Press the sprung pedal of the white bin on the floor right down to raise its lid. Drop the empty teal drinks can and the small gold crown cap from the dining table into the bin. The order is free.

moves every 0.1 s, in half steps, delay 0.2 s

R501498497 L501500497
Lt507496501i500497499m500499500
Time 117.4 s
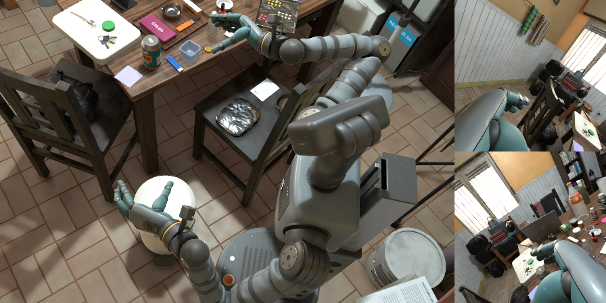C560 R514706459407536497497499600096t515488623i521606624m504606625r487607622l472604602e624702450 L475734357489535593599505509096t515512623i521394624m504394625r487393622l472396602e529779295

Lt537474501i501491496m500491499r500496499
R503500497 Lt558443487i503475486m500478495r499487495l497496497
Lt551418467i505470479m500461483r497472485l494491493
Lt511412453i505470475m500464479r496469480l490484486
Lt486438464i503484485r496479484l491484485
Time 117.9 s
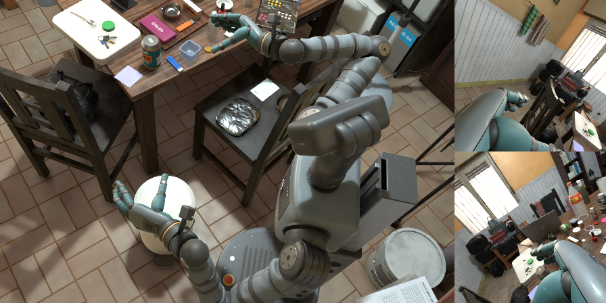C560 R514706459407536497497499600096t515488623i521606624m504606625r487607622l472604602e623702450 L475734357490535593599505509090t552489624i522385620m504384624r487388620l471395602e529779295

Lt480468481i501495495m501491491l494492492
Lt490491495i499501502m500499499r499498498
Lt495506505i493526519m499521514r500511509l499501500
Lt492521511i491558527m499574519r503553521l502523512
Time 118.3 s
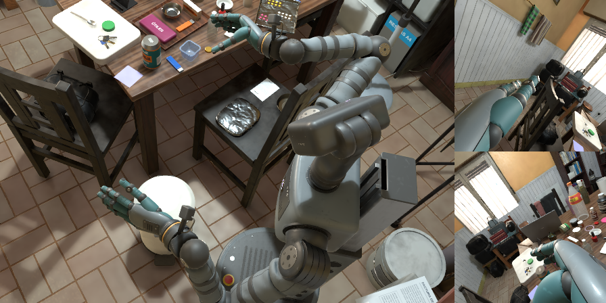C560 R514706459407536497497499600096t515488623i521606624m504606625r487607622l472604602e624702450 L475734357490535593599505509033t564402577i526359600m504348604r483358601l462381590e529779295

Lt482534511i493579520m501601485r506591498l510562505
Lt470543501i497564506m503580456r507585458l515575476
Lt471537493i499535498m502536457r504548450l512552458
Lt481524495i501515496r502512468l507517463
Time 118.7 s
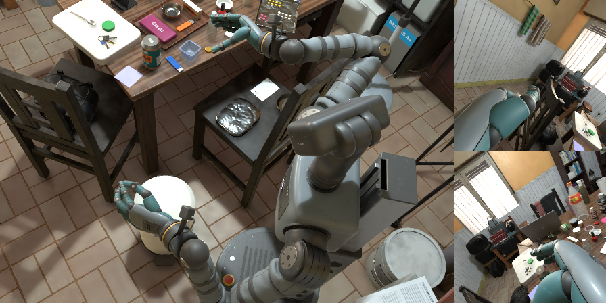C560 R514706459407536497497499600096t515488623i521606624m504606625r487607622l472604602e624702450 L475734357490535593599505509000t551418588i517412628m504420621r486412620l466410605e529779295

Lt492509496i501508498m501502493l503501484
Lt496504498i500503499r500500494l501499494
Li500503499m500500497l501500498
Ri501500500r500489501l500498501 Li500501500
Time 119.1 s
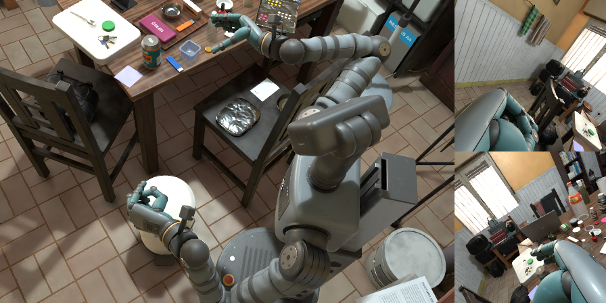C560 R514706459407536497497499600096t515488623i521606624m504606625r487607622l472604602e624702450 L475734357490535593599505509000t524454582i517451625m506456577r490460570l477461562e529779295

Ri502500500m501500500r500458494l502476507
Rm502500500r502437467l506446496 Li500498501
Rm502500500r503449447l507439468
Ri501500500r502476456l505461455
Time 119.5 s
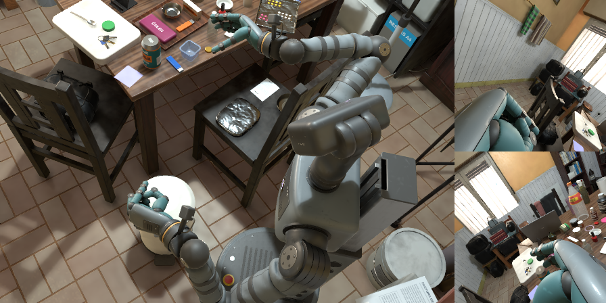C560 R514706459407536497497499600096t515488623i522605624m504606625r487600622l472602603e624702450 L475734357490535593599505509000t521456581i517454624m506456574r490460566l478461560e529779295

Rr501496479l501489465
Rl500501483
Rr500500498
R501492497r500501496l501500497 L501492497
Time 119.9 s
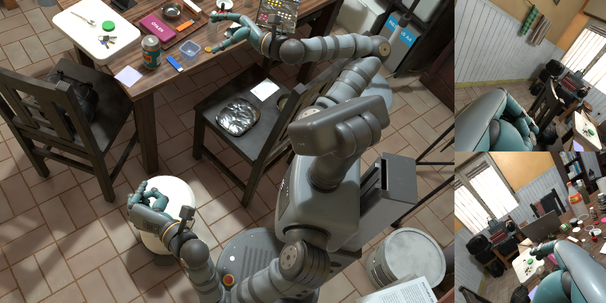C560 R514706459407536497497499600096t515488623i523605624m506606625r490540572l479538570e624702450 L475734357490535593599505509000t521456581i518452625m506456574r490460566l478461560e529779295

R501478497e498482501 L501480497e498482501
R503468497r500500498e498466501 L503468497e504468500
R504466499r500500499e501464502 L504466499e506466500
R504476499e498474501 L502478499e504476500
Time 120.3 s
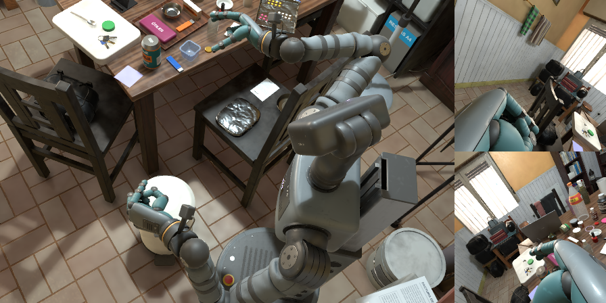C560 R514704459407536497497499600096t515488623i524605624m506606625r490540567l479539560e623700450 L475732357490535593599505509000t521456581i518452625m506456574r490460566l478461560e528777295

R501490497 L501492497
hold
hold
hold
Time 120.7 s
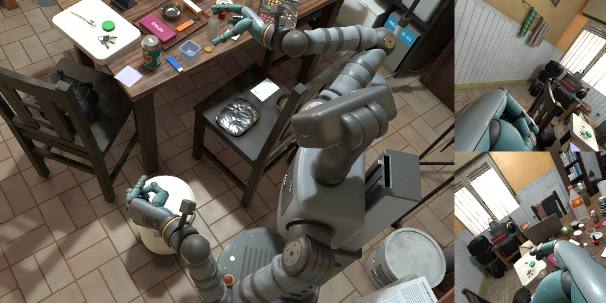C560 R514699459407536497497499600096t515488623i524605624m506606625r490540566l479539560e624694450 L475727357490536593599505509000t521456581i518452625m506456574r490460566l478461560e529772295

R508512510503498497500t500502500i500496501m500498500
R512528525505494492500t500503501m500499500
R516546543509492484500t500513503i500491502m500493501r500500498l500500498
R521562554513490478500t500504501i500499500m500499500r500500499l500500499
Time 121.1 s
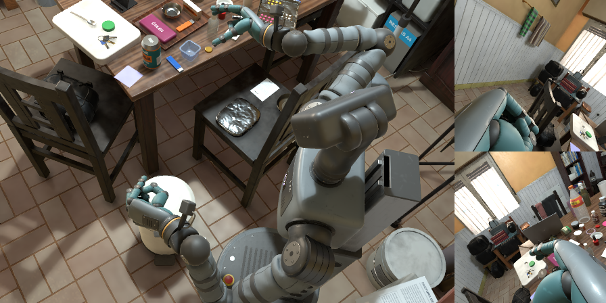C560 R514700460407536497496498600096t515488623i524605624m506606625r490540566l479539560e624695449 L475727357490535593599505509000t521456581i518452625m506456574r490460566l478461560e529772295

R523570560515490477500t500499500i500501500m500498500
R521574561517492478500t500495499r500500501l500500501
R521576561517492478500
R520576559519492478500
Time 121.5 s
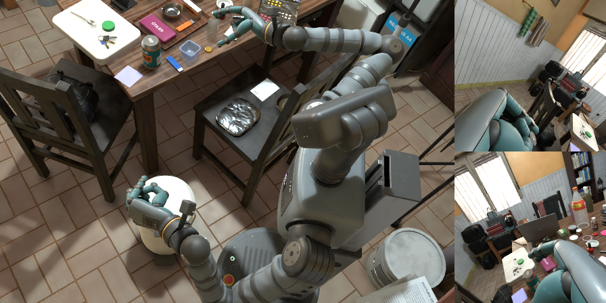C560 R518714472414550494488491599092t515495625i524600626m506603626r490540565l479539559e630696445 L476727357490535593599505509000t521456581i518452625m506456574r490460566l478461560e529772295

R520576559522494479500
R518578557522496479500
R515578556523496481500
R512578555524498480500
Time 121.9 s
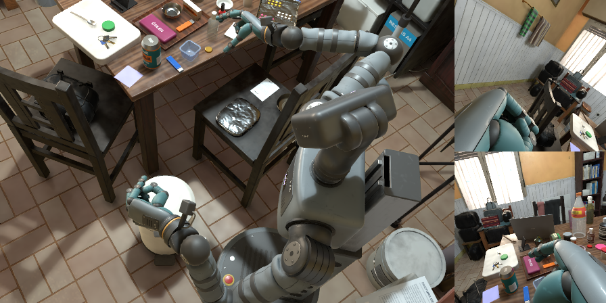C560 R523732486424564498479479595096t515492624i524601626m506602626r490540566l479539560e629698447 L475727357490535593599505509000t521456581i518452625m506456574r490460566l478461560e529772295

R510578554524500480500
R508580555526500479500
R504580556526500479500
R500580556526504479500
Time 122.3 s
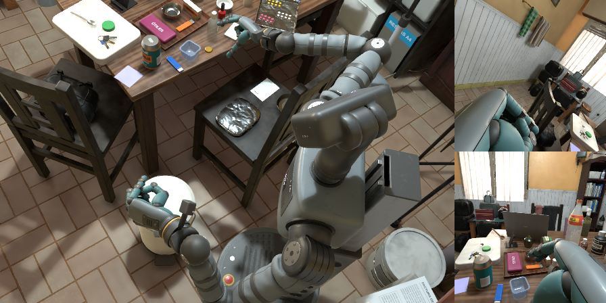C560 R525748498433574507473467591096t515492624i524601626m506602626r490540566l479539560e625706452 L475727357490536593599505509000t521456581i518452625m506456574r490460566l478461560e529772295

R493580556524506478500
R489578556523508476500
R483578556520510475500
R476574556519512476500
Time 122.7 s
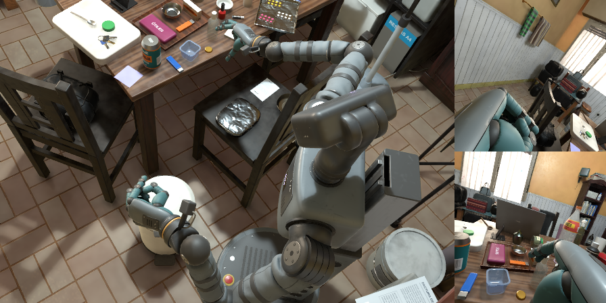C560 R526769513447582524467454583096t515492624i524601626m506602626r490540566l479539560e617716459 L475727357490536593599505509000t521456581i518452625m506456574r490460566l478461560e529772295

R471568554516514475500
R470562550513516473500
R474546538509514479500
R481530524504510488500
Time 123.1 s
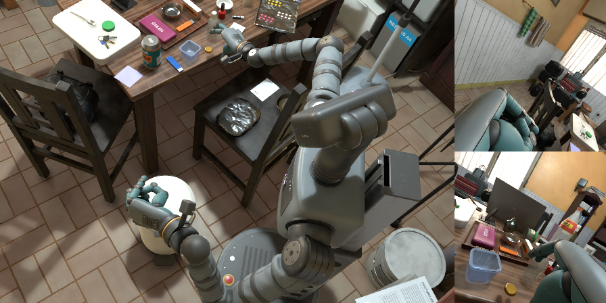C560 R521786527466585540464449578096t515492624i524601626m506602626r490540566l479539560e597720467 L475727357489536593599505509000t521456581i518452625m506456574r490460566l478461560e529772295

R494514511502506493500
hold
hold
hold
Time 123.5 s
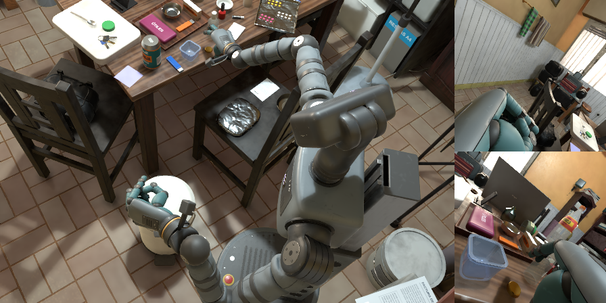C560 R516794534479586546464450579096t515492624i524601626m506602626r490540566l479539560e582723468 L475727357489535593599505509000t521456581i518452625m506456574r490460566l478461560e529772294

R501500497
hold
R500508500t500503501i500498500
R499526503t500505501m500498500r500500499l500500499
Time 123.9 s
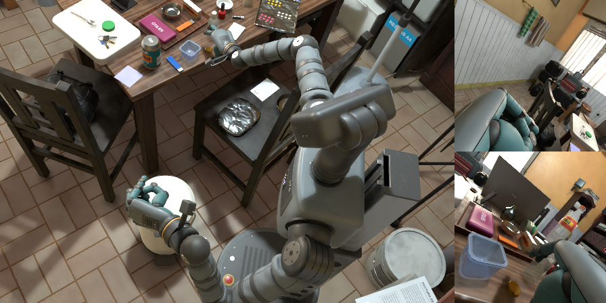C560 R517794534479586546465450579096t515492624i524601626m506602626r490540566l479539560e582723468 L475727357490536593599505509000t521456581i518452625m506456574r490460566l478461560e529772294

R497542503t500502500r500501500l501500500
R498550505m500499500r500501500
R497546503t500504501i500497501m500497500r500500499l500500499
R500534500t500501500i500501500m500499500r500499500l500499500
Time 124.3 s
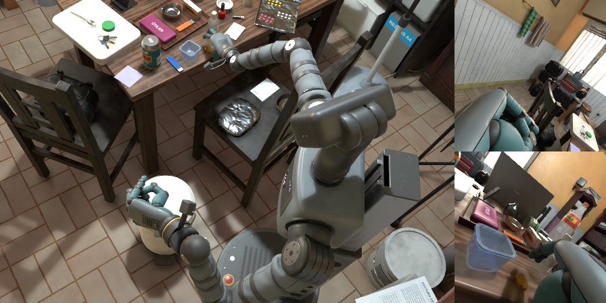C560 R516802535479586546464450579090t515495625i524599626m506601625r490540566l479539559e577726467 L475727357489536593599505509000t521456581i518452625m506456574r490460566l478461560e529772295

R501522497t500505501i500498500m500498500r500500499l500500499
R501516497t500508501i500497500m500496500r500500497l500500498e493522494
R501510497t500498499i500500499m500499500r500500501l500500501
R504506499r500500501
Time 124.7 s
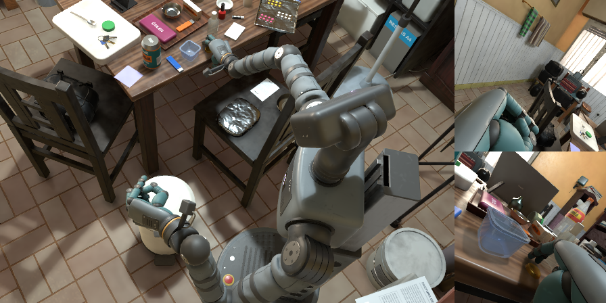C560 R515809535479586546464450579085t515498625i524598626m506599625r490540565l479539559e571732465 L475727357490535593599505509000t521456581i518452625m506456574r490460566l478461560e529772295

hold
hold
hold
R502494499
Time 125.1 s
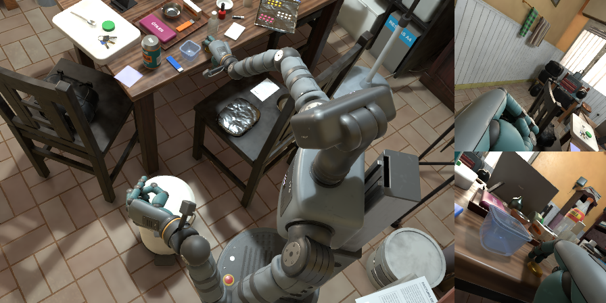C560 R516810535479586547465449578089t515496624i524599625m506600625r490540566l479539560e571734465 L475727357489535593599505509000t521456581i518452625m506456574r490460566l478461560e529772295

R501488497t500503500i500498500m500499500
R503488497t500505501i500496501m500497500l500500499
R504490494t500509501i500494501m500496500r500500497l501500497
R503492492t500510501i500493501m500494500
R503494492t500502499i500496500m500496500r500500501l500500501
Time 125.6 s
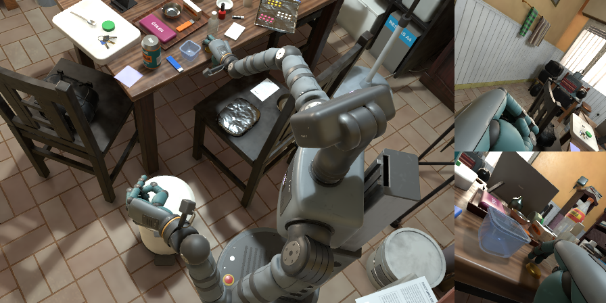C560 R516809535479586546464450579086t515497624i524598625m506598625r490540566l479539560e573732466 L475727357490536593599505509000t521456581i518452625m506456574r490460566l478461560e529772295

R504494494t500500499i500497499m500495500
R503494492t500500499i500497499m500495500
R503494492t500503500i500496500m500495500
R504494494t500505500i500494500m500495500
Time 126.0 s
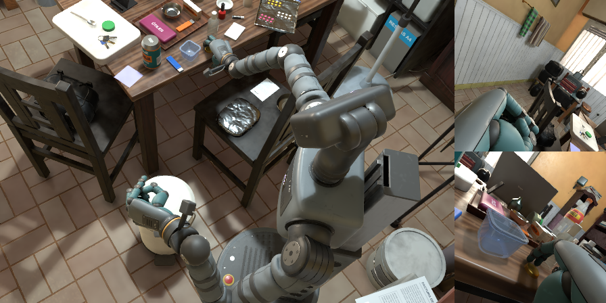C560 R516808534479586546464450579073t515504625i524591626m506592625r490540565l479539559e574731466 L475727357490535593599505509000t521456581i518452625m506456574r490460566l478461560e529772295

R504494494t500505500m500495500
R504494494t500504500i500495500m500495500
R503494492t500504500i500495500m500495500
R503494492t500504500i500495500m500495500
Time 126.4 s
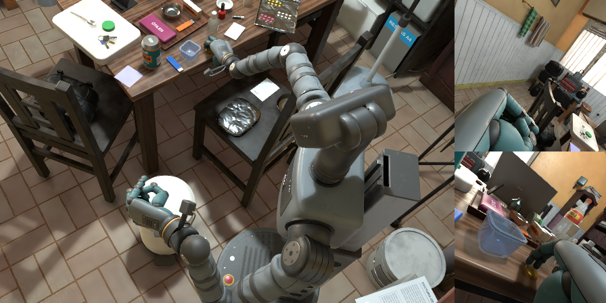C560 R517807533479586546464450579064t515508624i524585625m506587625r490540566l478539560e575730466 L475727357490535593599505509000t521456581i518452625m506456574r490460566l478461560e529772295

R503494492t500504500i500495500m500495500
R504494494t500504500i500495500m500495500
R504494494t500504500i500495500m500495500
R503496492t500504500i500495500m500495500
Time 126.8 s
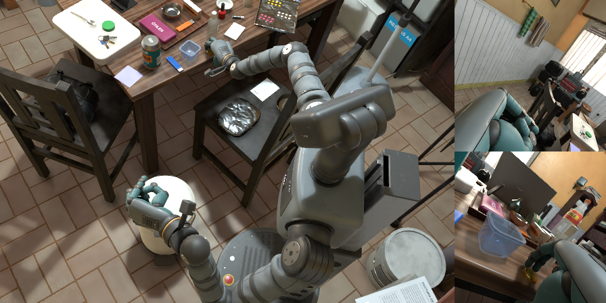C560 R517806532479586546464450579051t515513624i524579625m506580625r490540566l478539560e577729467 L475727357490535593599505509000t521456581i518452625m506456574r490460566l478461560e529772295

R503496492t500504500i500495500m500495500
R502494495t500504500i500495500m500495500
R502494495t500504500i500496500m500495500
R504496494t500504500i500496500m500495500
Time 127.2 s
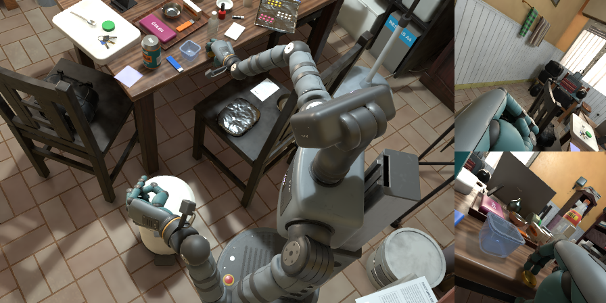C560 R518805531479586546464450579041t515518624i524572625m506573625r490540566l478539560e578728467 L475727357490535593599505509000t521456581i518452625m506456574r490460566l478461560e529772295

R504496494t500504500
R502496495t500505500i500496500m500496500
R502496495t500505500
R502496495t500505500i500496500m500497500
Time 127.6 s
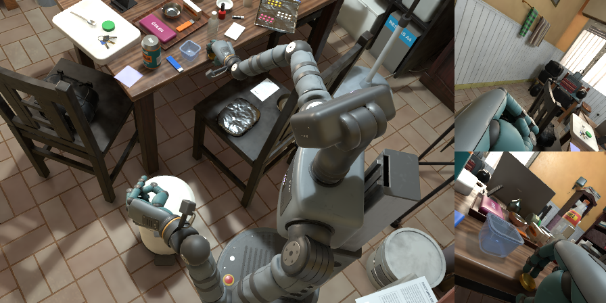C560 R518805530479586546464450579031t515522624i524567625m506567625r490540566l478539560e579728467 L475727357490535593599505509000t521456581i518452625m506456574r490460566l478461560e529772295

R502494495t500505500i500498500
R502492495t500502500
R504490494t500506498i500497499m500496499r500500498l501500498
R504490494t500504500i500496500m500496500r499500500l501500500
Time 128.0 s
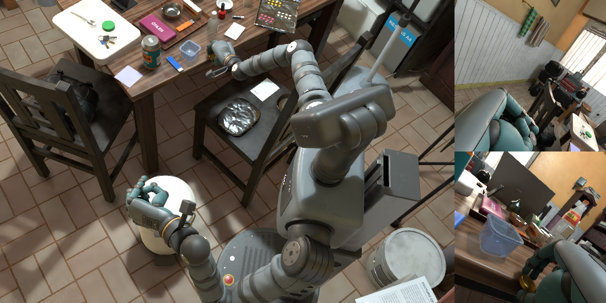C560 R518804529479586546464450579021t515528624i524563625m506564625r490540566l478539560e580727467 L475727357490535593599505509000t521456581i518452625m506456574r490460566l478461560e529772295

R502490495
R502490495t500502501r500500501l500500501
Rt500502500m500498500
Rt500507498i499496499m500496499r500500498l500501498
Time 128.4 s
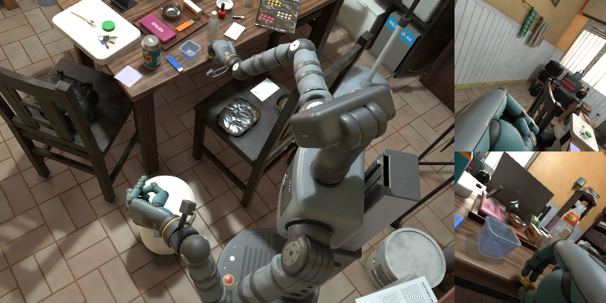C560 R519803529479586546465450579013t515532624i524561625m506561625r490540565l479539559e581726467 L475727357490535593599505509000t521456581i518452625m506456574r490460566l478461560e529772295

Rt500502500i500499500m500499500r500501500l500501500
Rt500505498i500497499m500498499r500500499l500500499
R501498497t500508498i500496499m500497499r500500497l500500497
Rt501509497m500496498r500500497l501500497
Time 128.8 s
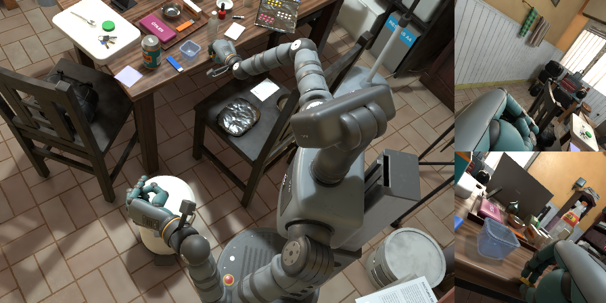C560 R519802528479586546465450579007t515536624i523558625m506558625r490540565l479540559e582726468 L475727357490535593599505509000t521456581i518452625m506456574r490460566l478461560e529772295

Ri499495499m500496498r500500497
R501492497m500495498r500500497l501501498
R502484499i499494498l501501498
R499476503r500500497l500500498
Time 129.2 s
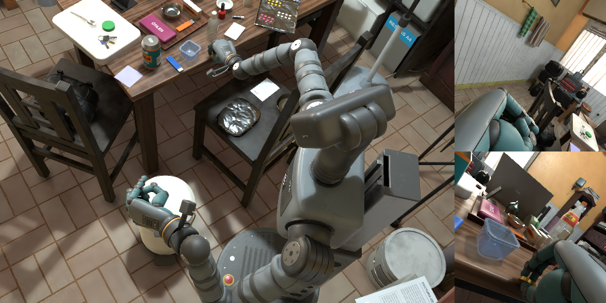C560 R519802528479586546465450579004t516539623i524558625m506558625r490540562l479540556e582726468 L475727357490535593599505509000t521456581i518452625m506456574r490460566l478461560e529772295

R498472505r500501497l500500498
R497470510l500500498
R495470510
R498480507r500501498l500501498
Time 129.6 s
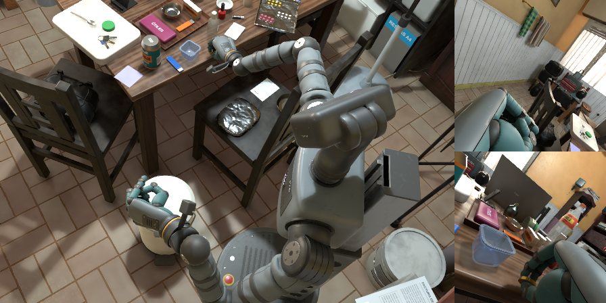C560 R518797529479586546464450579003t516539623i524556625m506557625r490540559l479540554e584724468 L475727357490535593599505509000t521456581i518452625m506456574r490460566l478461560e529772295

R501492502
hold
Rr499501499
hold
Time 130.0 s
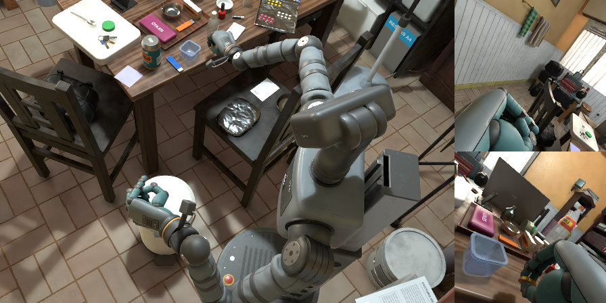C560 R518793531479586546464450579003t516539623i524556625m506557625r490542556l478541551e585723468 L475727357490535593599505509000t521456581i518452625m506456574r490460566l478461560e529772295

hold
hold
R502496495
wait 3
R497496480496498501500 L503514501496500500500
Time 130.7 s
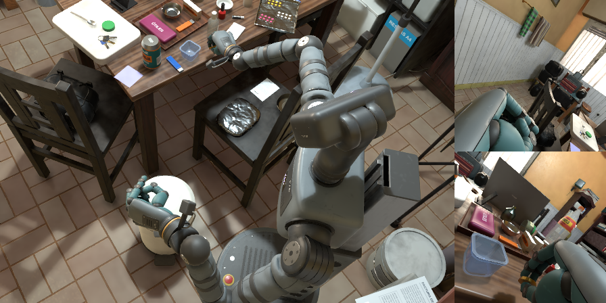C560 R518793531479586546464450579003t516539623i524556625m506557625r490542556l478541551e586723468 L475727357490535593599505509000t521456581i518452625m506456574r490460566l478461560e529772295

R491494459494496502500 L503530503489500498500
R484490435491496504500 L505550507481502496500
R479490416488494502500 L504566509475502497500
R475490407488492502500 L502576512473500495500
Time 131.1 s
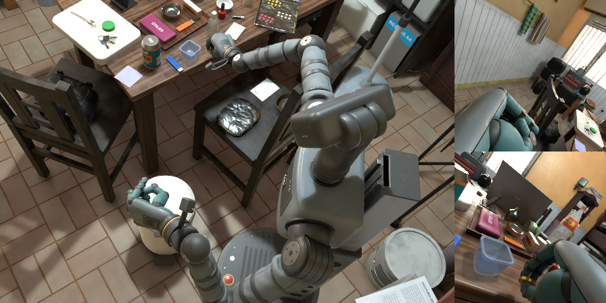C560 R516793525478588543464452580003t516539623i524556625m506557625r490542556l478541551e587723468 L476732358490541591600504509000t521456581i518452625m506456574r490460566l478461560e530772294

R476492404487492505500 L505584513472500494500
R476494402487492505500 L505586513472502494500
R476496402488492502500 L505586513474502495500
R474496403490492502500 L505586513477502496500
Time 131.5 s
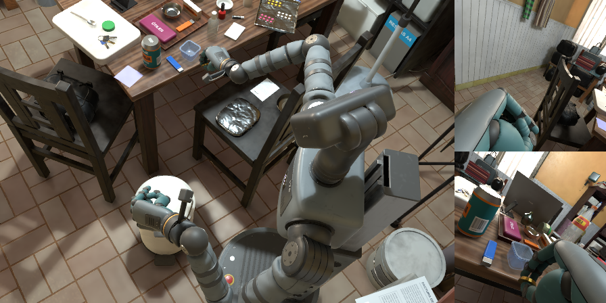C560 R510791504473590533460459582003t516539623i524556625m506557625r490542556l478541551e590721468 L476750360493559580600502507000t521456581i518452625m506456574r490460566l478461560e534774292

R476496402491492504500 L505586513479502495500
R477498400491492504500 L504586511479502495500
R475498400491490504500e462506502 L506586511481502494500
R476498402491490504500e455502500 L506588511483502496500
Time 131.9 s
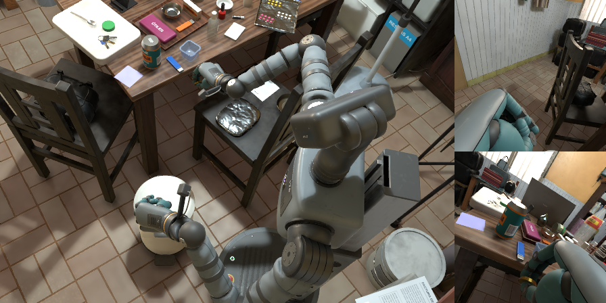C560 R505790482469592524457464582003t516539623i524556625m506557625r490542556l478541551e587722468 L477771363497573568600499505000t521456581i518452625m506456574r490460566l478461560e539777292

R476498402491492504500 L504588511485502495500
R476498402491492504500 L506586511488502496500
R478500402491490504500 L506588511490502497500
R478498402493488503500 L505588509492502497500
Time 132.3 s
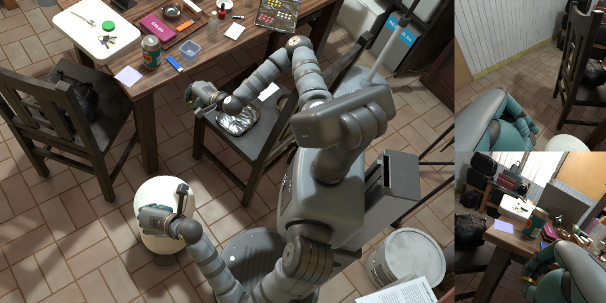C560 R499790460465592515452468582003t516539623i524556625m506557625r490542556l478541551e578724468 L478791366502581558600495504000t521456581i518452625m506456574r490460566l478461560e544779293

R478498402493488503500 L505588509492502497500
R478498402491488504500e434514478 L507588508494502496500
R478496403491488505500e432512472 L507588508495502498500
R478494402491488505500 L507588508495500498500
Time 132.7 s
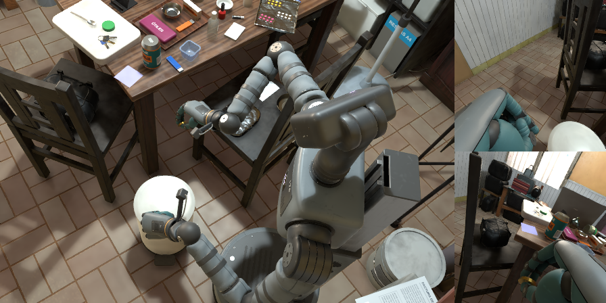C560 R493790438462592506446472579003t516539623i524556625m506557625r490542556l478541551e565728465 L480811368505585553600493502000t521456581i518452625m506456574r490460566l478461560e548781295

R479496401489486506500t502505499i498494498m499495498r500501500 L507588508497500497500
R478494403489486506500 L507588506497502499500
R478492403489486506500e444516459 L507586508497502499500
R479490405488484507500t501507498m500496498e448510458 L505582509
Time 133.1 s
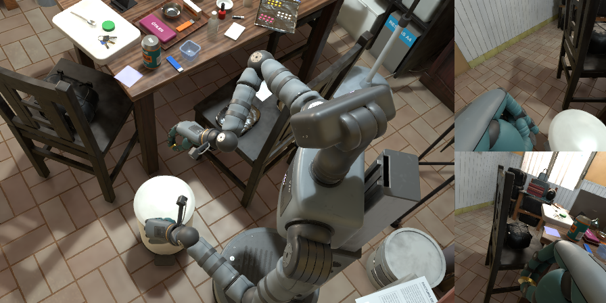C560 R488789416458591495439476575003t516539623i523556625m506556624r490543556l478541551e551732458 L481831370508586550600490501000t521456581i518452625m506456574r490460566l478461560e551782299

R482490415489484506500 L505574507498500501500
R488492434491488505500 L506558504496500500500
R491494454493492505500 L505538502
R497496475497494503500 L503518501
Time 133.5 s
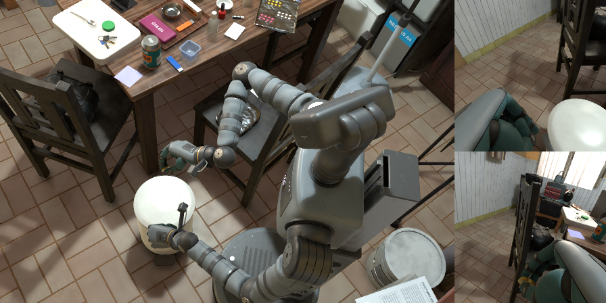C560 R483787396455588483432478570003t516538624i523556625m506555624r490543556l478541551e540735449 L482849372509587549599489500000t521456581i518452625m506456574r490460566l478461560e550783305

hold
hold
hold
hold
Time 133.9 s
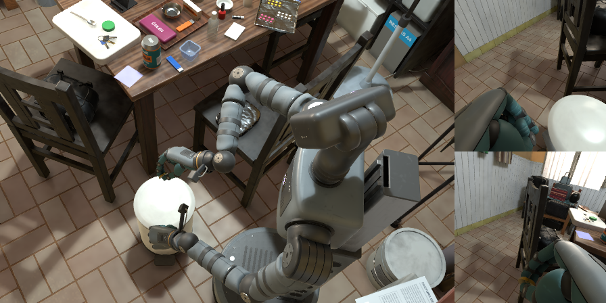C560 R482787391454587480430479568003t516538624i523556625m506555624r490543556l478541551e538737446 L482853372509587548599489501000t521456581i518452625m506456574r490460566l478461560e549783308

hold
R500500500
hold
Rt500508498m500497499 L501498497
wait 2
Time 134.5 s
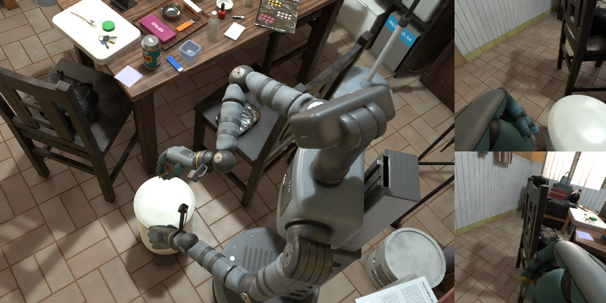C560 R482787391454587480430479568003t516538624i523556625m506555624r490543556l478541551e538737447 L482853372509587548599489501000t521456581i518452625m506456574r490460566l478461560e549783308

hold
R502498499 L502500499
Ri500494498m500495498 L502502499
Re496500500 L502506499e492506497
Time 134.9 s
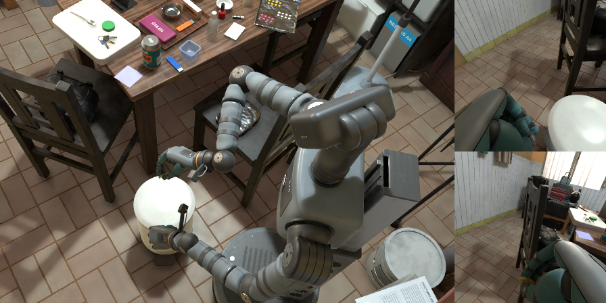C560 R482787391454587480430479568003t516539624i523556625m506556625r490543556l478541551e538737447 L482853372509587548599489501000t521456581i518452625m506456574r490460566l478461560e550783308

L502510499e494510496
Re498508501 L501512497e497514499
Re498510501 L500516500e498518501
Re496510501 L502520499e496522501
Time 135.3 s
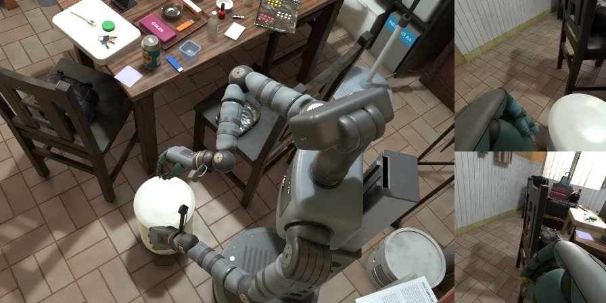C560 R482787391454587480430479568002t516539624i524556625m506556625r490543556l478541551e538737447 L482854372509587548599489501000t521456581i518452625m506456574r490460566l478461560e549784307

Re498512501 L503522501e498524501
R502496499e499514503 L502526499e498526501
Re497516503 L502530499e496530501
Re496516501 L500532500e496532501
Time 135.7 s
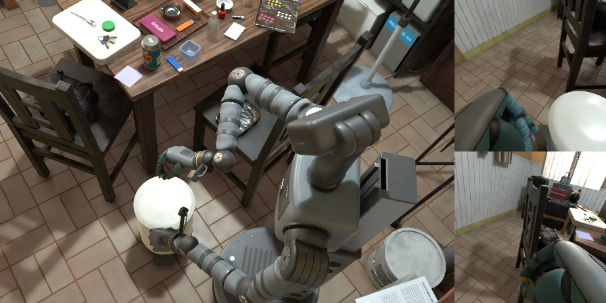C560 R482787392454587480430479568002t516538624i524555625m506556625r490543556l478541551e537739447 L482859372509587548599489501000t521456581i518452625m506456574r490460566l478461560e549789307

Re496518501 L500534500e498536501
Re496520501 L500536500e498538501
Re496520501 L502538499e498538501
Re496520501 L502538499e498538501
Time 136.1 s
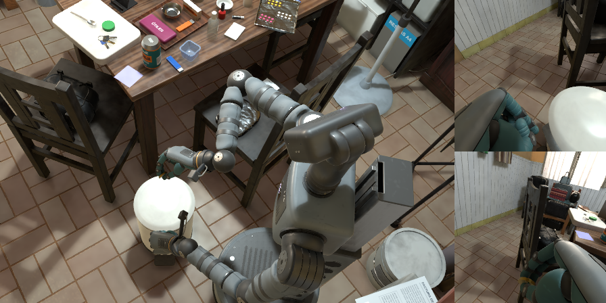C560 R482787392454587480430479568002t516538624i524555625m506556625r490543556l478541551e537743448 L482867372509587548599489501000t521456581i518452625m506456574r490460566l478461560e549797307

Re496520501 L501540497e499540503
Re497520499 L501542497e499540503
Re497520499 L502544499e497540503
Re497520499 L500544500e497540503
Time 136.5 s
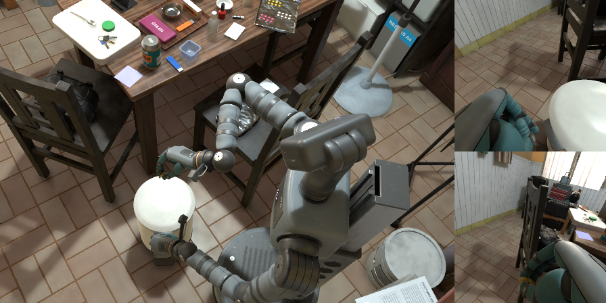C560 R482787392454587480430479568002t516538624i524555625m506556625r490543556l478541551e537747449 L482877372509587548599489501000t521456581i518452625m506456574r490460566l478461560e549806307

Re497520499 L500544500e497540503
Re497520499 L502542499e496540501
Re497520499 L502542499e496540501
Re497520499 L499542498e496540501
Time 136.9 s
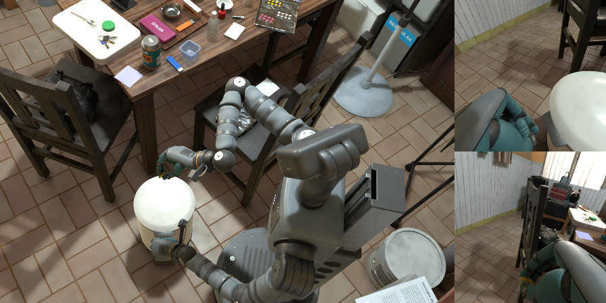C560 R482787392454587480430479568002t516538624i524555625m506556625r490543556l478541551e536752449 L482887372509587548599489501000t521456581i518452625m506456574r490460566l478461560e549815308

Re499520496 L500540500e499540503
Re499520496 L502538499e498540501
R501500497e499520496 L502538499e500540500
Re499518496 L501536497e499540498
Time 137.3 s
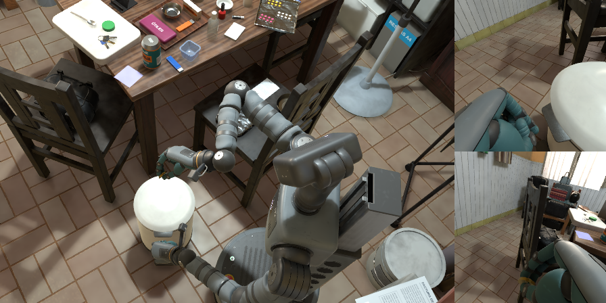C560 R482786392454587480430479568002t516538624i524555625m506556625r490543556l478541551e536756449 L482896372509587548599489501000t521456581i518452625m506456574r490460566l478461560e548824308

Re499520496 L500532500e499540498
Re501520497 L500530500e501540497
Re501516497 L502528499e499534498
R502500499e499514498 L501526497e499526498
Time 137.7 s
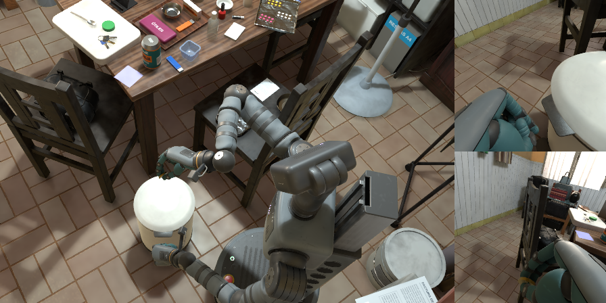C560 R482787391454587480430479568002t516538624i524555625m506556625r490543556l478541551e536760448 L482904372509587548599489501000t521456581i518452625m506456574r490460566l478461560e549833308

Re499512498 L502522499e498522501
Re499512498 L500518500e499518503
Re499510498 L500514500e499514503
L502512499e498512501
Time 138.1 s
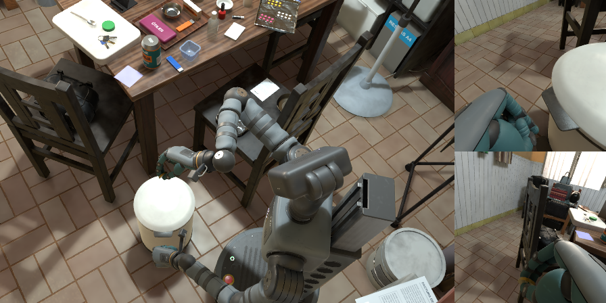C560 R482787392454587480430479568002t516538624i524555625m506556625r490543556l478541551e536763448 L482910372509587548599489501000t521456581i518452625m506456574r490460566l478461560e549840307

L502508499e498508501
Rt501509497 L502504499
hold
hold
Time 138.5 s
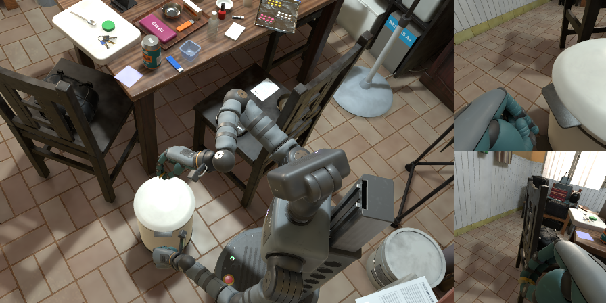C560 R482787392454587480430479568002t516538624i524555625m506556625r490543556l478541551e536765447 L482912372509587548599489501000t521456581i518452625m506456574r490460566l478461560e549843307

L500500500
R501506497 L500504500
R502514499e499514498 L500512500e498514501
R502522499e500524500 L502522499e499526498
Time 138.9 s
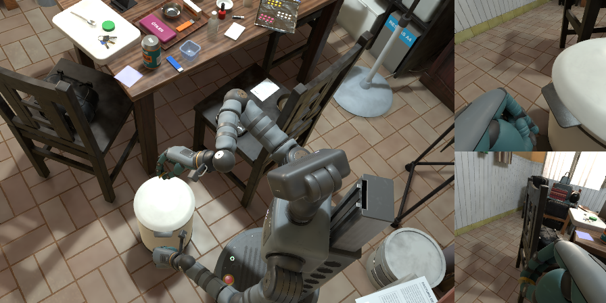C560 R482787392454587480430479568002t516539624i524556625m506556625r490543556l478541551e536765447 L482912372509587548599489501000t521456581i518452625m506456574r490460566l478461560e549843307

R502530499e499534498 L501530497e499534498
R502538499e497540499 L500538500e498538501
R502546499e498546501 L500546500e497540503
R502550499e498546501 L500550500e496540506
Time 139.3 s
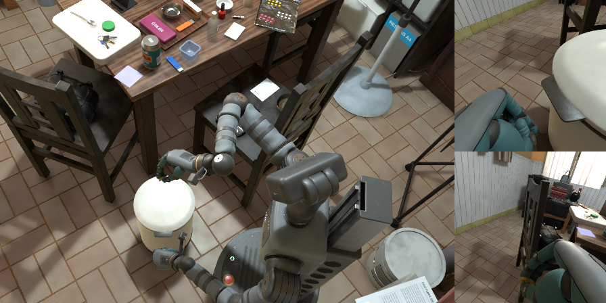C560 R482793392454587480430479568002t516539624i524556625m506556625r490543556l478541551e536770447 L482918372509587548599489501000t521456581i518452625m506456574r490460566l478461560e549847307

R501548497e498546501 L500548500e498540505
R501542497e497544499 L500540500e498540501
R502538499e499540498 L502538499e497540499
R502540499e500540500 L502540499e498540501
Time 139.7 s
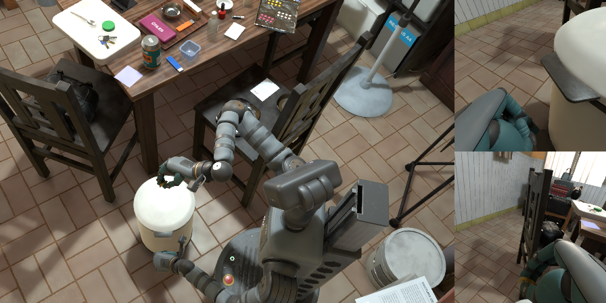C560 R482804391454587480430479568002t516539624i524556625m506556625r490543556l478541551e536780447 L482929372509587548599489501000t521456581i518452625m506456574r490460566l478461560e548856308

R502542499e500542500 L500542500e499540503
R502538499e499542498 L500538500e498540501
R502538499e499542498 L499538498e498540501
R502538499e499540498 L501538497e500540500
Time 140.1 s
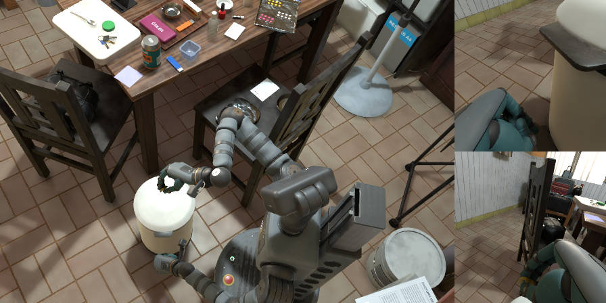C560 R482813391454587480430479568002t516539624i524556625m506556625r490543556l478541551e536789447 L483938372509587548599489501000t521456581i518452625m506456574r490460566l478461560e548866308

R500540500e500540500 L502540499e498540501
R500538500e499540498 L500538500e498540501
R502538499e499542498 L500538500e498540501
R501540497e497542499 L500540500e498540501
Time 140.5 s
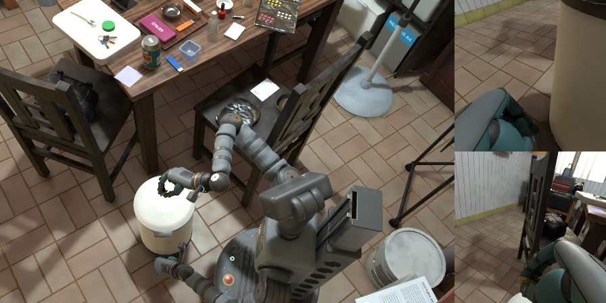C560 R482822392454587480430479568002t516539624i524556625m506556625r490543556l478541551e536798447 L483947372509587548599489501000t521456581i518452625m506456574r490460566l478461560e548875308

R501540497e499542498 L500540500e498540501
R502540499e500540500 L500538500e500540500
R502540499e500540500 L502540499e501540502
R502540499e500542500 L502540499e499540503
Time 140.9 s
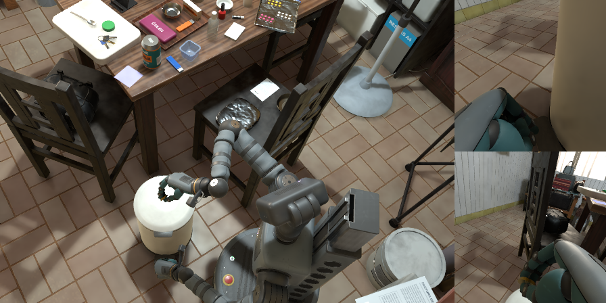C560 R482831391454587480430479568002t516539624i524556625m506556625r490543556l478541551e536807447 L482956372509587548599489501000t521456581i518452625m506456574r490460566l478461560e548884308

R502538499e499542498 L500538500e498540501
R502538499e499540498 L500538500e498540501
R502538499e499540498 L500540500e498540501
R500534500e499538498 L500536500e499540498
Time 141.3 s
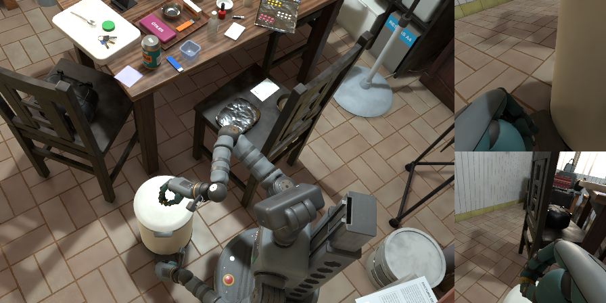C560 R482840392454587480430479568002t516539624i524556625m506556625r490543556l478541551e536816447 L482965372509587548599489501000t521456581i518452625m506456574r490460566l478461560e548893308

R500526500t502508497e499534498 L500526500e502540495
R501518497e499522498 L502516499e502528495
Re499510498 Le499512498
hold
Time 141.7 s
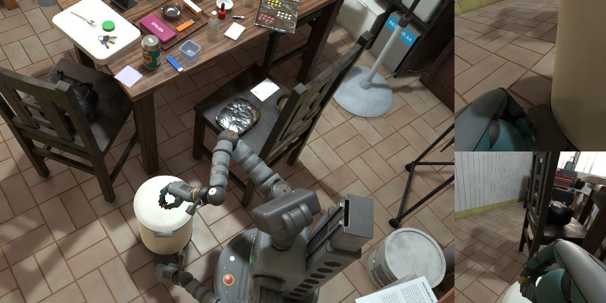C560 R482847392454587480430479568002t516539624i524556625m506556625r490543556l478541551e536824447 L482972372509587548599489501000t521456581i518452625m506456574r490460566l478461560e549902308

L500502500
L500502500
hold
hold
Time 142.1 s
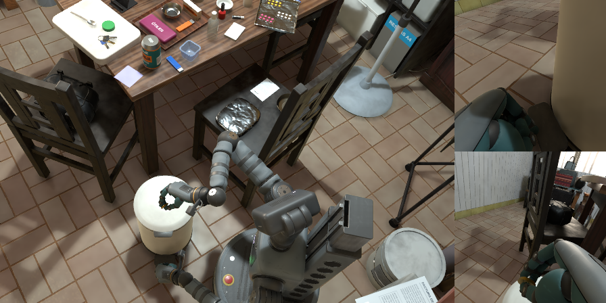C560 R482847391454587480430479568002t516538624i524556625m506555625r490543556l478541551e536825447 L482973372509587548599489501000t521456581i518452625m506456574r490460566l478461560e549903307

L503508507
L506518517
L504524516
L501524508
L501522502
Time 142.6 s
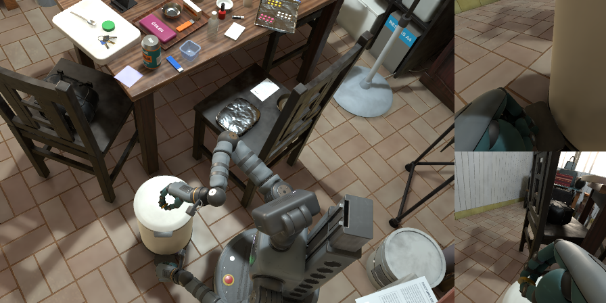C560 R482847391454587480430479568002t516538624i524556625m506555625r490543556l478541551e536825447 L483975374509587548599489501000t521456581i518452625m506456574r490460566l478461560e549903310

L504526500
L506534500
L512540498i499494502
L515544499i498494503
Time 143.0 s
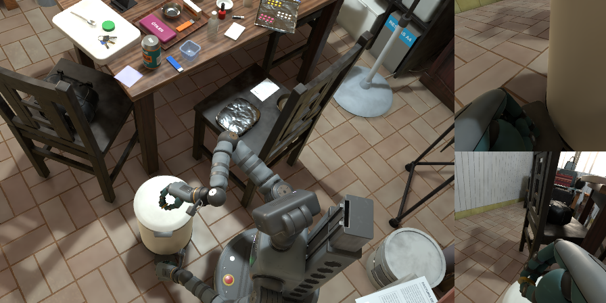C560 R482847391454587480430478568002t516539624i524556625m506555625r490543556l478541551e536825447 L482978375508587549600491501000t521456581i518458622m506456574r490460566l478461560e547902313

L516546498i498492504
L518538495i497489505
Li497486506
L514520492497500499500i497486506
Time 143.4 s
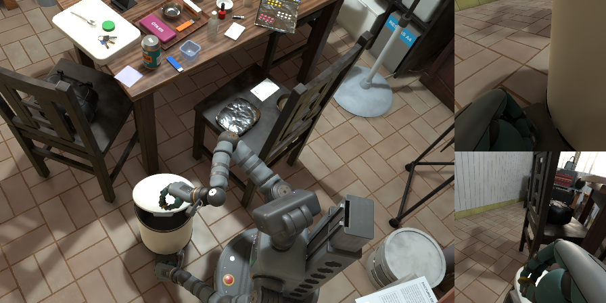C560 R482847391454587480430479568002t516538624i524556625m506555625r490543556l478541551e536825447 L481981376508587549600491501000t521457581i519464619m506456574r490460566l478461560e544901317

Li497487505
Li497485505
L506510493i497484505
Li497483505
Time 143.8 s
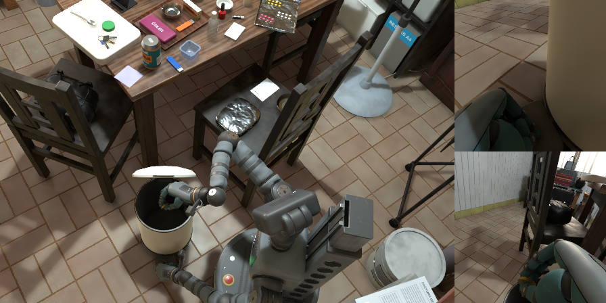C560 R482847392454587480430479568002t516538624i524556625m506555625r490543556l478541551e536826447 L483984376509587549600490500000t521456581i518459622m506456574r490460566l478461560e544901318

R501504502
R501520504500502500500e504502505 Li496483505
R501540508t500508498e510502509 Li496482505
R499562513503502501500e510518515
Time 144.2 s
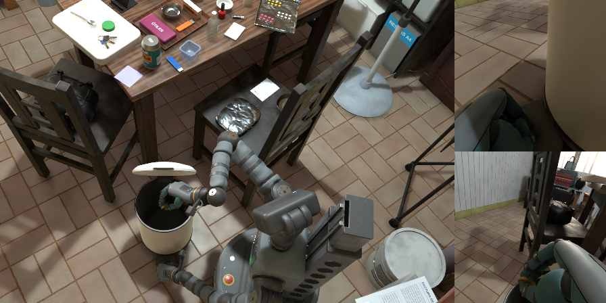C560 R482848392454587480430479568002t516538624i524556625m506555625r490543556l478541551e537826447 L483985376509587549599490500000t521456581i518457623m506456574r490460566l478461560e544901318

R499580520e511536517 Li496481505
R498588524
R499588526500502500500
R501586525
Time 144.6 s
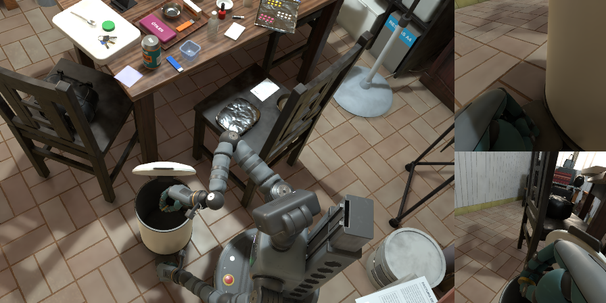C560 R482861395454587482431478569002t516538624i524556625m506555625r490543556l478541551e539830450 L483984376508587549600490500000t521456581i518455623m506456574r490460566l478461560e544901318

R503586525
R503586525502500499500
R505580524
R506560517
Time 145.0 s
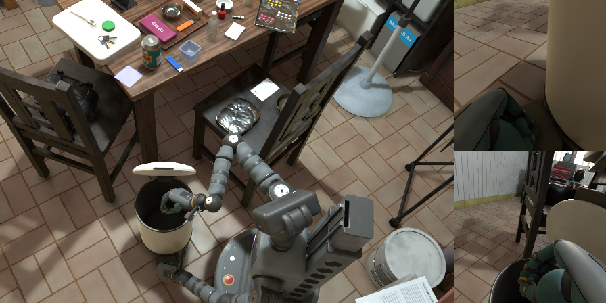C560 R482878400454587482432478570002t516538624i524556625m506555625r490543556l478541551e543841454 L483984376508587549600490500000t521456581i518455623m506456574r490460566l478461560e544901318

R506540511 Li497483504
R504520505
hold
hold
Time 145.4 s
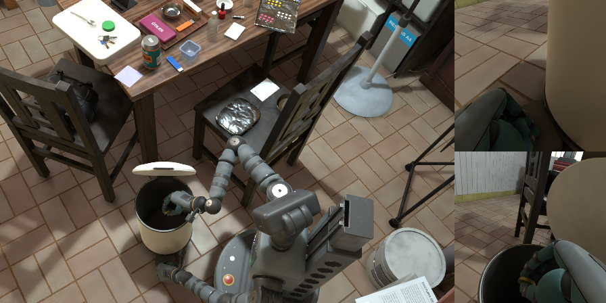C560 R483894404454587483432477569002t516538624i524556625m506555625r490543556l478541551e547848456 L483984376508587549600490500000t521456581i518455623m506456574r490460566l478461560e544901318

Li496483505
Li497486504
R499498498 Li497485505
Li498489504
Li497488504
R500498500 Li498491503
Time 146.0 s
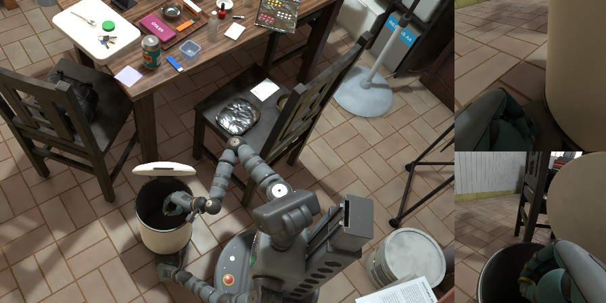C560 R483895405454587483432478569002t516538624i524556625m506555625r490543556l478541551e547849456 L483984376508587549600490500000t521456581i518454623m506456574r490460566l478461560e544901318

hold
Li498488503
Rt500504499i499497499m500498499 Li497487503
R499496498t500499500i500501500m500501500
R499494498 Li498488503
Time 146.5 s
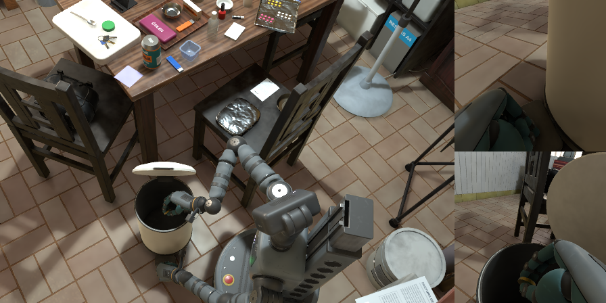C560 R483895405454587483432478569002t516538624i524556625m506555625r490543556l478541551e547848456 L483984376508587549600490500000t521456580i518456623m506456574r490460566l478461560e544901319

R500494500t500498500i500502500m500502500
R500486496t500498500i500502500m500502500 Li498487503
R496472491t500497500i500503500m500503500
R494452485t500491500i500509500m500509500r500500503l501498502e481472490
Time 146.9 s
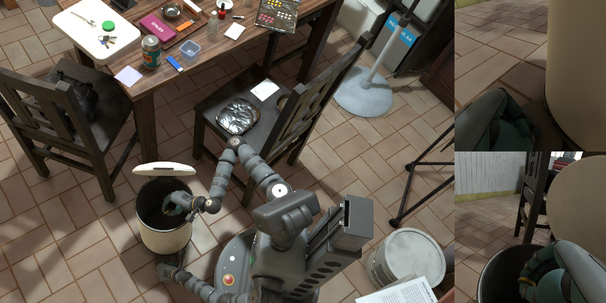C560 R483894405454587483432477569006t516536624i524557625m506557625r490543556l478541551e547848457 L483984376508587549600490500000t521456581i518456623m506456574r490460566l478461560e544901319

R496432478t500489500i500511500m500511500r500499504l501498505 Li497487503
R498416473r500496505l500499504 Li497486503
R500410472t499495500r500498505l500499503 L503508492
R500410472r500500504l500500502 Li497486504
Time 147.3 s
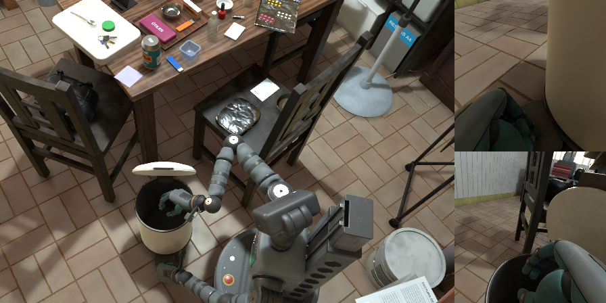C560 R482881401454587483432477569025t516527624i524567625m506567625r490542559l479539554e544843455 L483984376508587549600490500000t521456581i518456623m506456574r490460566l478461560e544901318

R500410472498498501500r500501503e480452482 Li497485504
R501410474r500500502l501500502e485448482 Li497484504e496494506
R502416478r500500502e487454482 Li497483504
R504432481500498500500l500500502e492464484 L504504494i497482504
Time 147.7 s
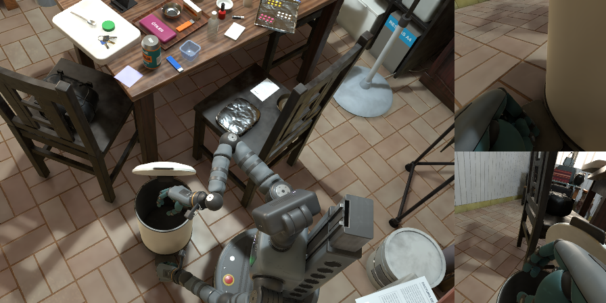C560 R482864396454587482431478569031t515524624i524569625m506570625r490541564l478539557e539833451 L483984376508587549600490500000t521456581i518455623m506456574r490460566l478461560e544901319

R501450487498498501500r500500501l500500502e496474491 L503494492
R502470493 L502484493i497484503
L500478496i498489502
L501474497i498494501
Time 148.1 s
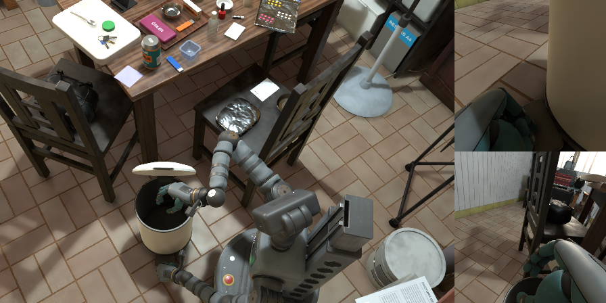C560 R482848391454587481431478569031t515524624i524570625m506570625r490541566l478539559e537825447 L483983375509587548599490501000t521456581i516445627m506456574r490460566l478461560e545901317

L501474497i499497500
R500500500 L502474495i500501500
L502476493i500504499
L500478489i501509498
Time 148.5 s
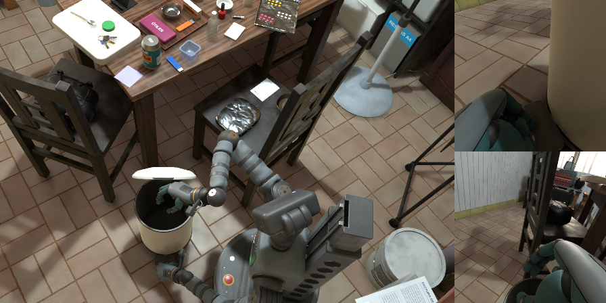C560 R482847391454587481431478569031t515524624i524570625m506570625r490541566l478539560e537824447 L483978375509587548599490501000t521456581i515439628m506456574r490460566l478461560e548903313

L500478489i502511497
L501486491
L501494497
Li501504499
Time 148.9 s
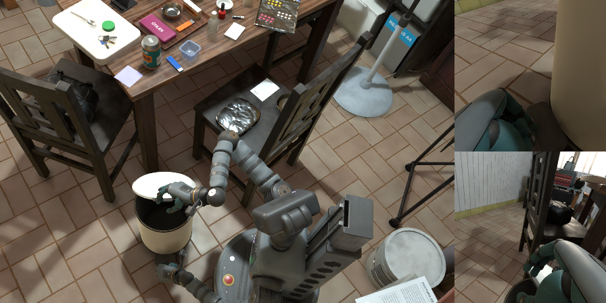C560 R482847391454587481431478569031t515524624i524570625m506570625r490541566l478539560e537824447 L483973373509587548599490501000t521456581i517449625m506456574r490460566l478461560e550903308

hold
hold
Li499499500
hold
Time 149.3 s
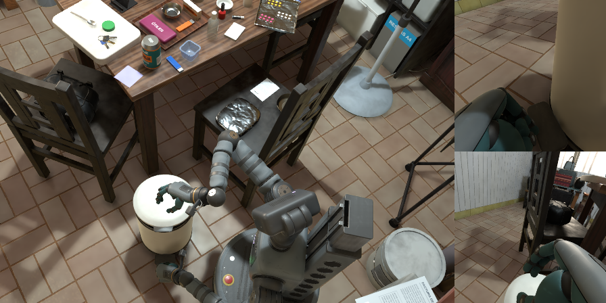C560 R482847391454587481431478569031t515524624i524570625m506570625r490541566l478539560e537824447 L483973372509587548599490501000t521456581i518454624m506456574r490460566l478461560e550903308

R502500499
Li500501500
R502500499
Li500501500
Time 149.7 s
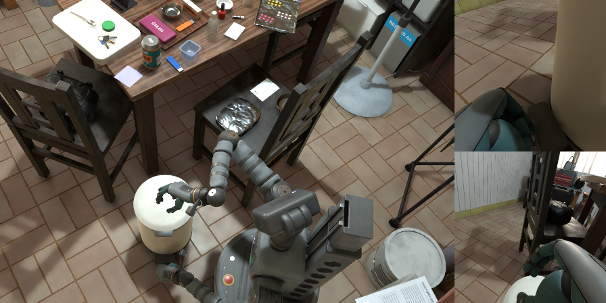C560 R482847391454587481431478569031t515524624i524570625m506570625r490541566l478539560e537824447 L483973372509587548599490501000t521456581i517452624m506456574r490460566l478461560e550903308

Li500499500
hold
R502494499 L500494500
R502486499e500488500 L500486500i500498501e495486498
R502478499e500478500 L500478500i500498501e496474500
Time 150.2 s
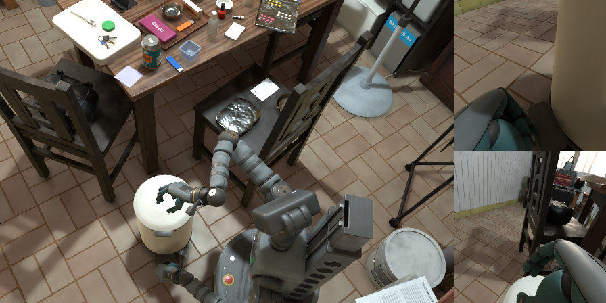C560 R482847391454587481431478569031t515524624i524570625m506570625r490541566l478539560e537824447 L483973372509587548599490501000t521456581i518454624m506456574r490460566l478461560e550903308

R501470497e500470500 L499470498e496468501
R500464500e500464500 L500464500e498464501
R500456500e500460500 L502458499e500460500
R502450499e500456500 L502450499e501458497
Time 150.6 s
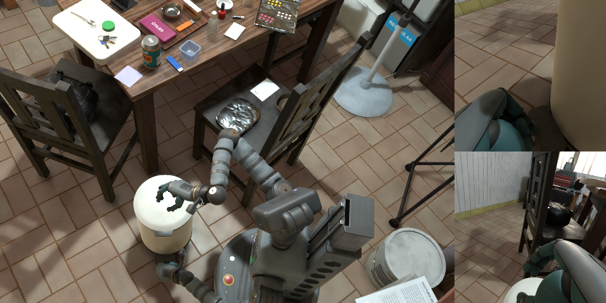C560 R482843391454587480431478569031t515524624i524570625m506570625r490541566l478539560e537819447 L483968372509587548599490501000t521456581i518453624m506456574r490460566l478461560e549899307

R501450497e499456498 L500450500e501458497
R501456497e500460500 L500456500e498460501
R502460499e500462500 L500460500e498460501
R502460499e500462500 L500460500e498460501
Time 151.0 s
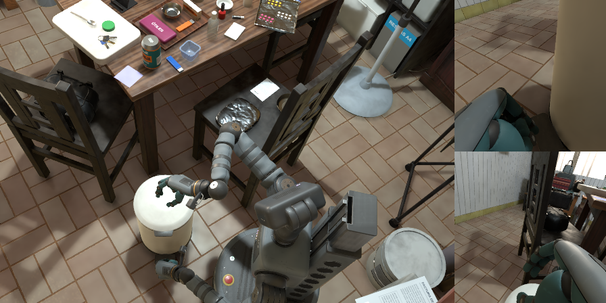C560 R482832391454587481431478569031t515524624i524570625m506570625r490541566l478539560e537810447 L483957372509587548599490501000t521456581i518452624m506456574r490460566l478461560e550890307

R502458499e500462500 L500458500e498460501
R502460499e500462500 L500460500e498460501
R502460499e500462500 L502460499e498460501
R500462500e500462500 L502460499e499460503
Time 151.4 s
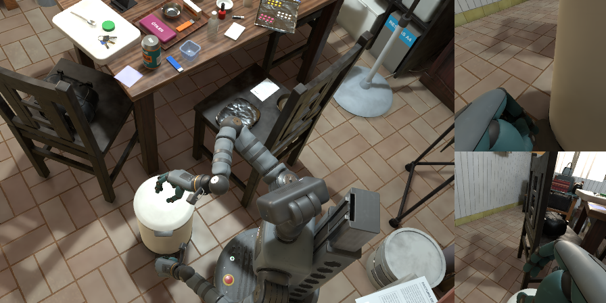C560 R482823391454587481431478569031t515524624i524570625m506570625r490541566l478539560e537801447 L483948373509587548599490501000t521456581i518452624m506456574r490460566l478461560e550881307

R500458500e500460500 L502458499e499460503
R501460497e500462500 L500460500e497458503
R501458497e500460500 L500458500e496458501
R502460499e500460500 L500458500e496458501
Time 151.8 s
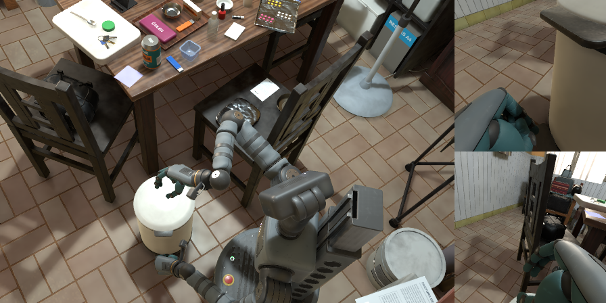C560 R482814392454587481431478569031t515524624i524570625m506570625r490541566l478539560e537792447 L483939372509587548599490501000t521456581i518452624m506456574r490460566l478461560e550872307

R502458499e500460500 L500458500e498458501
R502456499e500460500 L500458500e498460501
R502458499e500462500 L500458500e498460501
R502460499e500462500 L502460499e498460501
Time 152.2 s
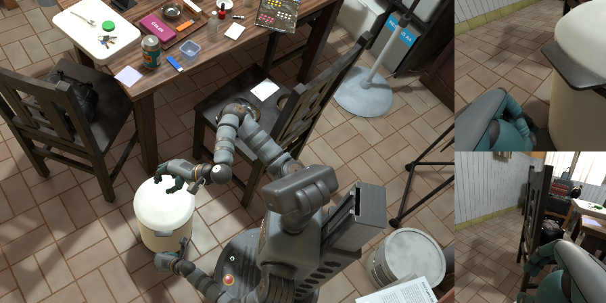C560 R482805392454587481431478569031t515524624i524570625m506570625r490541566l478539560e537783447 L483930372509587548599490501000t521456581i518452624m506456574r490460566l478461560e550863307

R501462497e500462500 L502462499e499460503
R501462497e500462500 L502462499e499460503
R502458499e500462500 L500458500e498460501
R502458499e500462500 L500458500e498460501
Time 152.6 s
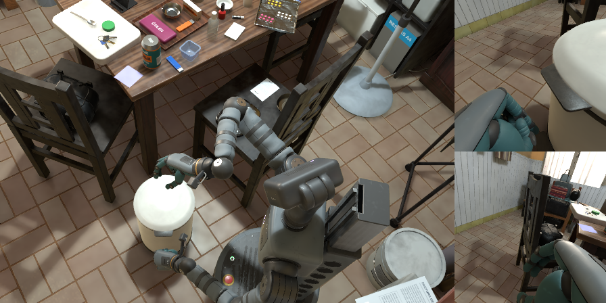C560 R482796392454587481431478569031t515524624i524570625m506570625r490541566l478539560e537774447 L483921373509587548599490501000t521456581i518452624m506456574r490460566l478461560e550854307

R502460499e500462500 L500460500e498460501
R501462497e500464500 L502462499e498460501
R501462497e500464500 L502460499e498460501
R502460499e500462500 L502460499e496460501
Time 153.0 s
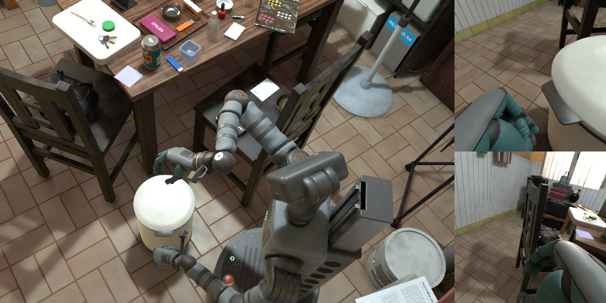C560 R482788392454587481431478569031t515524624i524570625m506570625r490541566l478539560e537765447 L483914373509587548599490501000t521456581i518452624m506456574r490460566l478461560e550845307

R502462499e500462500 L500462500e497460503
R502466499e500466500 L499468498e496460506
R502474499e499472503 L500474500e494462507
R502484499e500482500 L500482500e495476504
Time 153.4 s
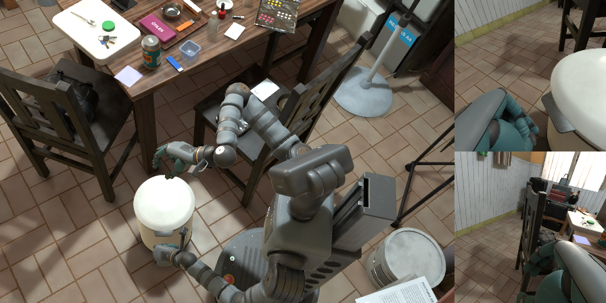C560 R482779391454587481431478569031t515524624i524570625m506570625r490541566l478539560e537756447 L483904373509587548599490501000t521456581i518452624m506456574r490460566l478461560e550836307

R501492497 L502492499e498490501
Le500498500
hold
hold
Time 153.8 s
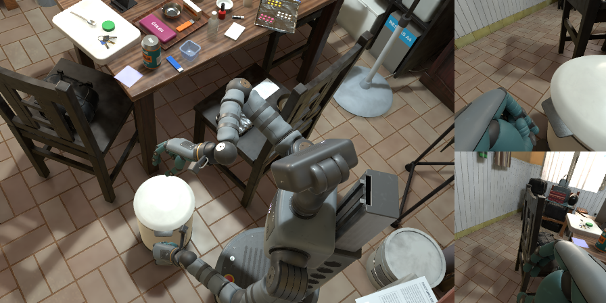C560 R482775391454587481431478569031t515524624i524570625m506570625r490541566l478539560e537752447 L483900373509587548599490501000t521456581i518452624m506456574r490460566l478461560e549831308

hold
R502498499t500498500i500503501m500501500
Rt500489502i499513503m500508502r500497507l501500502
Rt500476501i499526501m499519502r499504532l502497517
Rt500471500i497527499m498530501r497534553l498515542
Rt500475497i498523496r497562546l493549545
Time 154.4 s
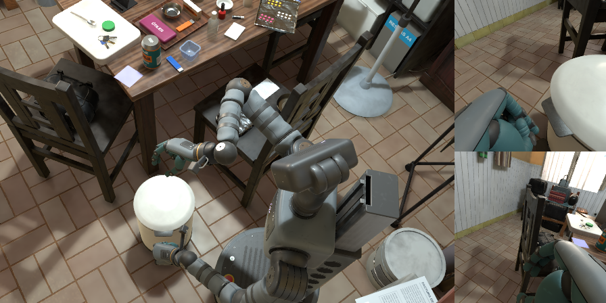C560 R482775391454587481431478569033t515523624i524571626m506570625r490541566l478539560e537751447 L483900373509587548599490501000t521456581i518452624m506456574r490460566l478461560e550831308

Rt500485497i498512497m498518497r498557523l492563525
Rm499509498r501536503l495545503
Rr501515498l500521494
Rl500510495
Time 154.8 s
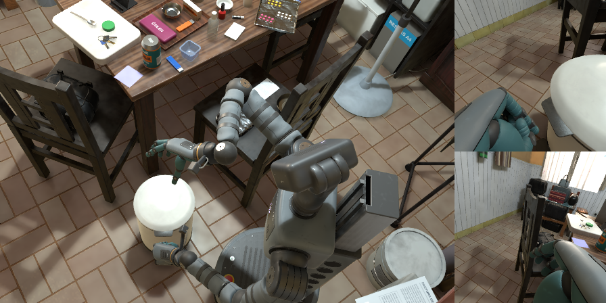C560 R482775391454587480431478569096t515490624i521604625m504602626r487592623l473580610e537751447 L483900373509587548599490501000t521456581i518452624m506456574r490460566l478461560e550831307

Rl500506497
R500498506501502497500t500504501i500496501m500495500r500496500l500499500
R497494525502504495500t500509502i500494502m500499500
R490490547502508493500t500504501i500496501m500496500
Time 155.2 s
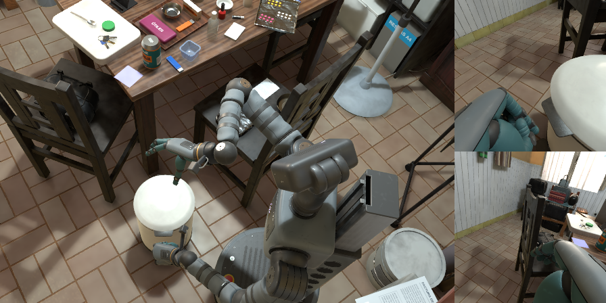C560 R482775391454587481431478569096t515488623i521605624m504606625r488606622l472602603e537751447 L483900373509587548599490501000t521456581i518452624m506456574r490460566l478461560e550831307

R481488567503514490500l500498501
R473486581506516489500m500497500
R469482587507518491500
R467480587508518493500
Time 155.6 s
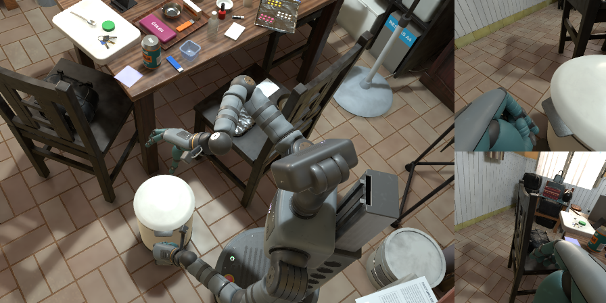C560 R479773402458589485434481573093t515494624i521600626m504602625r488602622l472600604e540752451 L483900373509587548599490501000t521456581i518452624m506456574r490460566l478461560e550831307

R465478588509518495500e514492508
R465478588507518497500e513488506
R467478587506518500500
R470478589506518500500
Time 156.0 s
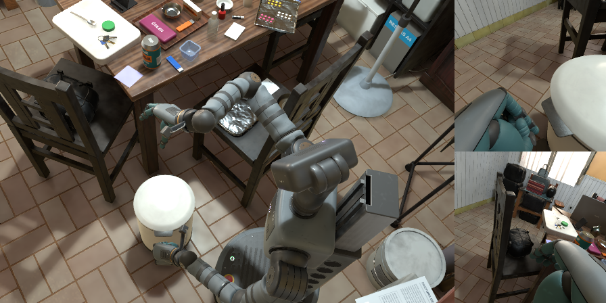C560 R472770422463593495443481580093t515493624i521601625m504601625r488602622l473599605e545751454 L483900373509587548599490501000t521456581i518452624m506456574r490460566l478461560e550831307

R470478591504518500500
R473480592503520501500
R477484592503520503500
R482484593502520506500
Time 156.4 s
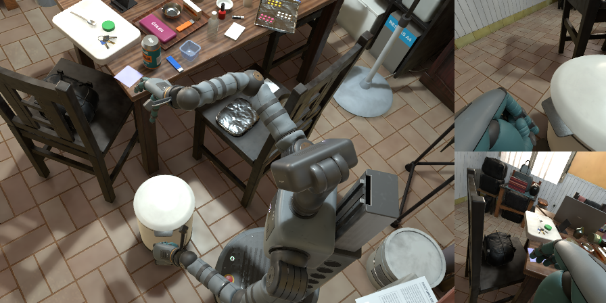C560 R464765443464593504454479586093t515493624i521601625m504601625r488602622l473599605e546750455 L483900373509587548599490501000t521456581i518452624m506456574r490460566l478461560e550831307

R486488593498520507500
R491490593497520508500e502496499
R496494596495522508500
R503496597494522511500
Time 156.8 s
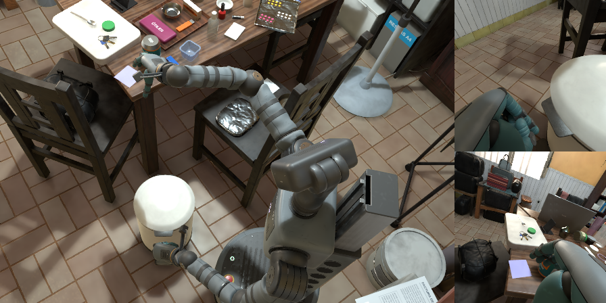C560 R460762464463592509468478592093t515493624i521601625m504601625r488602622l473599605e546750454 L483900373509587548599490501000t521456581i518452624m506456574r490460566l478461560e550831307

R509502597490522514500
R517506596489522515500
R523510594487522516500
R528512590485522516500
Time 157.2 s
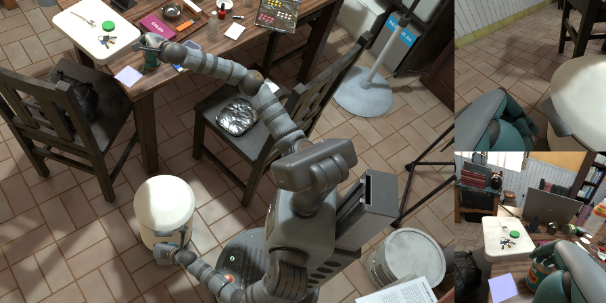C560 R459762487457590510485483597093t515493624i521601625m504601625r488602622l473599605e546750455 L483900373509587548599490501000t521456581i518452624m506456574r490460566l478461560e550831307

R535516585484520515500
R533516571486518514500
R526512550489514511500
R517506528494508507500
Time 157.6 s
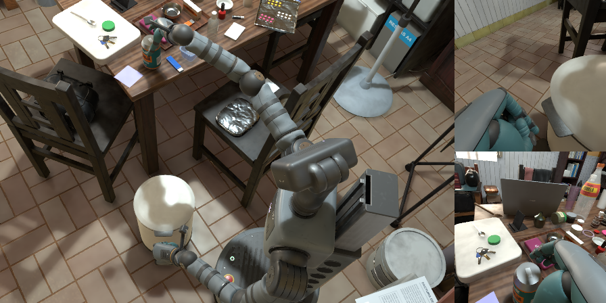C560 R465765508449586507503494600093t515493624i521601625m504601625r488602622l473599605e548752456 L483900373509587548599490501000t521456581i518452624m506456574r490460566l478461560e550831307

R508502510
R504500500501502502500
hold
hold
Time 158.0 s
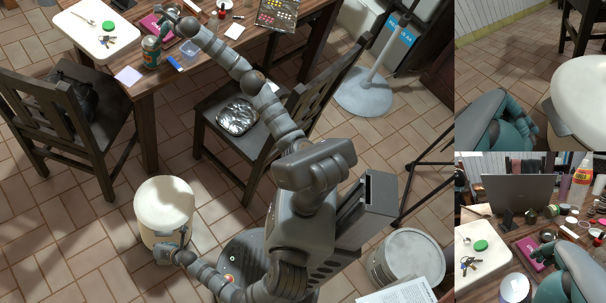C560 R468767516445583505510500600093t515493624i521601625m504601625r488602622l473599605e548752456 L483900373509587548599490501000t521456581i518452624m506456574r490460566l478461560e550831307

R492514497
R484530498
R480544499
R480548499t500504500i500497500m500497500r500497500l500496502
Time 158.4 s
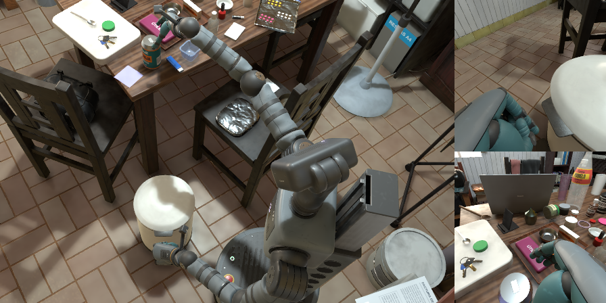C560 R468768516444583506510500599093t515493624i521601625m504601625r488602622l473599605e548753456 L483900372509587548599490501000t521456581i518452624m506456574r490460566l478461560e550831307

R484544498t500506500i500495500m500495500r500495500
R489536498t500506500i500495500m500495500
R493528498t500504500i500496500m500495500r500495500
R496522495t500505501m500499500
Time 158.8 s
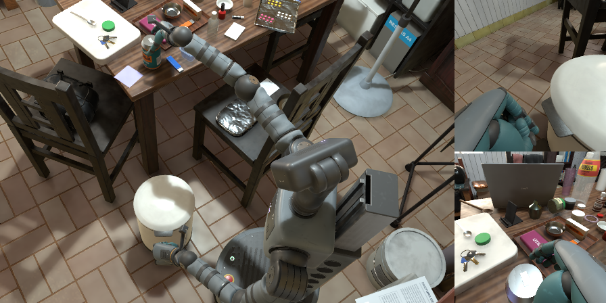C560 R463779516444583506510500599087t515496624i521597625m504599625r488599622l472596606e544757455 L483900373509587548599490501000t521456581i518452624m506456574r490460566l478461560e550831307

R499512496t500501500m500498500r500498500
Rr500499500
hold
Rt500502500i500498500m500497500r500497500l500491502
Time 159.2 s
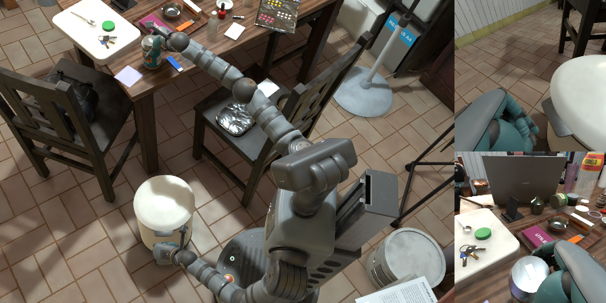C560 R461784516444583506510500599078t515502625i521594625m504595625r488595622l472595607e543759454 L483900373509587548599490501000t521456581i518452624m506456574r490460566l478461560e550831307

Rt500505500i500495500m500495500r500495500l500489502
Rt500505500m500495500l500490502
Rt500505500i500495500m500495500r499495500l500493501
Rt500505500i501495500m500495500r499495500l500494500
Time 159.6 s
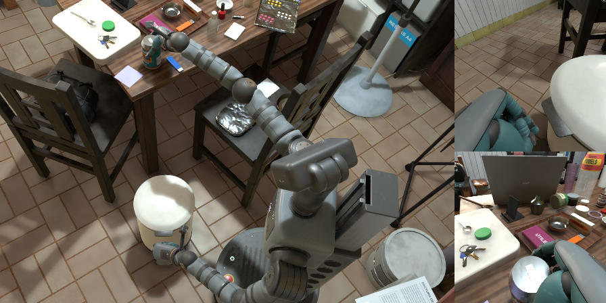C560 R461784516444583506510500599076t515502624i521593625m504592625r488593622l472590608e542759454 L483900373509587548599490501000t521456581i518452624m506456574r490460566l478461560e550831307

Rt500505500i501495500m500495500r500495500
Rt500505500i500495500m500495500r500495500l500496500
Rt500499500i500495500m499500500r500495500l500495500
Rt500499500i500495500m500501500r500495500l500495500
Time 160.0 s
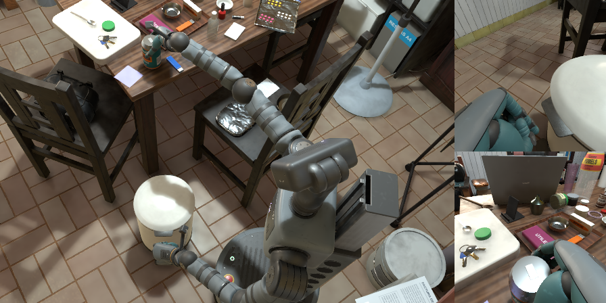C560 R461784516444583506510500599063t515508624i521585625m504586625r487586622l472579609e543759454 L483900373509587548599490501000t521456581i518452624m506456574r490460566l478461560e550831307

Rt500505500i500499500m500499500r500496500l500505500
Rt500511500i500498500m500497500
Rt501515500i500497500m500496500r500499500l500506500
Rt500513499r500498500
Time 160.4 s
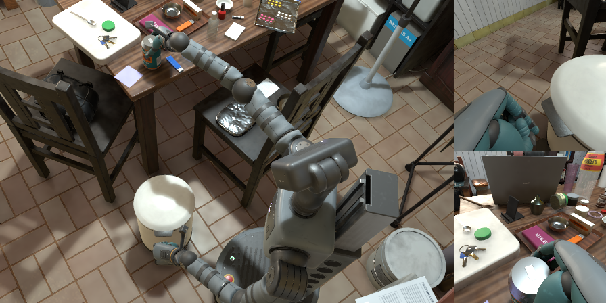C560 R461784516444583506510500599063t515506624i521582625m504586625r487581622l472574609e543759454 L483900373509587548599490501000t521456581i518452624m506456574r490460566l478461560e550831307

R505490496t500513499i500494499m500496499l500499500
R507480495m500495499
R512470491t499511499e506484504
R517466489e517484511
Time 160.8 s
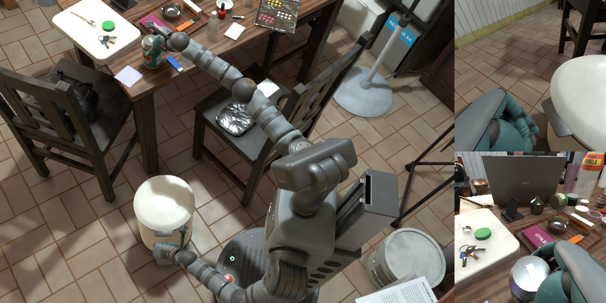C560 R461783516444583506510500599059t516510625i521583625m504585626r487581622l472581609e543759454 L483900373509587548599490501000t521456581i518452624m506456574r490460566l478461560e550831307

R516478492
hold
hold
hold
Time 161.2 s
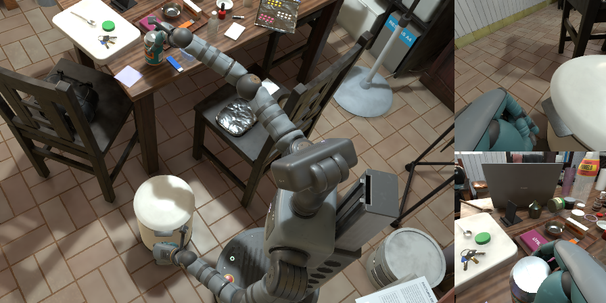C560 R463778515444583506510500599059t515510624i521582625m504584625r487580622l472580609e546756456 L483900373509587548599490501000t521456581i518452624m506456574r490460566l478461560e550831307

hold
hold
R502496495
hold
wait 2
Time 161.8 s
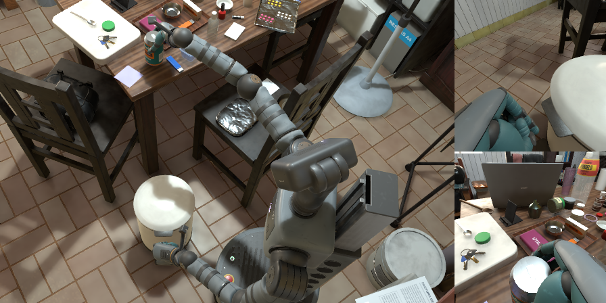C560 R464778515444583506510500599059t515510624i521582625m504584625r487580622l472580609e546756456 L483900373509587548599490501000t521456581i518452624m506456574r490460566l478461560e550831307

R500492477499496498500
R493484453498494494500
R491476431497492493500
R487472411497488493500
R490470401497486493500
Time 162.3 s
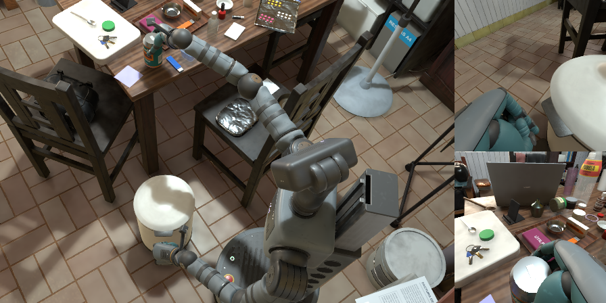C560 R463776510446584504508500600059t515510624i521582625m504584625r487580622l472580609e546756456 L483900373509587548599490501000t521456581i518452624m506456574r490460566l478461560e550831307

R492472396498484494500e502488499
R496474394499484496500e502488499
R501476395499484496500e497490497
R502474392499484496500e491490493
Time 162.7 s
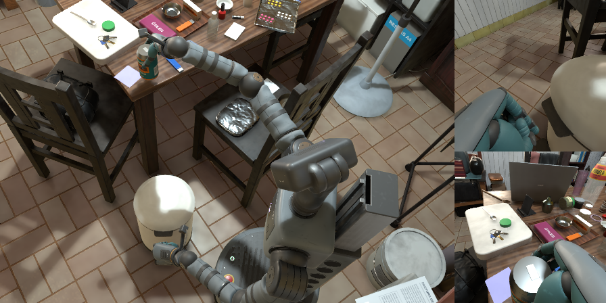C560 R460770489450587497498502600059t515510624i521582625m504584625r487580622l472580609e548754456 L483900373509587548599490501000t521456581i518452624m506456574r490460566l478461560e550831307

R504476392499484496500e490492491
R506478393499484498500e490492491
R511480395497484499500e489486489
R513480394497484499500
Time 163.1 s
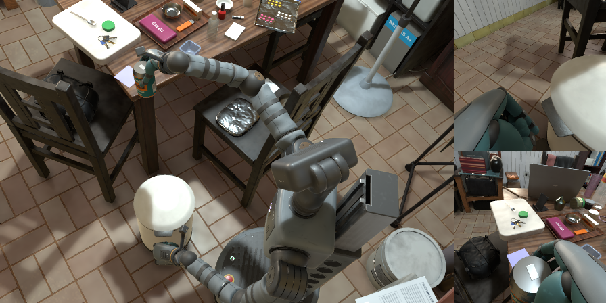C560 R460766469453588492488502599059t515510624i521582625m504584625r487580622l472580609e547752456 L483900373509587548599490501000t521456581i518452624m506456574r490460566l478461560e550831307

R513482394500484500500
R516482396500484500500
R520482396497486499500
R522482395498486501500e477480474
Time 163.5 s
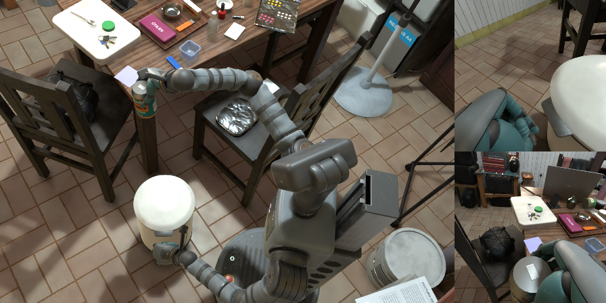C560 R463761443454588486475503597059t515510624i521582625m504584625r487580622l472580609e544749453 L483900373509587548599490501000t521456581i518452624m506456574r490460566l478461560e550831307

R524484395498484501500e486466475
R527486398498484501500e494452472
R530486399498486501500e499446470
R531488402497486499500e502444467
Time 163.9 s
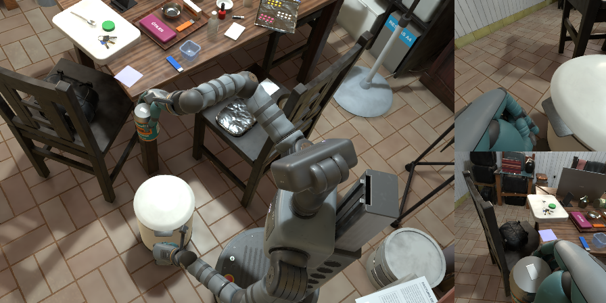C560 R467757419456587480464503593059t515510624i521582625m504584625r487580622l472580609e540744448 L483900372509587548599490501000t521456581i518452624m506456574r490460566l478461560e550831307

R532488411497488499500e498456467
R529490431498490501500e496470472
R522494451e501476480
R512498476497496499500e502486489
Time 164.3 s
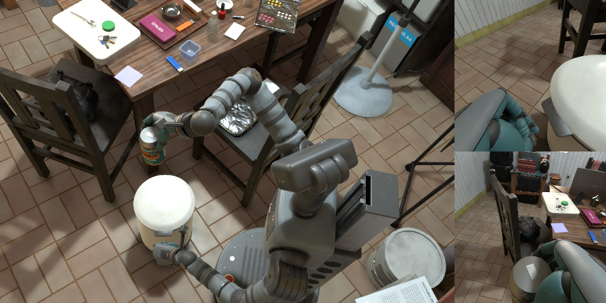C560 R474755398458587475455504589059t515510624i521582625m504584625r487580622l472580609e541732441 L483900373509587548599490501000t521456581i518452624m506456574r490460566l478461560e550831307

hold
hold
R500498500
hold
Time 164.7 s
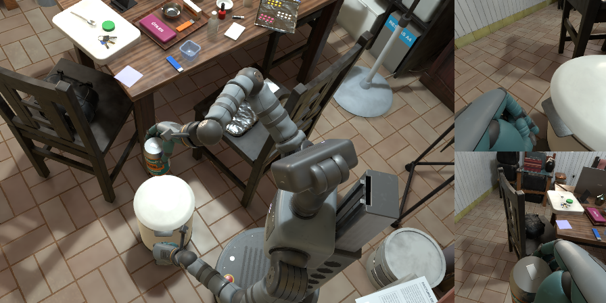C560 R477754391459587472452506588059t515510624i521582625m504584625r487580622l472580609e541729438 L483900373509587548599490501000t521456581i518452624m506456574r490460566l478461560e550831307

R502502499 L502502499
R502510499e499512498 L502510499e498512501
R502520499e499522498 L500520500e498522501
R501528497t498512499i499494500m501496500r501497499e499530498 L500528500e498530501
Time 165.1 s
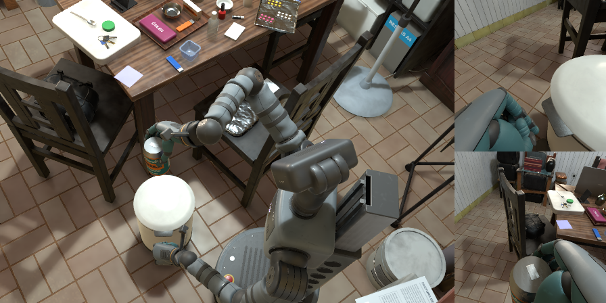C560 R477754392459587472452506588059t515510624i521582625m504584625r487580622l472580609e541729439 L483900372509587548599490501000t521456581i518452624m506456574r490460566l478461560e550831307

R501534497e497536499 L500534500e498536501
R504540499e497542499 L502540499e496540501
R504548499e496546501 L500546500e495540504
R502548499e496546501 L500548500e496540506
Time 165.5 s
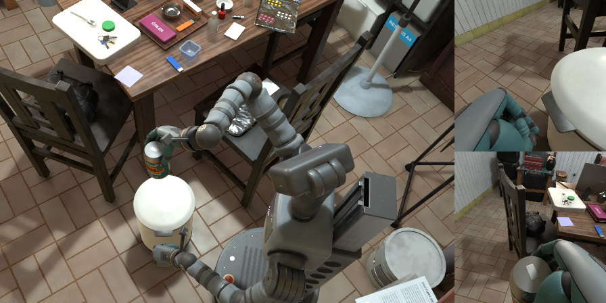C560 R477761391459587472452506588059t514510624i521582625m504584625r488580621l472580609e541735438 L483907373509587548599490501000t521456581i518452624m506456574r490460566l478461560e550837308

R500546500e498544501 L502546499e498540505
R502540499t501512499i500495500r500498500e497542499 L502540499e498540501
R504538499e497542499 L502538499e498540501
R502540499e497540499 L499540498e496540501
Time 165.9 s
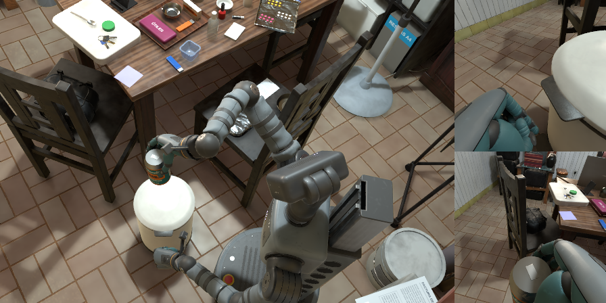C560 R477772392459587472452506588059t514509624i521582625m504584625r488580621l472580609e541745439 L483918373509587548599490501000t521456581i518452624m506456574r490460566l478461560e549846308

R502538499e499540498 L500538500e498540501
R502538499e499540498 L500538500e498540501
R502536499e497540499 L502538499e498540501
R502540499e497542499 L502540499e499538503
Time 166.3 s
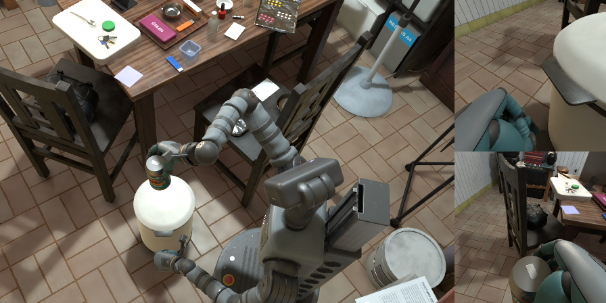C560 R477781392459587472452506588059t515510624i521582625m504585626r488581621l472580609e541754439 L483926373509587548599490501000t521456581i518452624m506456574r490460566l478461560e549855308

R501540497e497540499 L502538499e499538503
R501538497e499538498 L500536500e498538501
R502536499e499540498 L500536500e498540501
R502538499e497542499 L500540500e498540501
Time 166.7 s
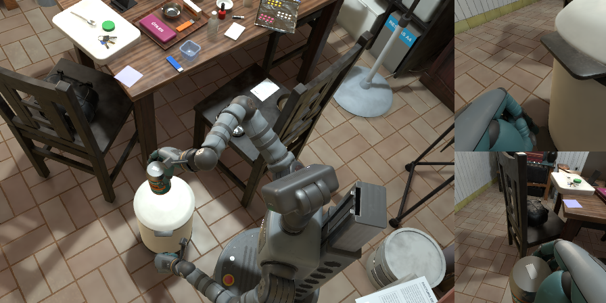C560 R477788392459587472452506588059t515510624i521582625m504585626r488581621l472580609e541763439 L483934372509587548599490501000t521456581i518452624m506456574r490460566l478461560e549864308

R502538499e497542499 L502540499e498540501
R502540499e497540499 L500538500e498540501
R502538499e499540498 L499538498e498540501
R502536499e499540498 L500538500e498540501
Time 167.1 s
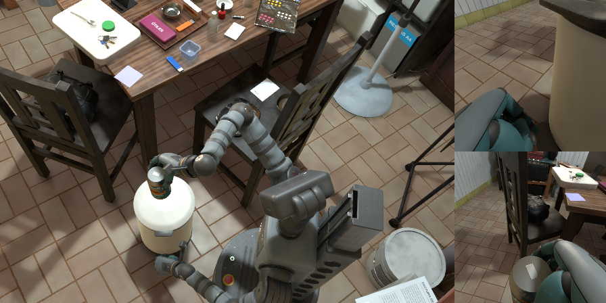C560 R477798391459587472452506588059t515510624i521582625m504585626r488581621l472580609e541772439 L483944373509587548599490501000t521456581i518452624m506456574r490460566l478461560e549873308

R502538499e497540499 L500538500e498540501
R502538499e497540499 L500538500e498540501
R502540499e497542499 L502540499e498540501
R502540499e497542499 L502540499e498540501
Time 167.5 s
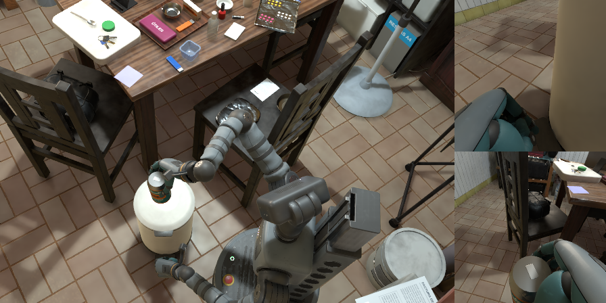C560 R477807392459587472452506588059t515510624i521582625m504585626r488581621l472580609e541781439 L483953373509587548599490501000t521456581i518452624m506456574r490460566l478461560e549882308

R502538499e497540499 L500538500e500540500
R502540499e499542498 L500540500e498540501
R501540497e499540498 L500538500e498540501
R499538498e499540498 L500536500e500540500
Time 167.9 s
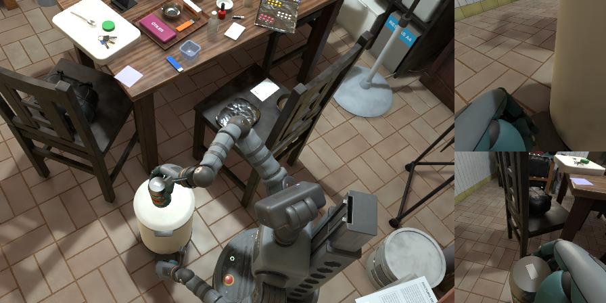C560 R477816392459587472452506588059t515510624i521582625m504585626r488581621l472580609e541790439 L483962372509587548599490501000t521456581i518452624m506456574r490460566l478461560e549891308

R502530499e499538496 L502532499e501540497
R502522499e500532496 L502524499e502536495
R502514499e499520498 L500514500e501524497
R502508499 L500508500e498510501
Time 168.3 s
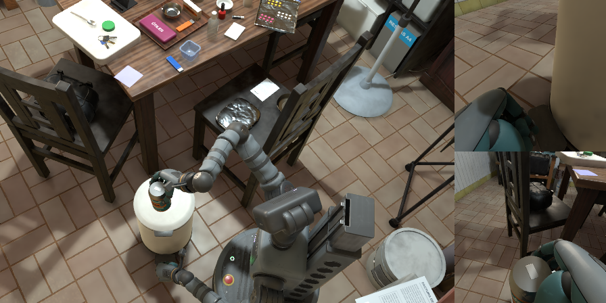C560 R477824391459587472452506588059t515510624i521582625m504585626r488581621l472580609e541799439 L483970373509587548599490501000t521456581i518452624m506456574r490460566l478461560e549900308

L500502500e498500501
Le499498503
Rt501512499m499496499
hold
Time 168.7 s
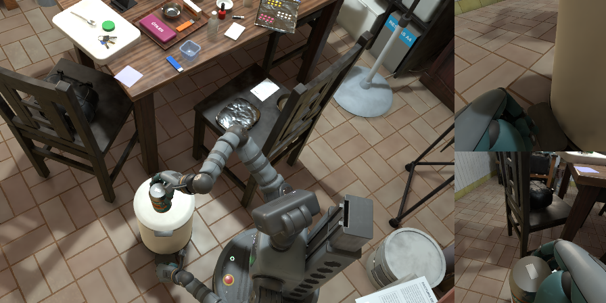C560 R477826391459587472452506587059t515510624i521582625m504585626r488581621l472580609e541801438 L483972373509587548599490501000t521456581i518452624m506456574r490460566l478461560e549903307

hold
L500508506
L502518516
L502522516
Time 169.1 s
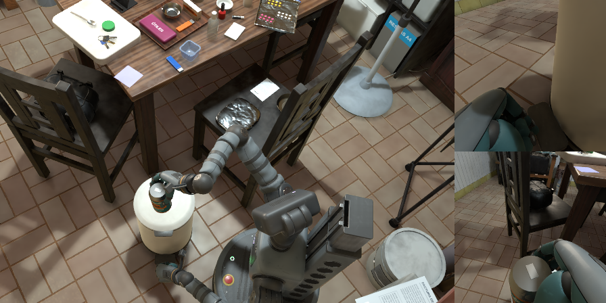C560 R477826391459587472452506588059t516510624i521583625m503584625r487580621l472580609e541801438 L483973372509587548599490501000t521456581i518452624m506456574r490460566l478461560e549903308

L500524511
L498524505
L503526501497500499500i499498501
L508532499i499495502
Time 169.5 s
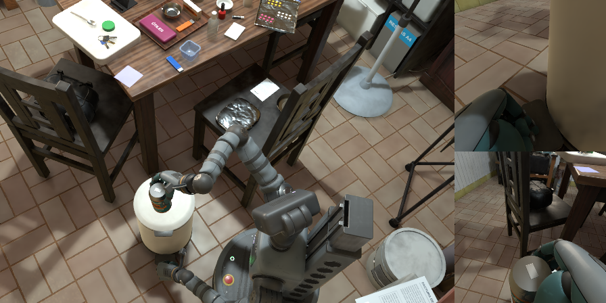C560 R477826391459587472452506588059t516510624i521583625m503584625r487580621l472580609e541801438 L483977376509587548599490501000t521456581i518454624m506456574r490460566l478461560e548903313

L513540499i498492503
L515544501i498489504
L516546498i497487505
L516538496i497485505
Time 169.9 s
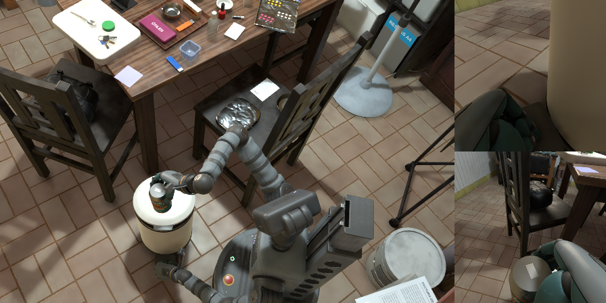C560 R477826391459587472452506587059t516510624i521583625m503584625r487580621l472580609e541801438 L481980376508587549600491501000t521457581i519461621m506456574r490460566l478461560e545901316

Rt499512500i500494500m501496500 Li497483506
Li497484505
Li497484505
L505508496i497487504
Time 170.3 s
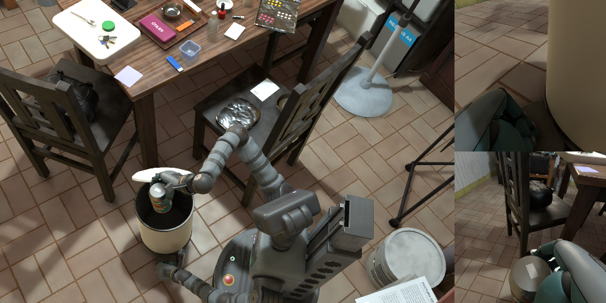C560 R477827392459587472452506588059t516510624i521583625m503585625r487580621l472580609e541802438 L482984377509587548599490500000t521457581i518458622m506456574r490460566l478461560e543901319

hold
R500504500 Li497485504
R501520504503500501500
R503540507503502501500 L504510494i497483505
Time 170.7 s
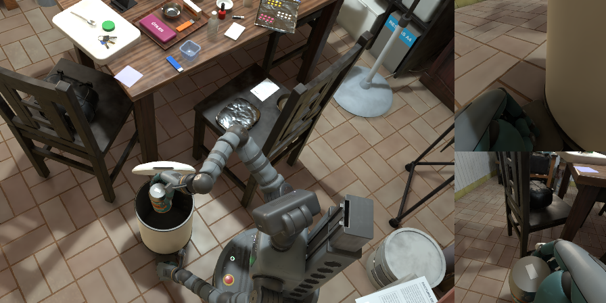C560 R477827391459587472452506587059t515510625i521582626m504585626r487580621l472580609e541801438 L483985377509587548599490501000t521456581i518457623m506456574r490460566l478461560e544901320

R503564514 L504510494
R503580520
R506588521 Li497482504
R507588523503500501500e504538528 Li497481505
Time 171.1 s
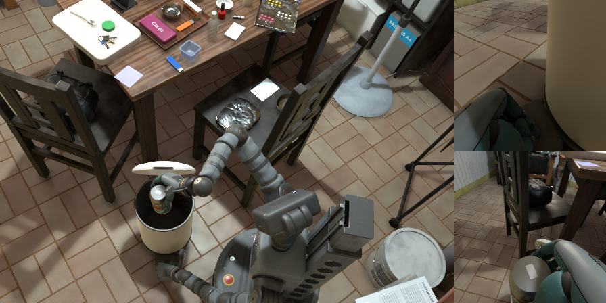C560 R477835393459587473453504588059t515510625i521582626m504585626r487580621l472580609e540805441 L483984377509587548599490501000t521456581i518456623m506456574r490460566l478461560e544900320

R507588525e509536529 Li496480505
R507588525
R506588528
R507586529 Li496480505
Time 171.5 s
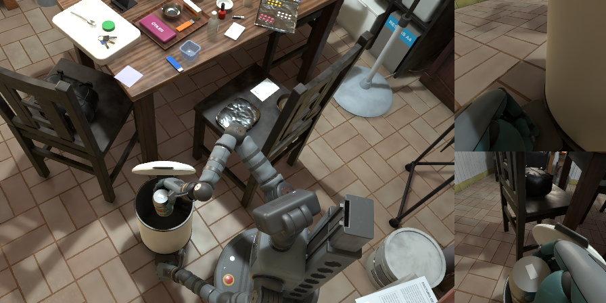C560 R478855399458587474452503588059t515510625i521582626m504585626r487580621l472580609e541814448 L483984377509587548599490501000t521456581i518455624m506456574r490460566l478461560e544900320

R508584527 Li496479505
R507576525503500501500e508536514
R507560519e505524509
R505540513503502501500
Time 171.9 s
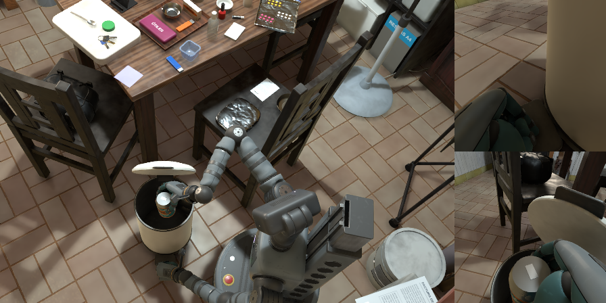C560 R480875405458587474452503588059t515510625i521582626m504585626r487580621l472580609e543825453 L483984377508587548599490501000t521456581i517453624m506456574r490460566l478461560e544901320

R502520506
hold
hold
hold
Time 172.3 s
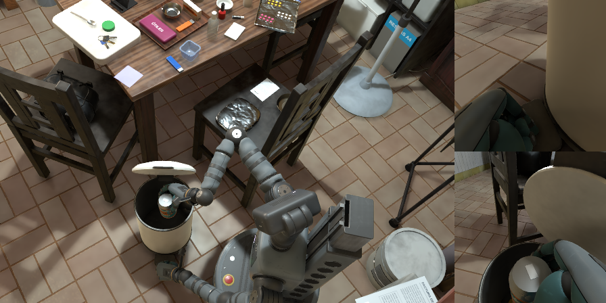C560 R481884408457587475453502588059t515510625i521582626m504585626r487580621l472580609e544829455 L483984377508587548600490501000t521456581i517453624m506456574r490460566l478461560e544900320

Li497481504
R500498500 Li497482503
R498498501 Li497481504
Li496480504
Li498488504
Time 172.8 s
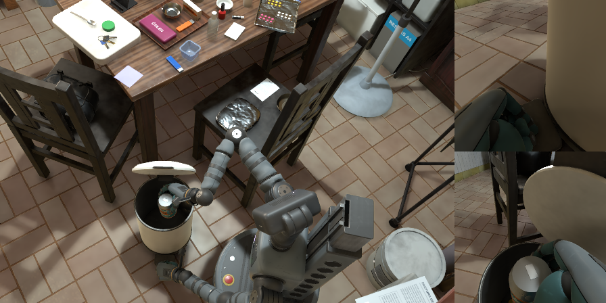C560 R481884408457587476453502588059t515510625i521582626m504585626r487580621l472580609e544829455 L483984377508587548600490501000t521456581i517451623m506456574r490460566l478461560e544900320

R500500500 Li498489503
Li498491503
Rt499508500i500496500m500497500r500499500 Li498492503
R500496500t500502500i500499500m500499500 Li499494503
R500494500t500499500i500501500m500501500r500501500l500501500 Li499495502
R502494499t500499500i500502500m500502500r500502500l500502500 Li499496502
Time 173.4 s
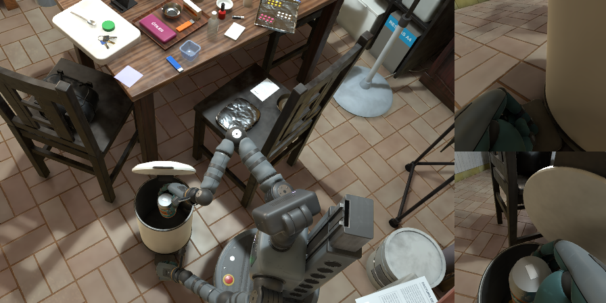C560 R480884408457587476453502588059t515510625i521582626m504585626r487581621l472580609e544829455 L482984377508587548600490501000t521456581i517452623m506456574r490460566l478461560e543900320

R501492497t500499500i500502500m500502500r500503500l500503500 Li498493502
R499478492498500501500t500498500i500503500m500503500r500503500l500503500 Li499497501
R496462484t500494500i500507500m500506500r500508500l500508500 Li499496501
R493442477499498498500t500490500i500511500m500509500r500513500l500512498 Li500499501
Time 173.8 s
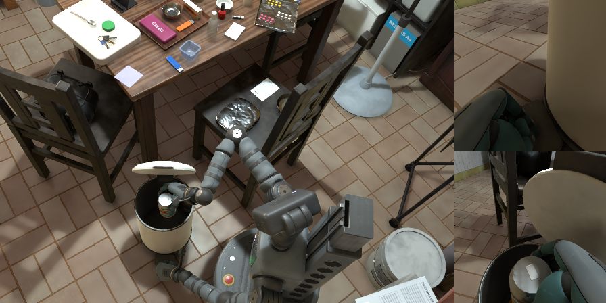C560 R480883409457587476453502588063t515507625i521584626m504587626r487582622l472582609e544829455 L482984377508587548600490501000t521456581i518454624m506456574r490460566l478461560e543900320

R494424472499498498500e491458482 Li499496502
R496414472l500507497e492452479 Li500501500
R495410470l500504498e491454476
R493410471499500498500e490456474 Li500501499
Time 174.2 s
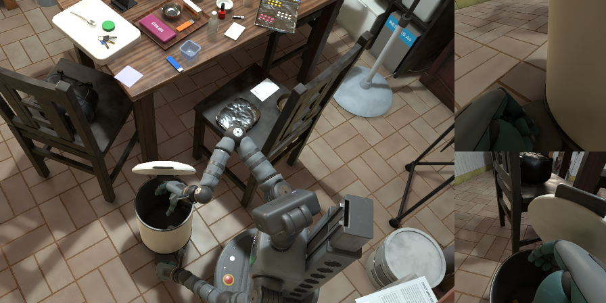C560 R479871404458587474452503588082t515498625i521595626m504595626r487595622l472593608e543823452 L482984377508587548600490501000t521456581i518455623m506456574r490460566l478461560e543900320

R493410471e494454472
R496410472 Li500499500
R496410474 L507506495
R496414478498500501500
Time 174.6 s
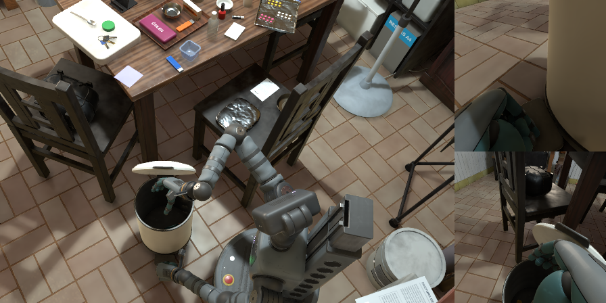C560 R478851398459587474453504588084t515497625i521596626m504596626r487596622l473594607e541812446 L483985377508587548599490501000t521456581i518458622m506456574r490460566l478461560e543900320

R497422482 Li500499501
R499440485498498501500
R501460491 Li500501500
R500482496
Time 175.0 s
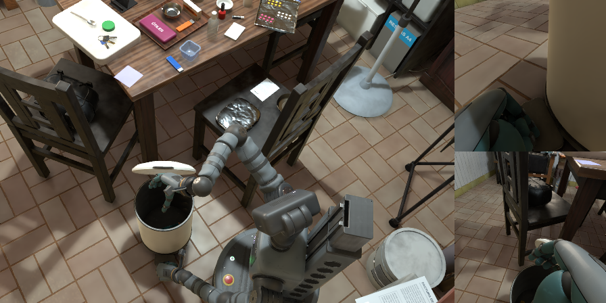C560 R477832393459587473453505588084t515497625i521596626m504596626r487596622l473594607e541804440 L483985377509587548599490501000t521456581i518458621m506456574r490460566l478461560e543901320

R499496498 Li500501500
R500500500
hold
hold
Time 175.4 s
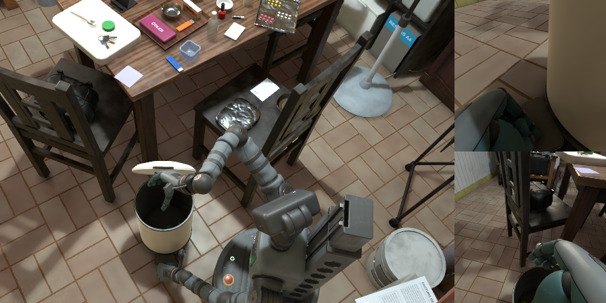C560 R476827392459587472452505588084t515497625i521596626m504596626r487596622l473594607e541802438 L483985376509587548599490501000t521456580i519460621m506456574r490460566l478461560e543901320

hold
Li499499500
R502502499 Li499498500
Li499497501
Li499495502
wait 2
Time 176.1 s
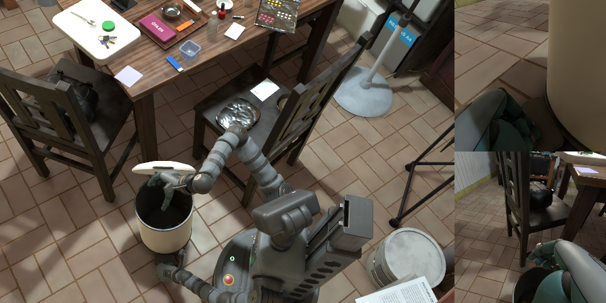C560 R477827392459587472452505588084t515497625i521596626m504596626r487596622l473594607e541802439 L483985376509587548599490501000t521456581i519460621m506456574r490460566l478461560e543901320

L503496497
L503482497
L501470497
L501466497i499499500e509506469
L500466496
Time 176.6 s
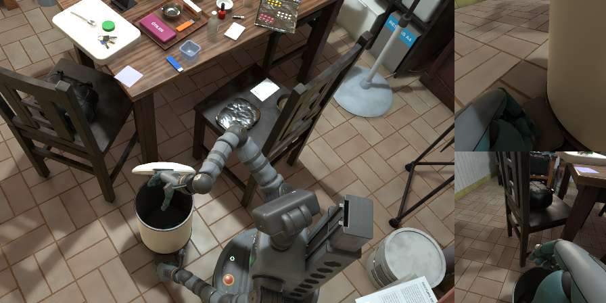C560 R477827392459587472452505588084t515497625i521596626m504596626r487596622l473594607e541802439 L483983376509588547599489501000t521456581i518457622m506456574r490460566l478461560e545901318

L498466494
L485464489i499496502
L466462479
L449458468
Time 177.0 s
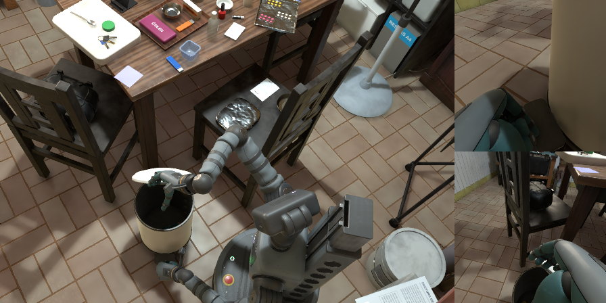C560 R477827392459587472452505588084t515497625i521596626m504596626r487596622l473595607e541802439 L483975375509588547599489501000t521456581i518456622m506456574r490460566l478461560e547903311

L438456461
L432456455
L426456453
L426456451
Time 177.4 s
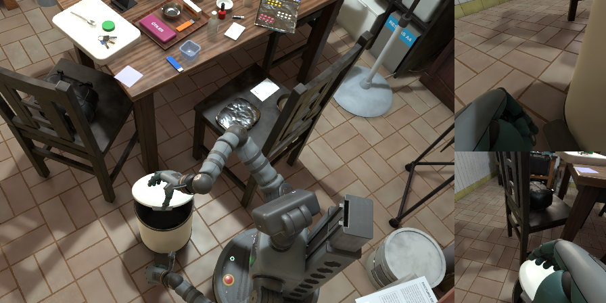C560 R477827392459587472452505588084t515497625i521596626m504596626r487596622l472595607e541802439 L471966367509588547599489501000t521456581i517452624m506456574r490460566l478461560e541900305

L426454453
L429456454
L432458457
L445466463
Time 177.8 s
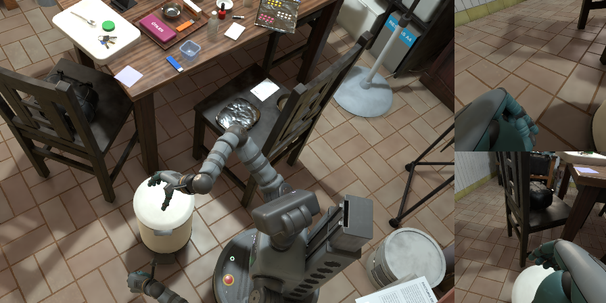C560 R477827392459587472452505588084t515497625i521596626m504596626r487596622l472595607e541802439 L454956357509588547599489501000t521456581i517452624m506456574r490460566l478461560e530893299

L460474474
L477484485
hold
L501500497500500500500
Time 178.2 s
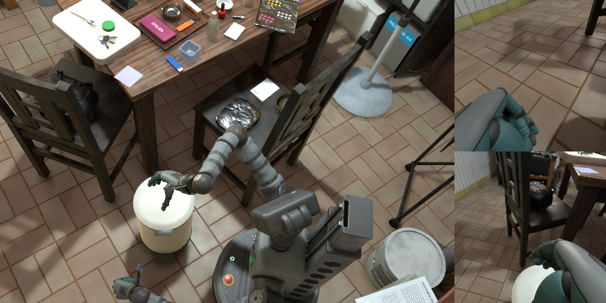C560 R477827392459587472452505588084t515497625i521596626m504596626r487596622l472595607e541802439 L443950350509588547599489501000t521456581i517452624m506456574r490460566l478461560e522887299

L502500499
hold
hold
hold
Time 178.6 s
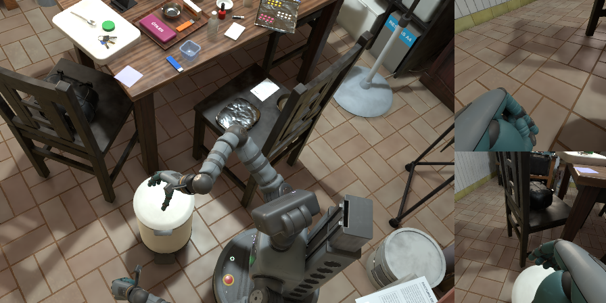C560 R477827392459587472452505588084t515497625i521596626m504596626r487596622l472595607e541802439 L443950349509588547599489501000t521456581i517452624m506456574r490460566l478461560e521886299

hold
hold
hold
hold
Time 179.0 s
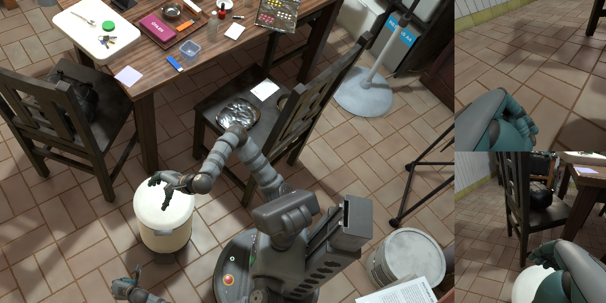C560 R477827392459587472452505588084t515497625i521596626m504596626r487596622l472596607e541802439 L443950349509588547599489501000t521456581i517452624m506456574r490460566l478461560e521886299

hold
hold
hold
hold
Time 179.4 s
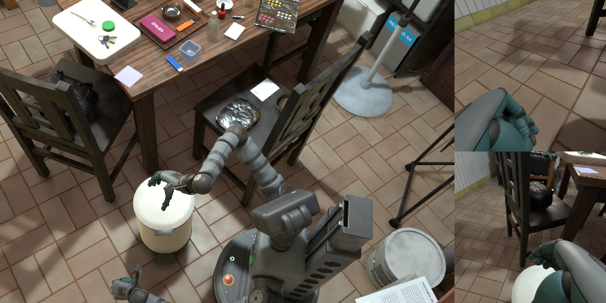C560 R477827392459587472452505588084t515497625i521596626m504596626r487596622l472596607e541802439 L443950349509588547599489501000t521456581i517452624m506456574r490460566l478461560e521886299

done
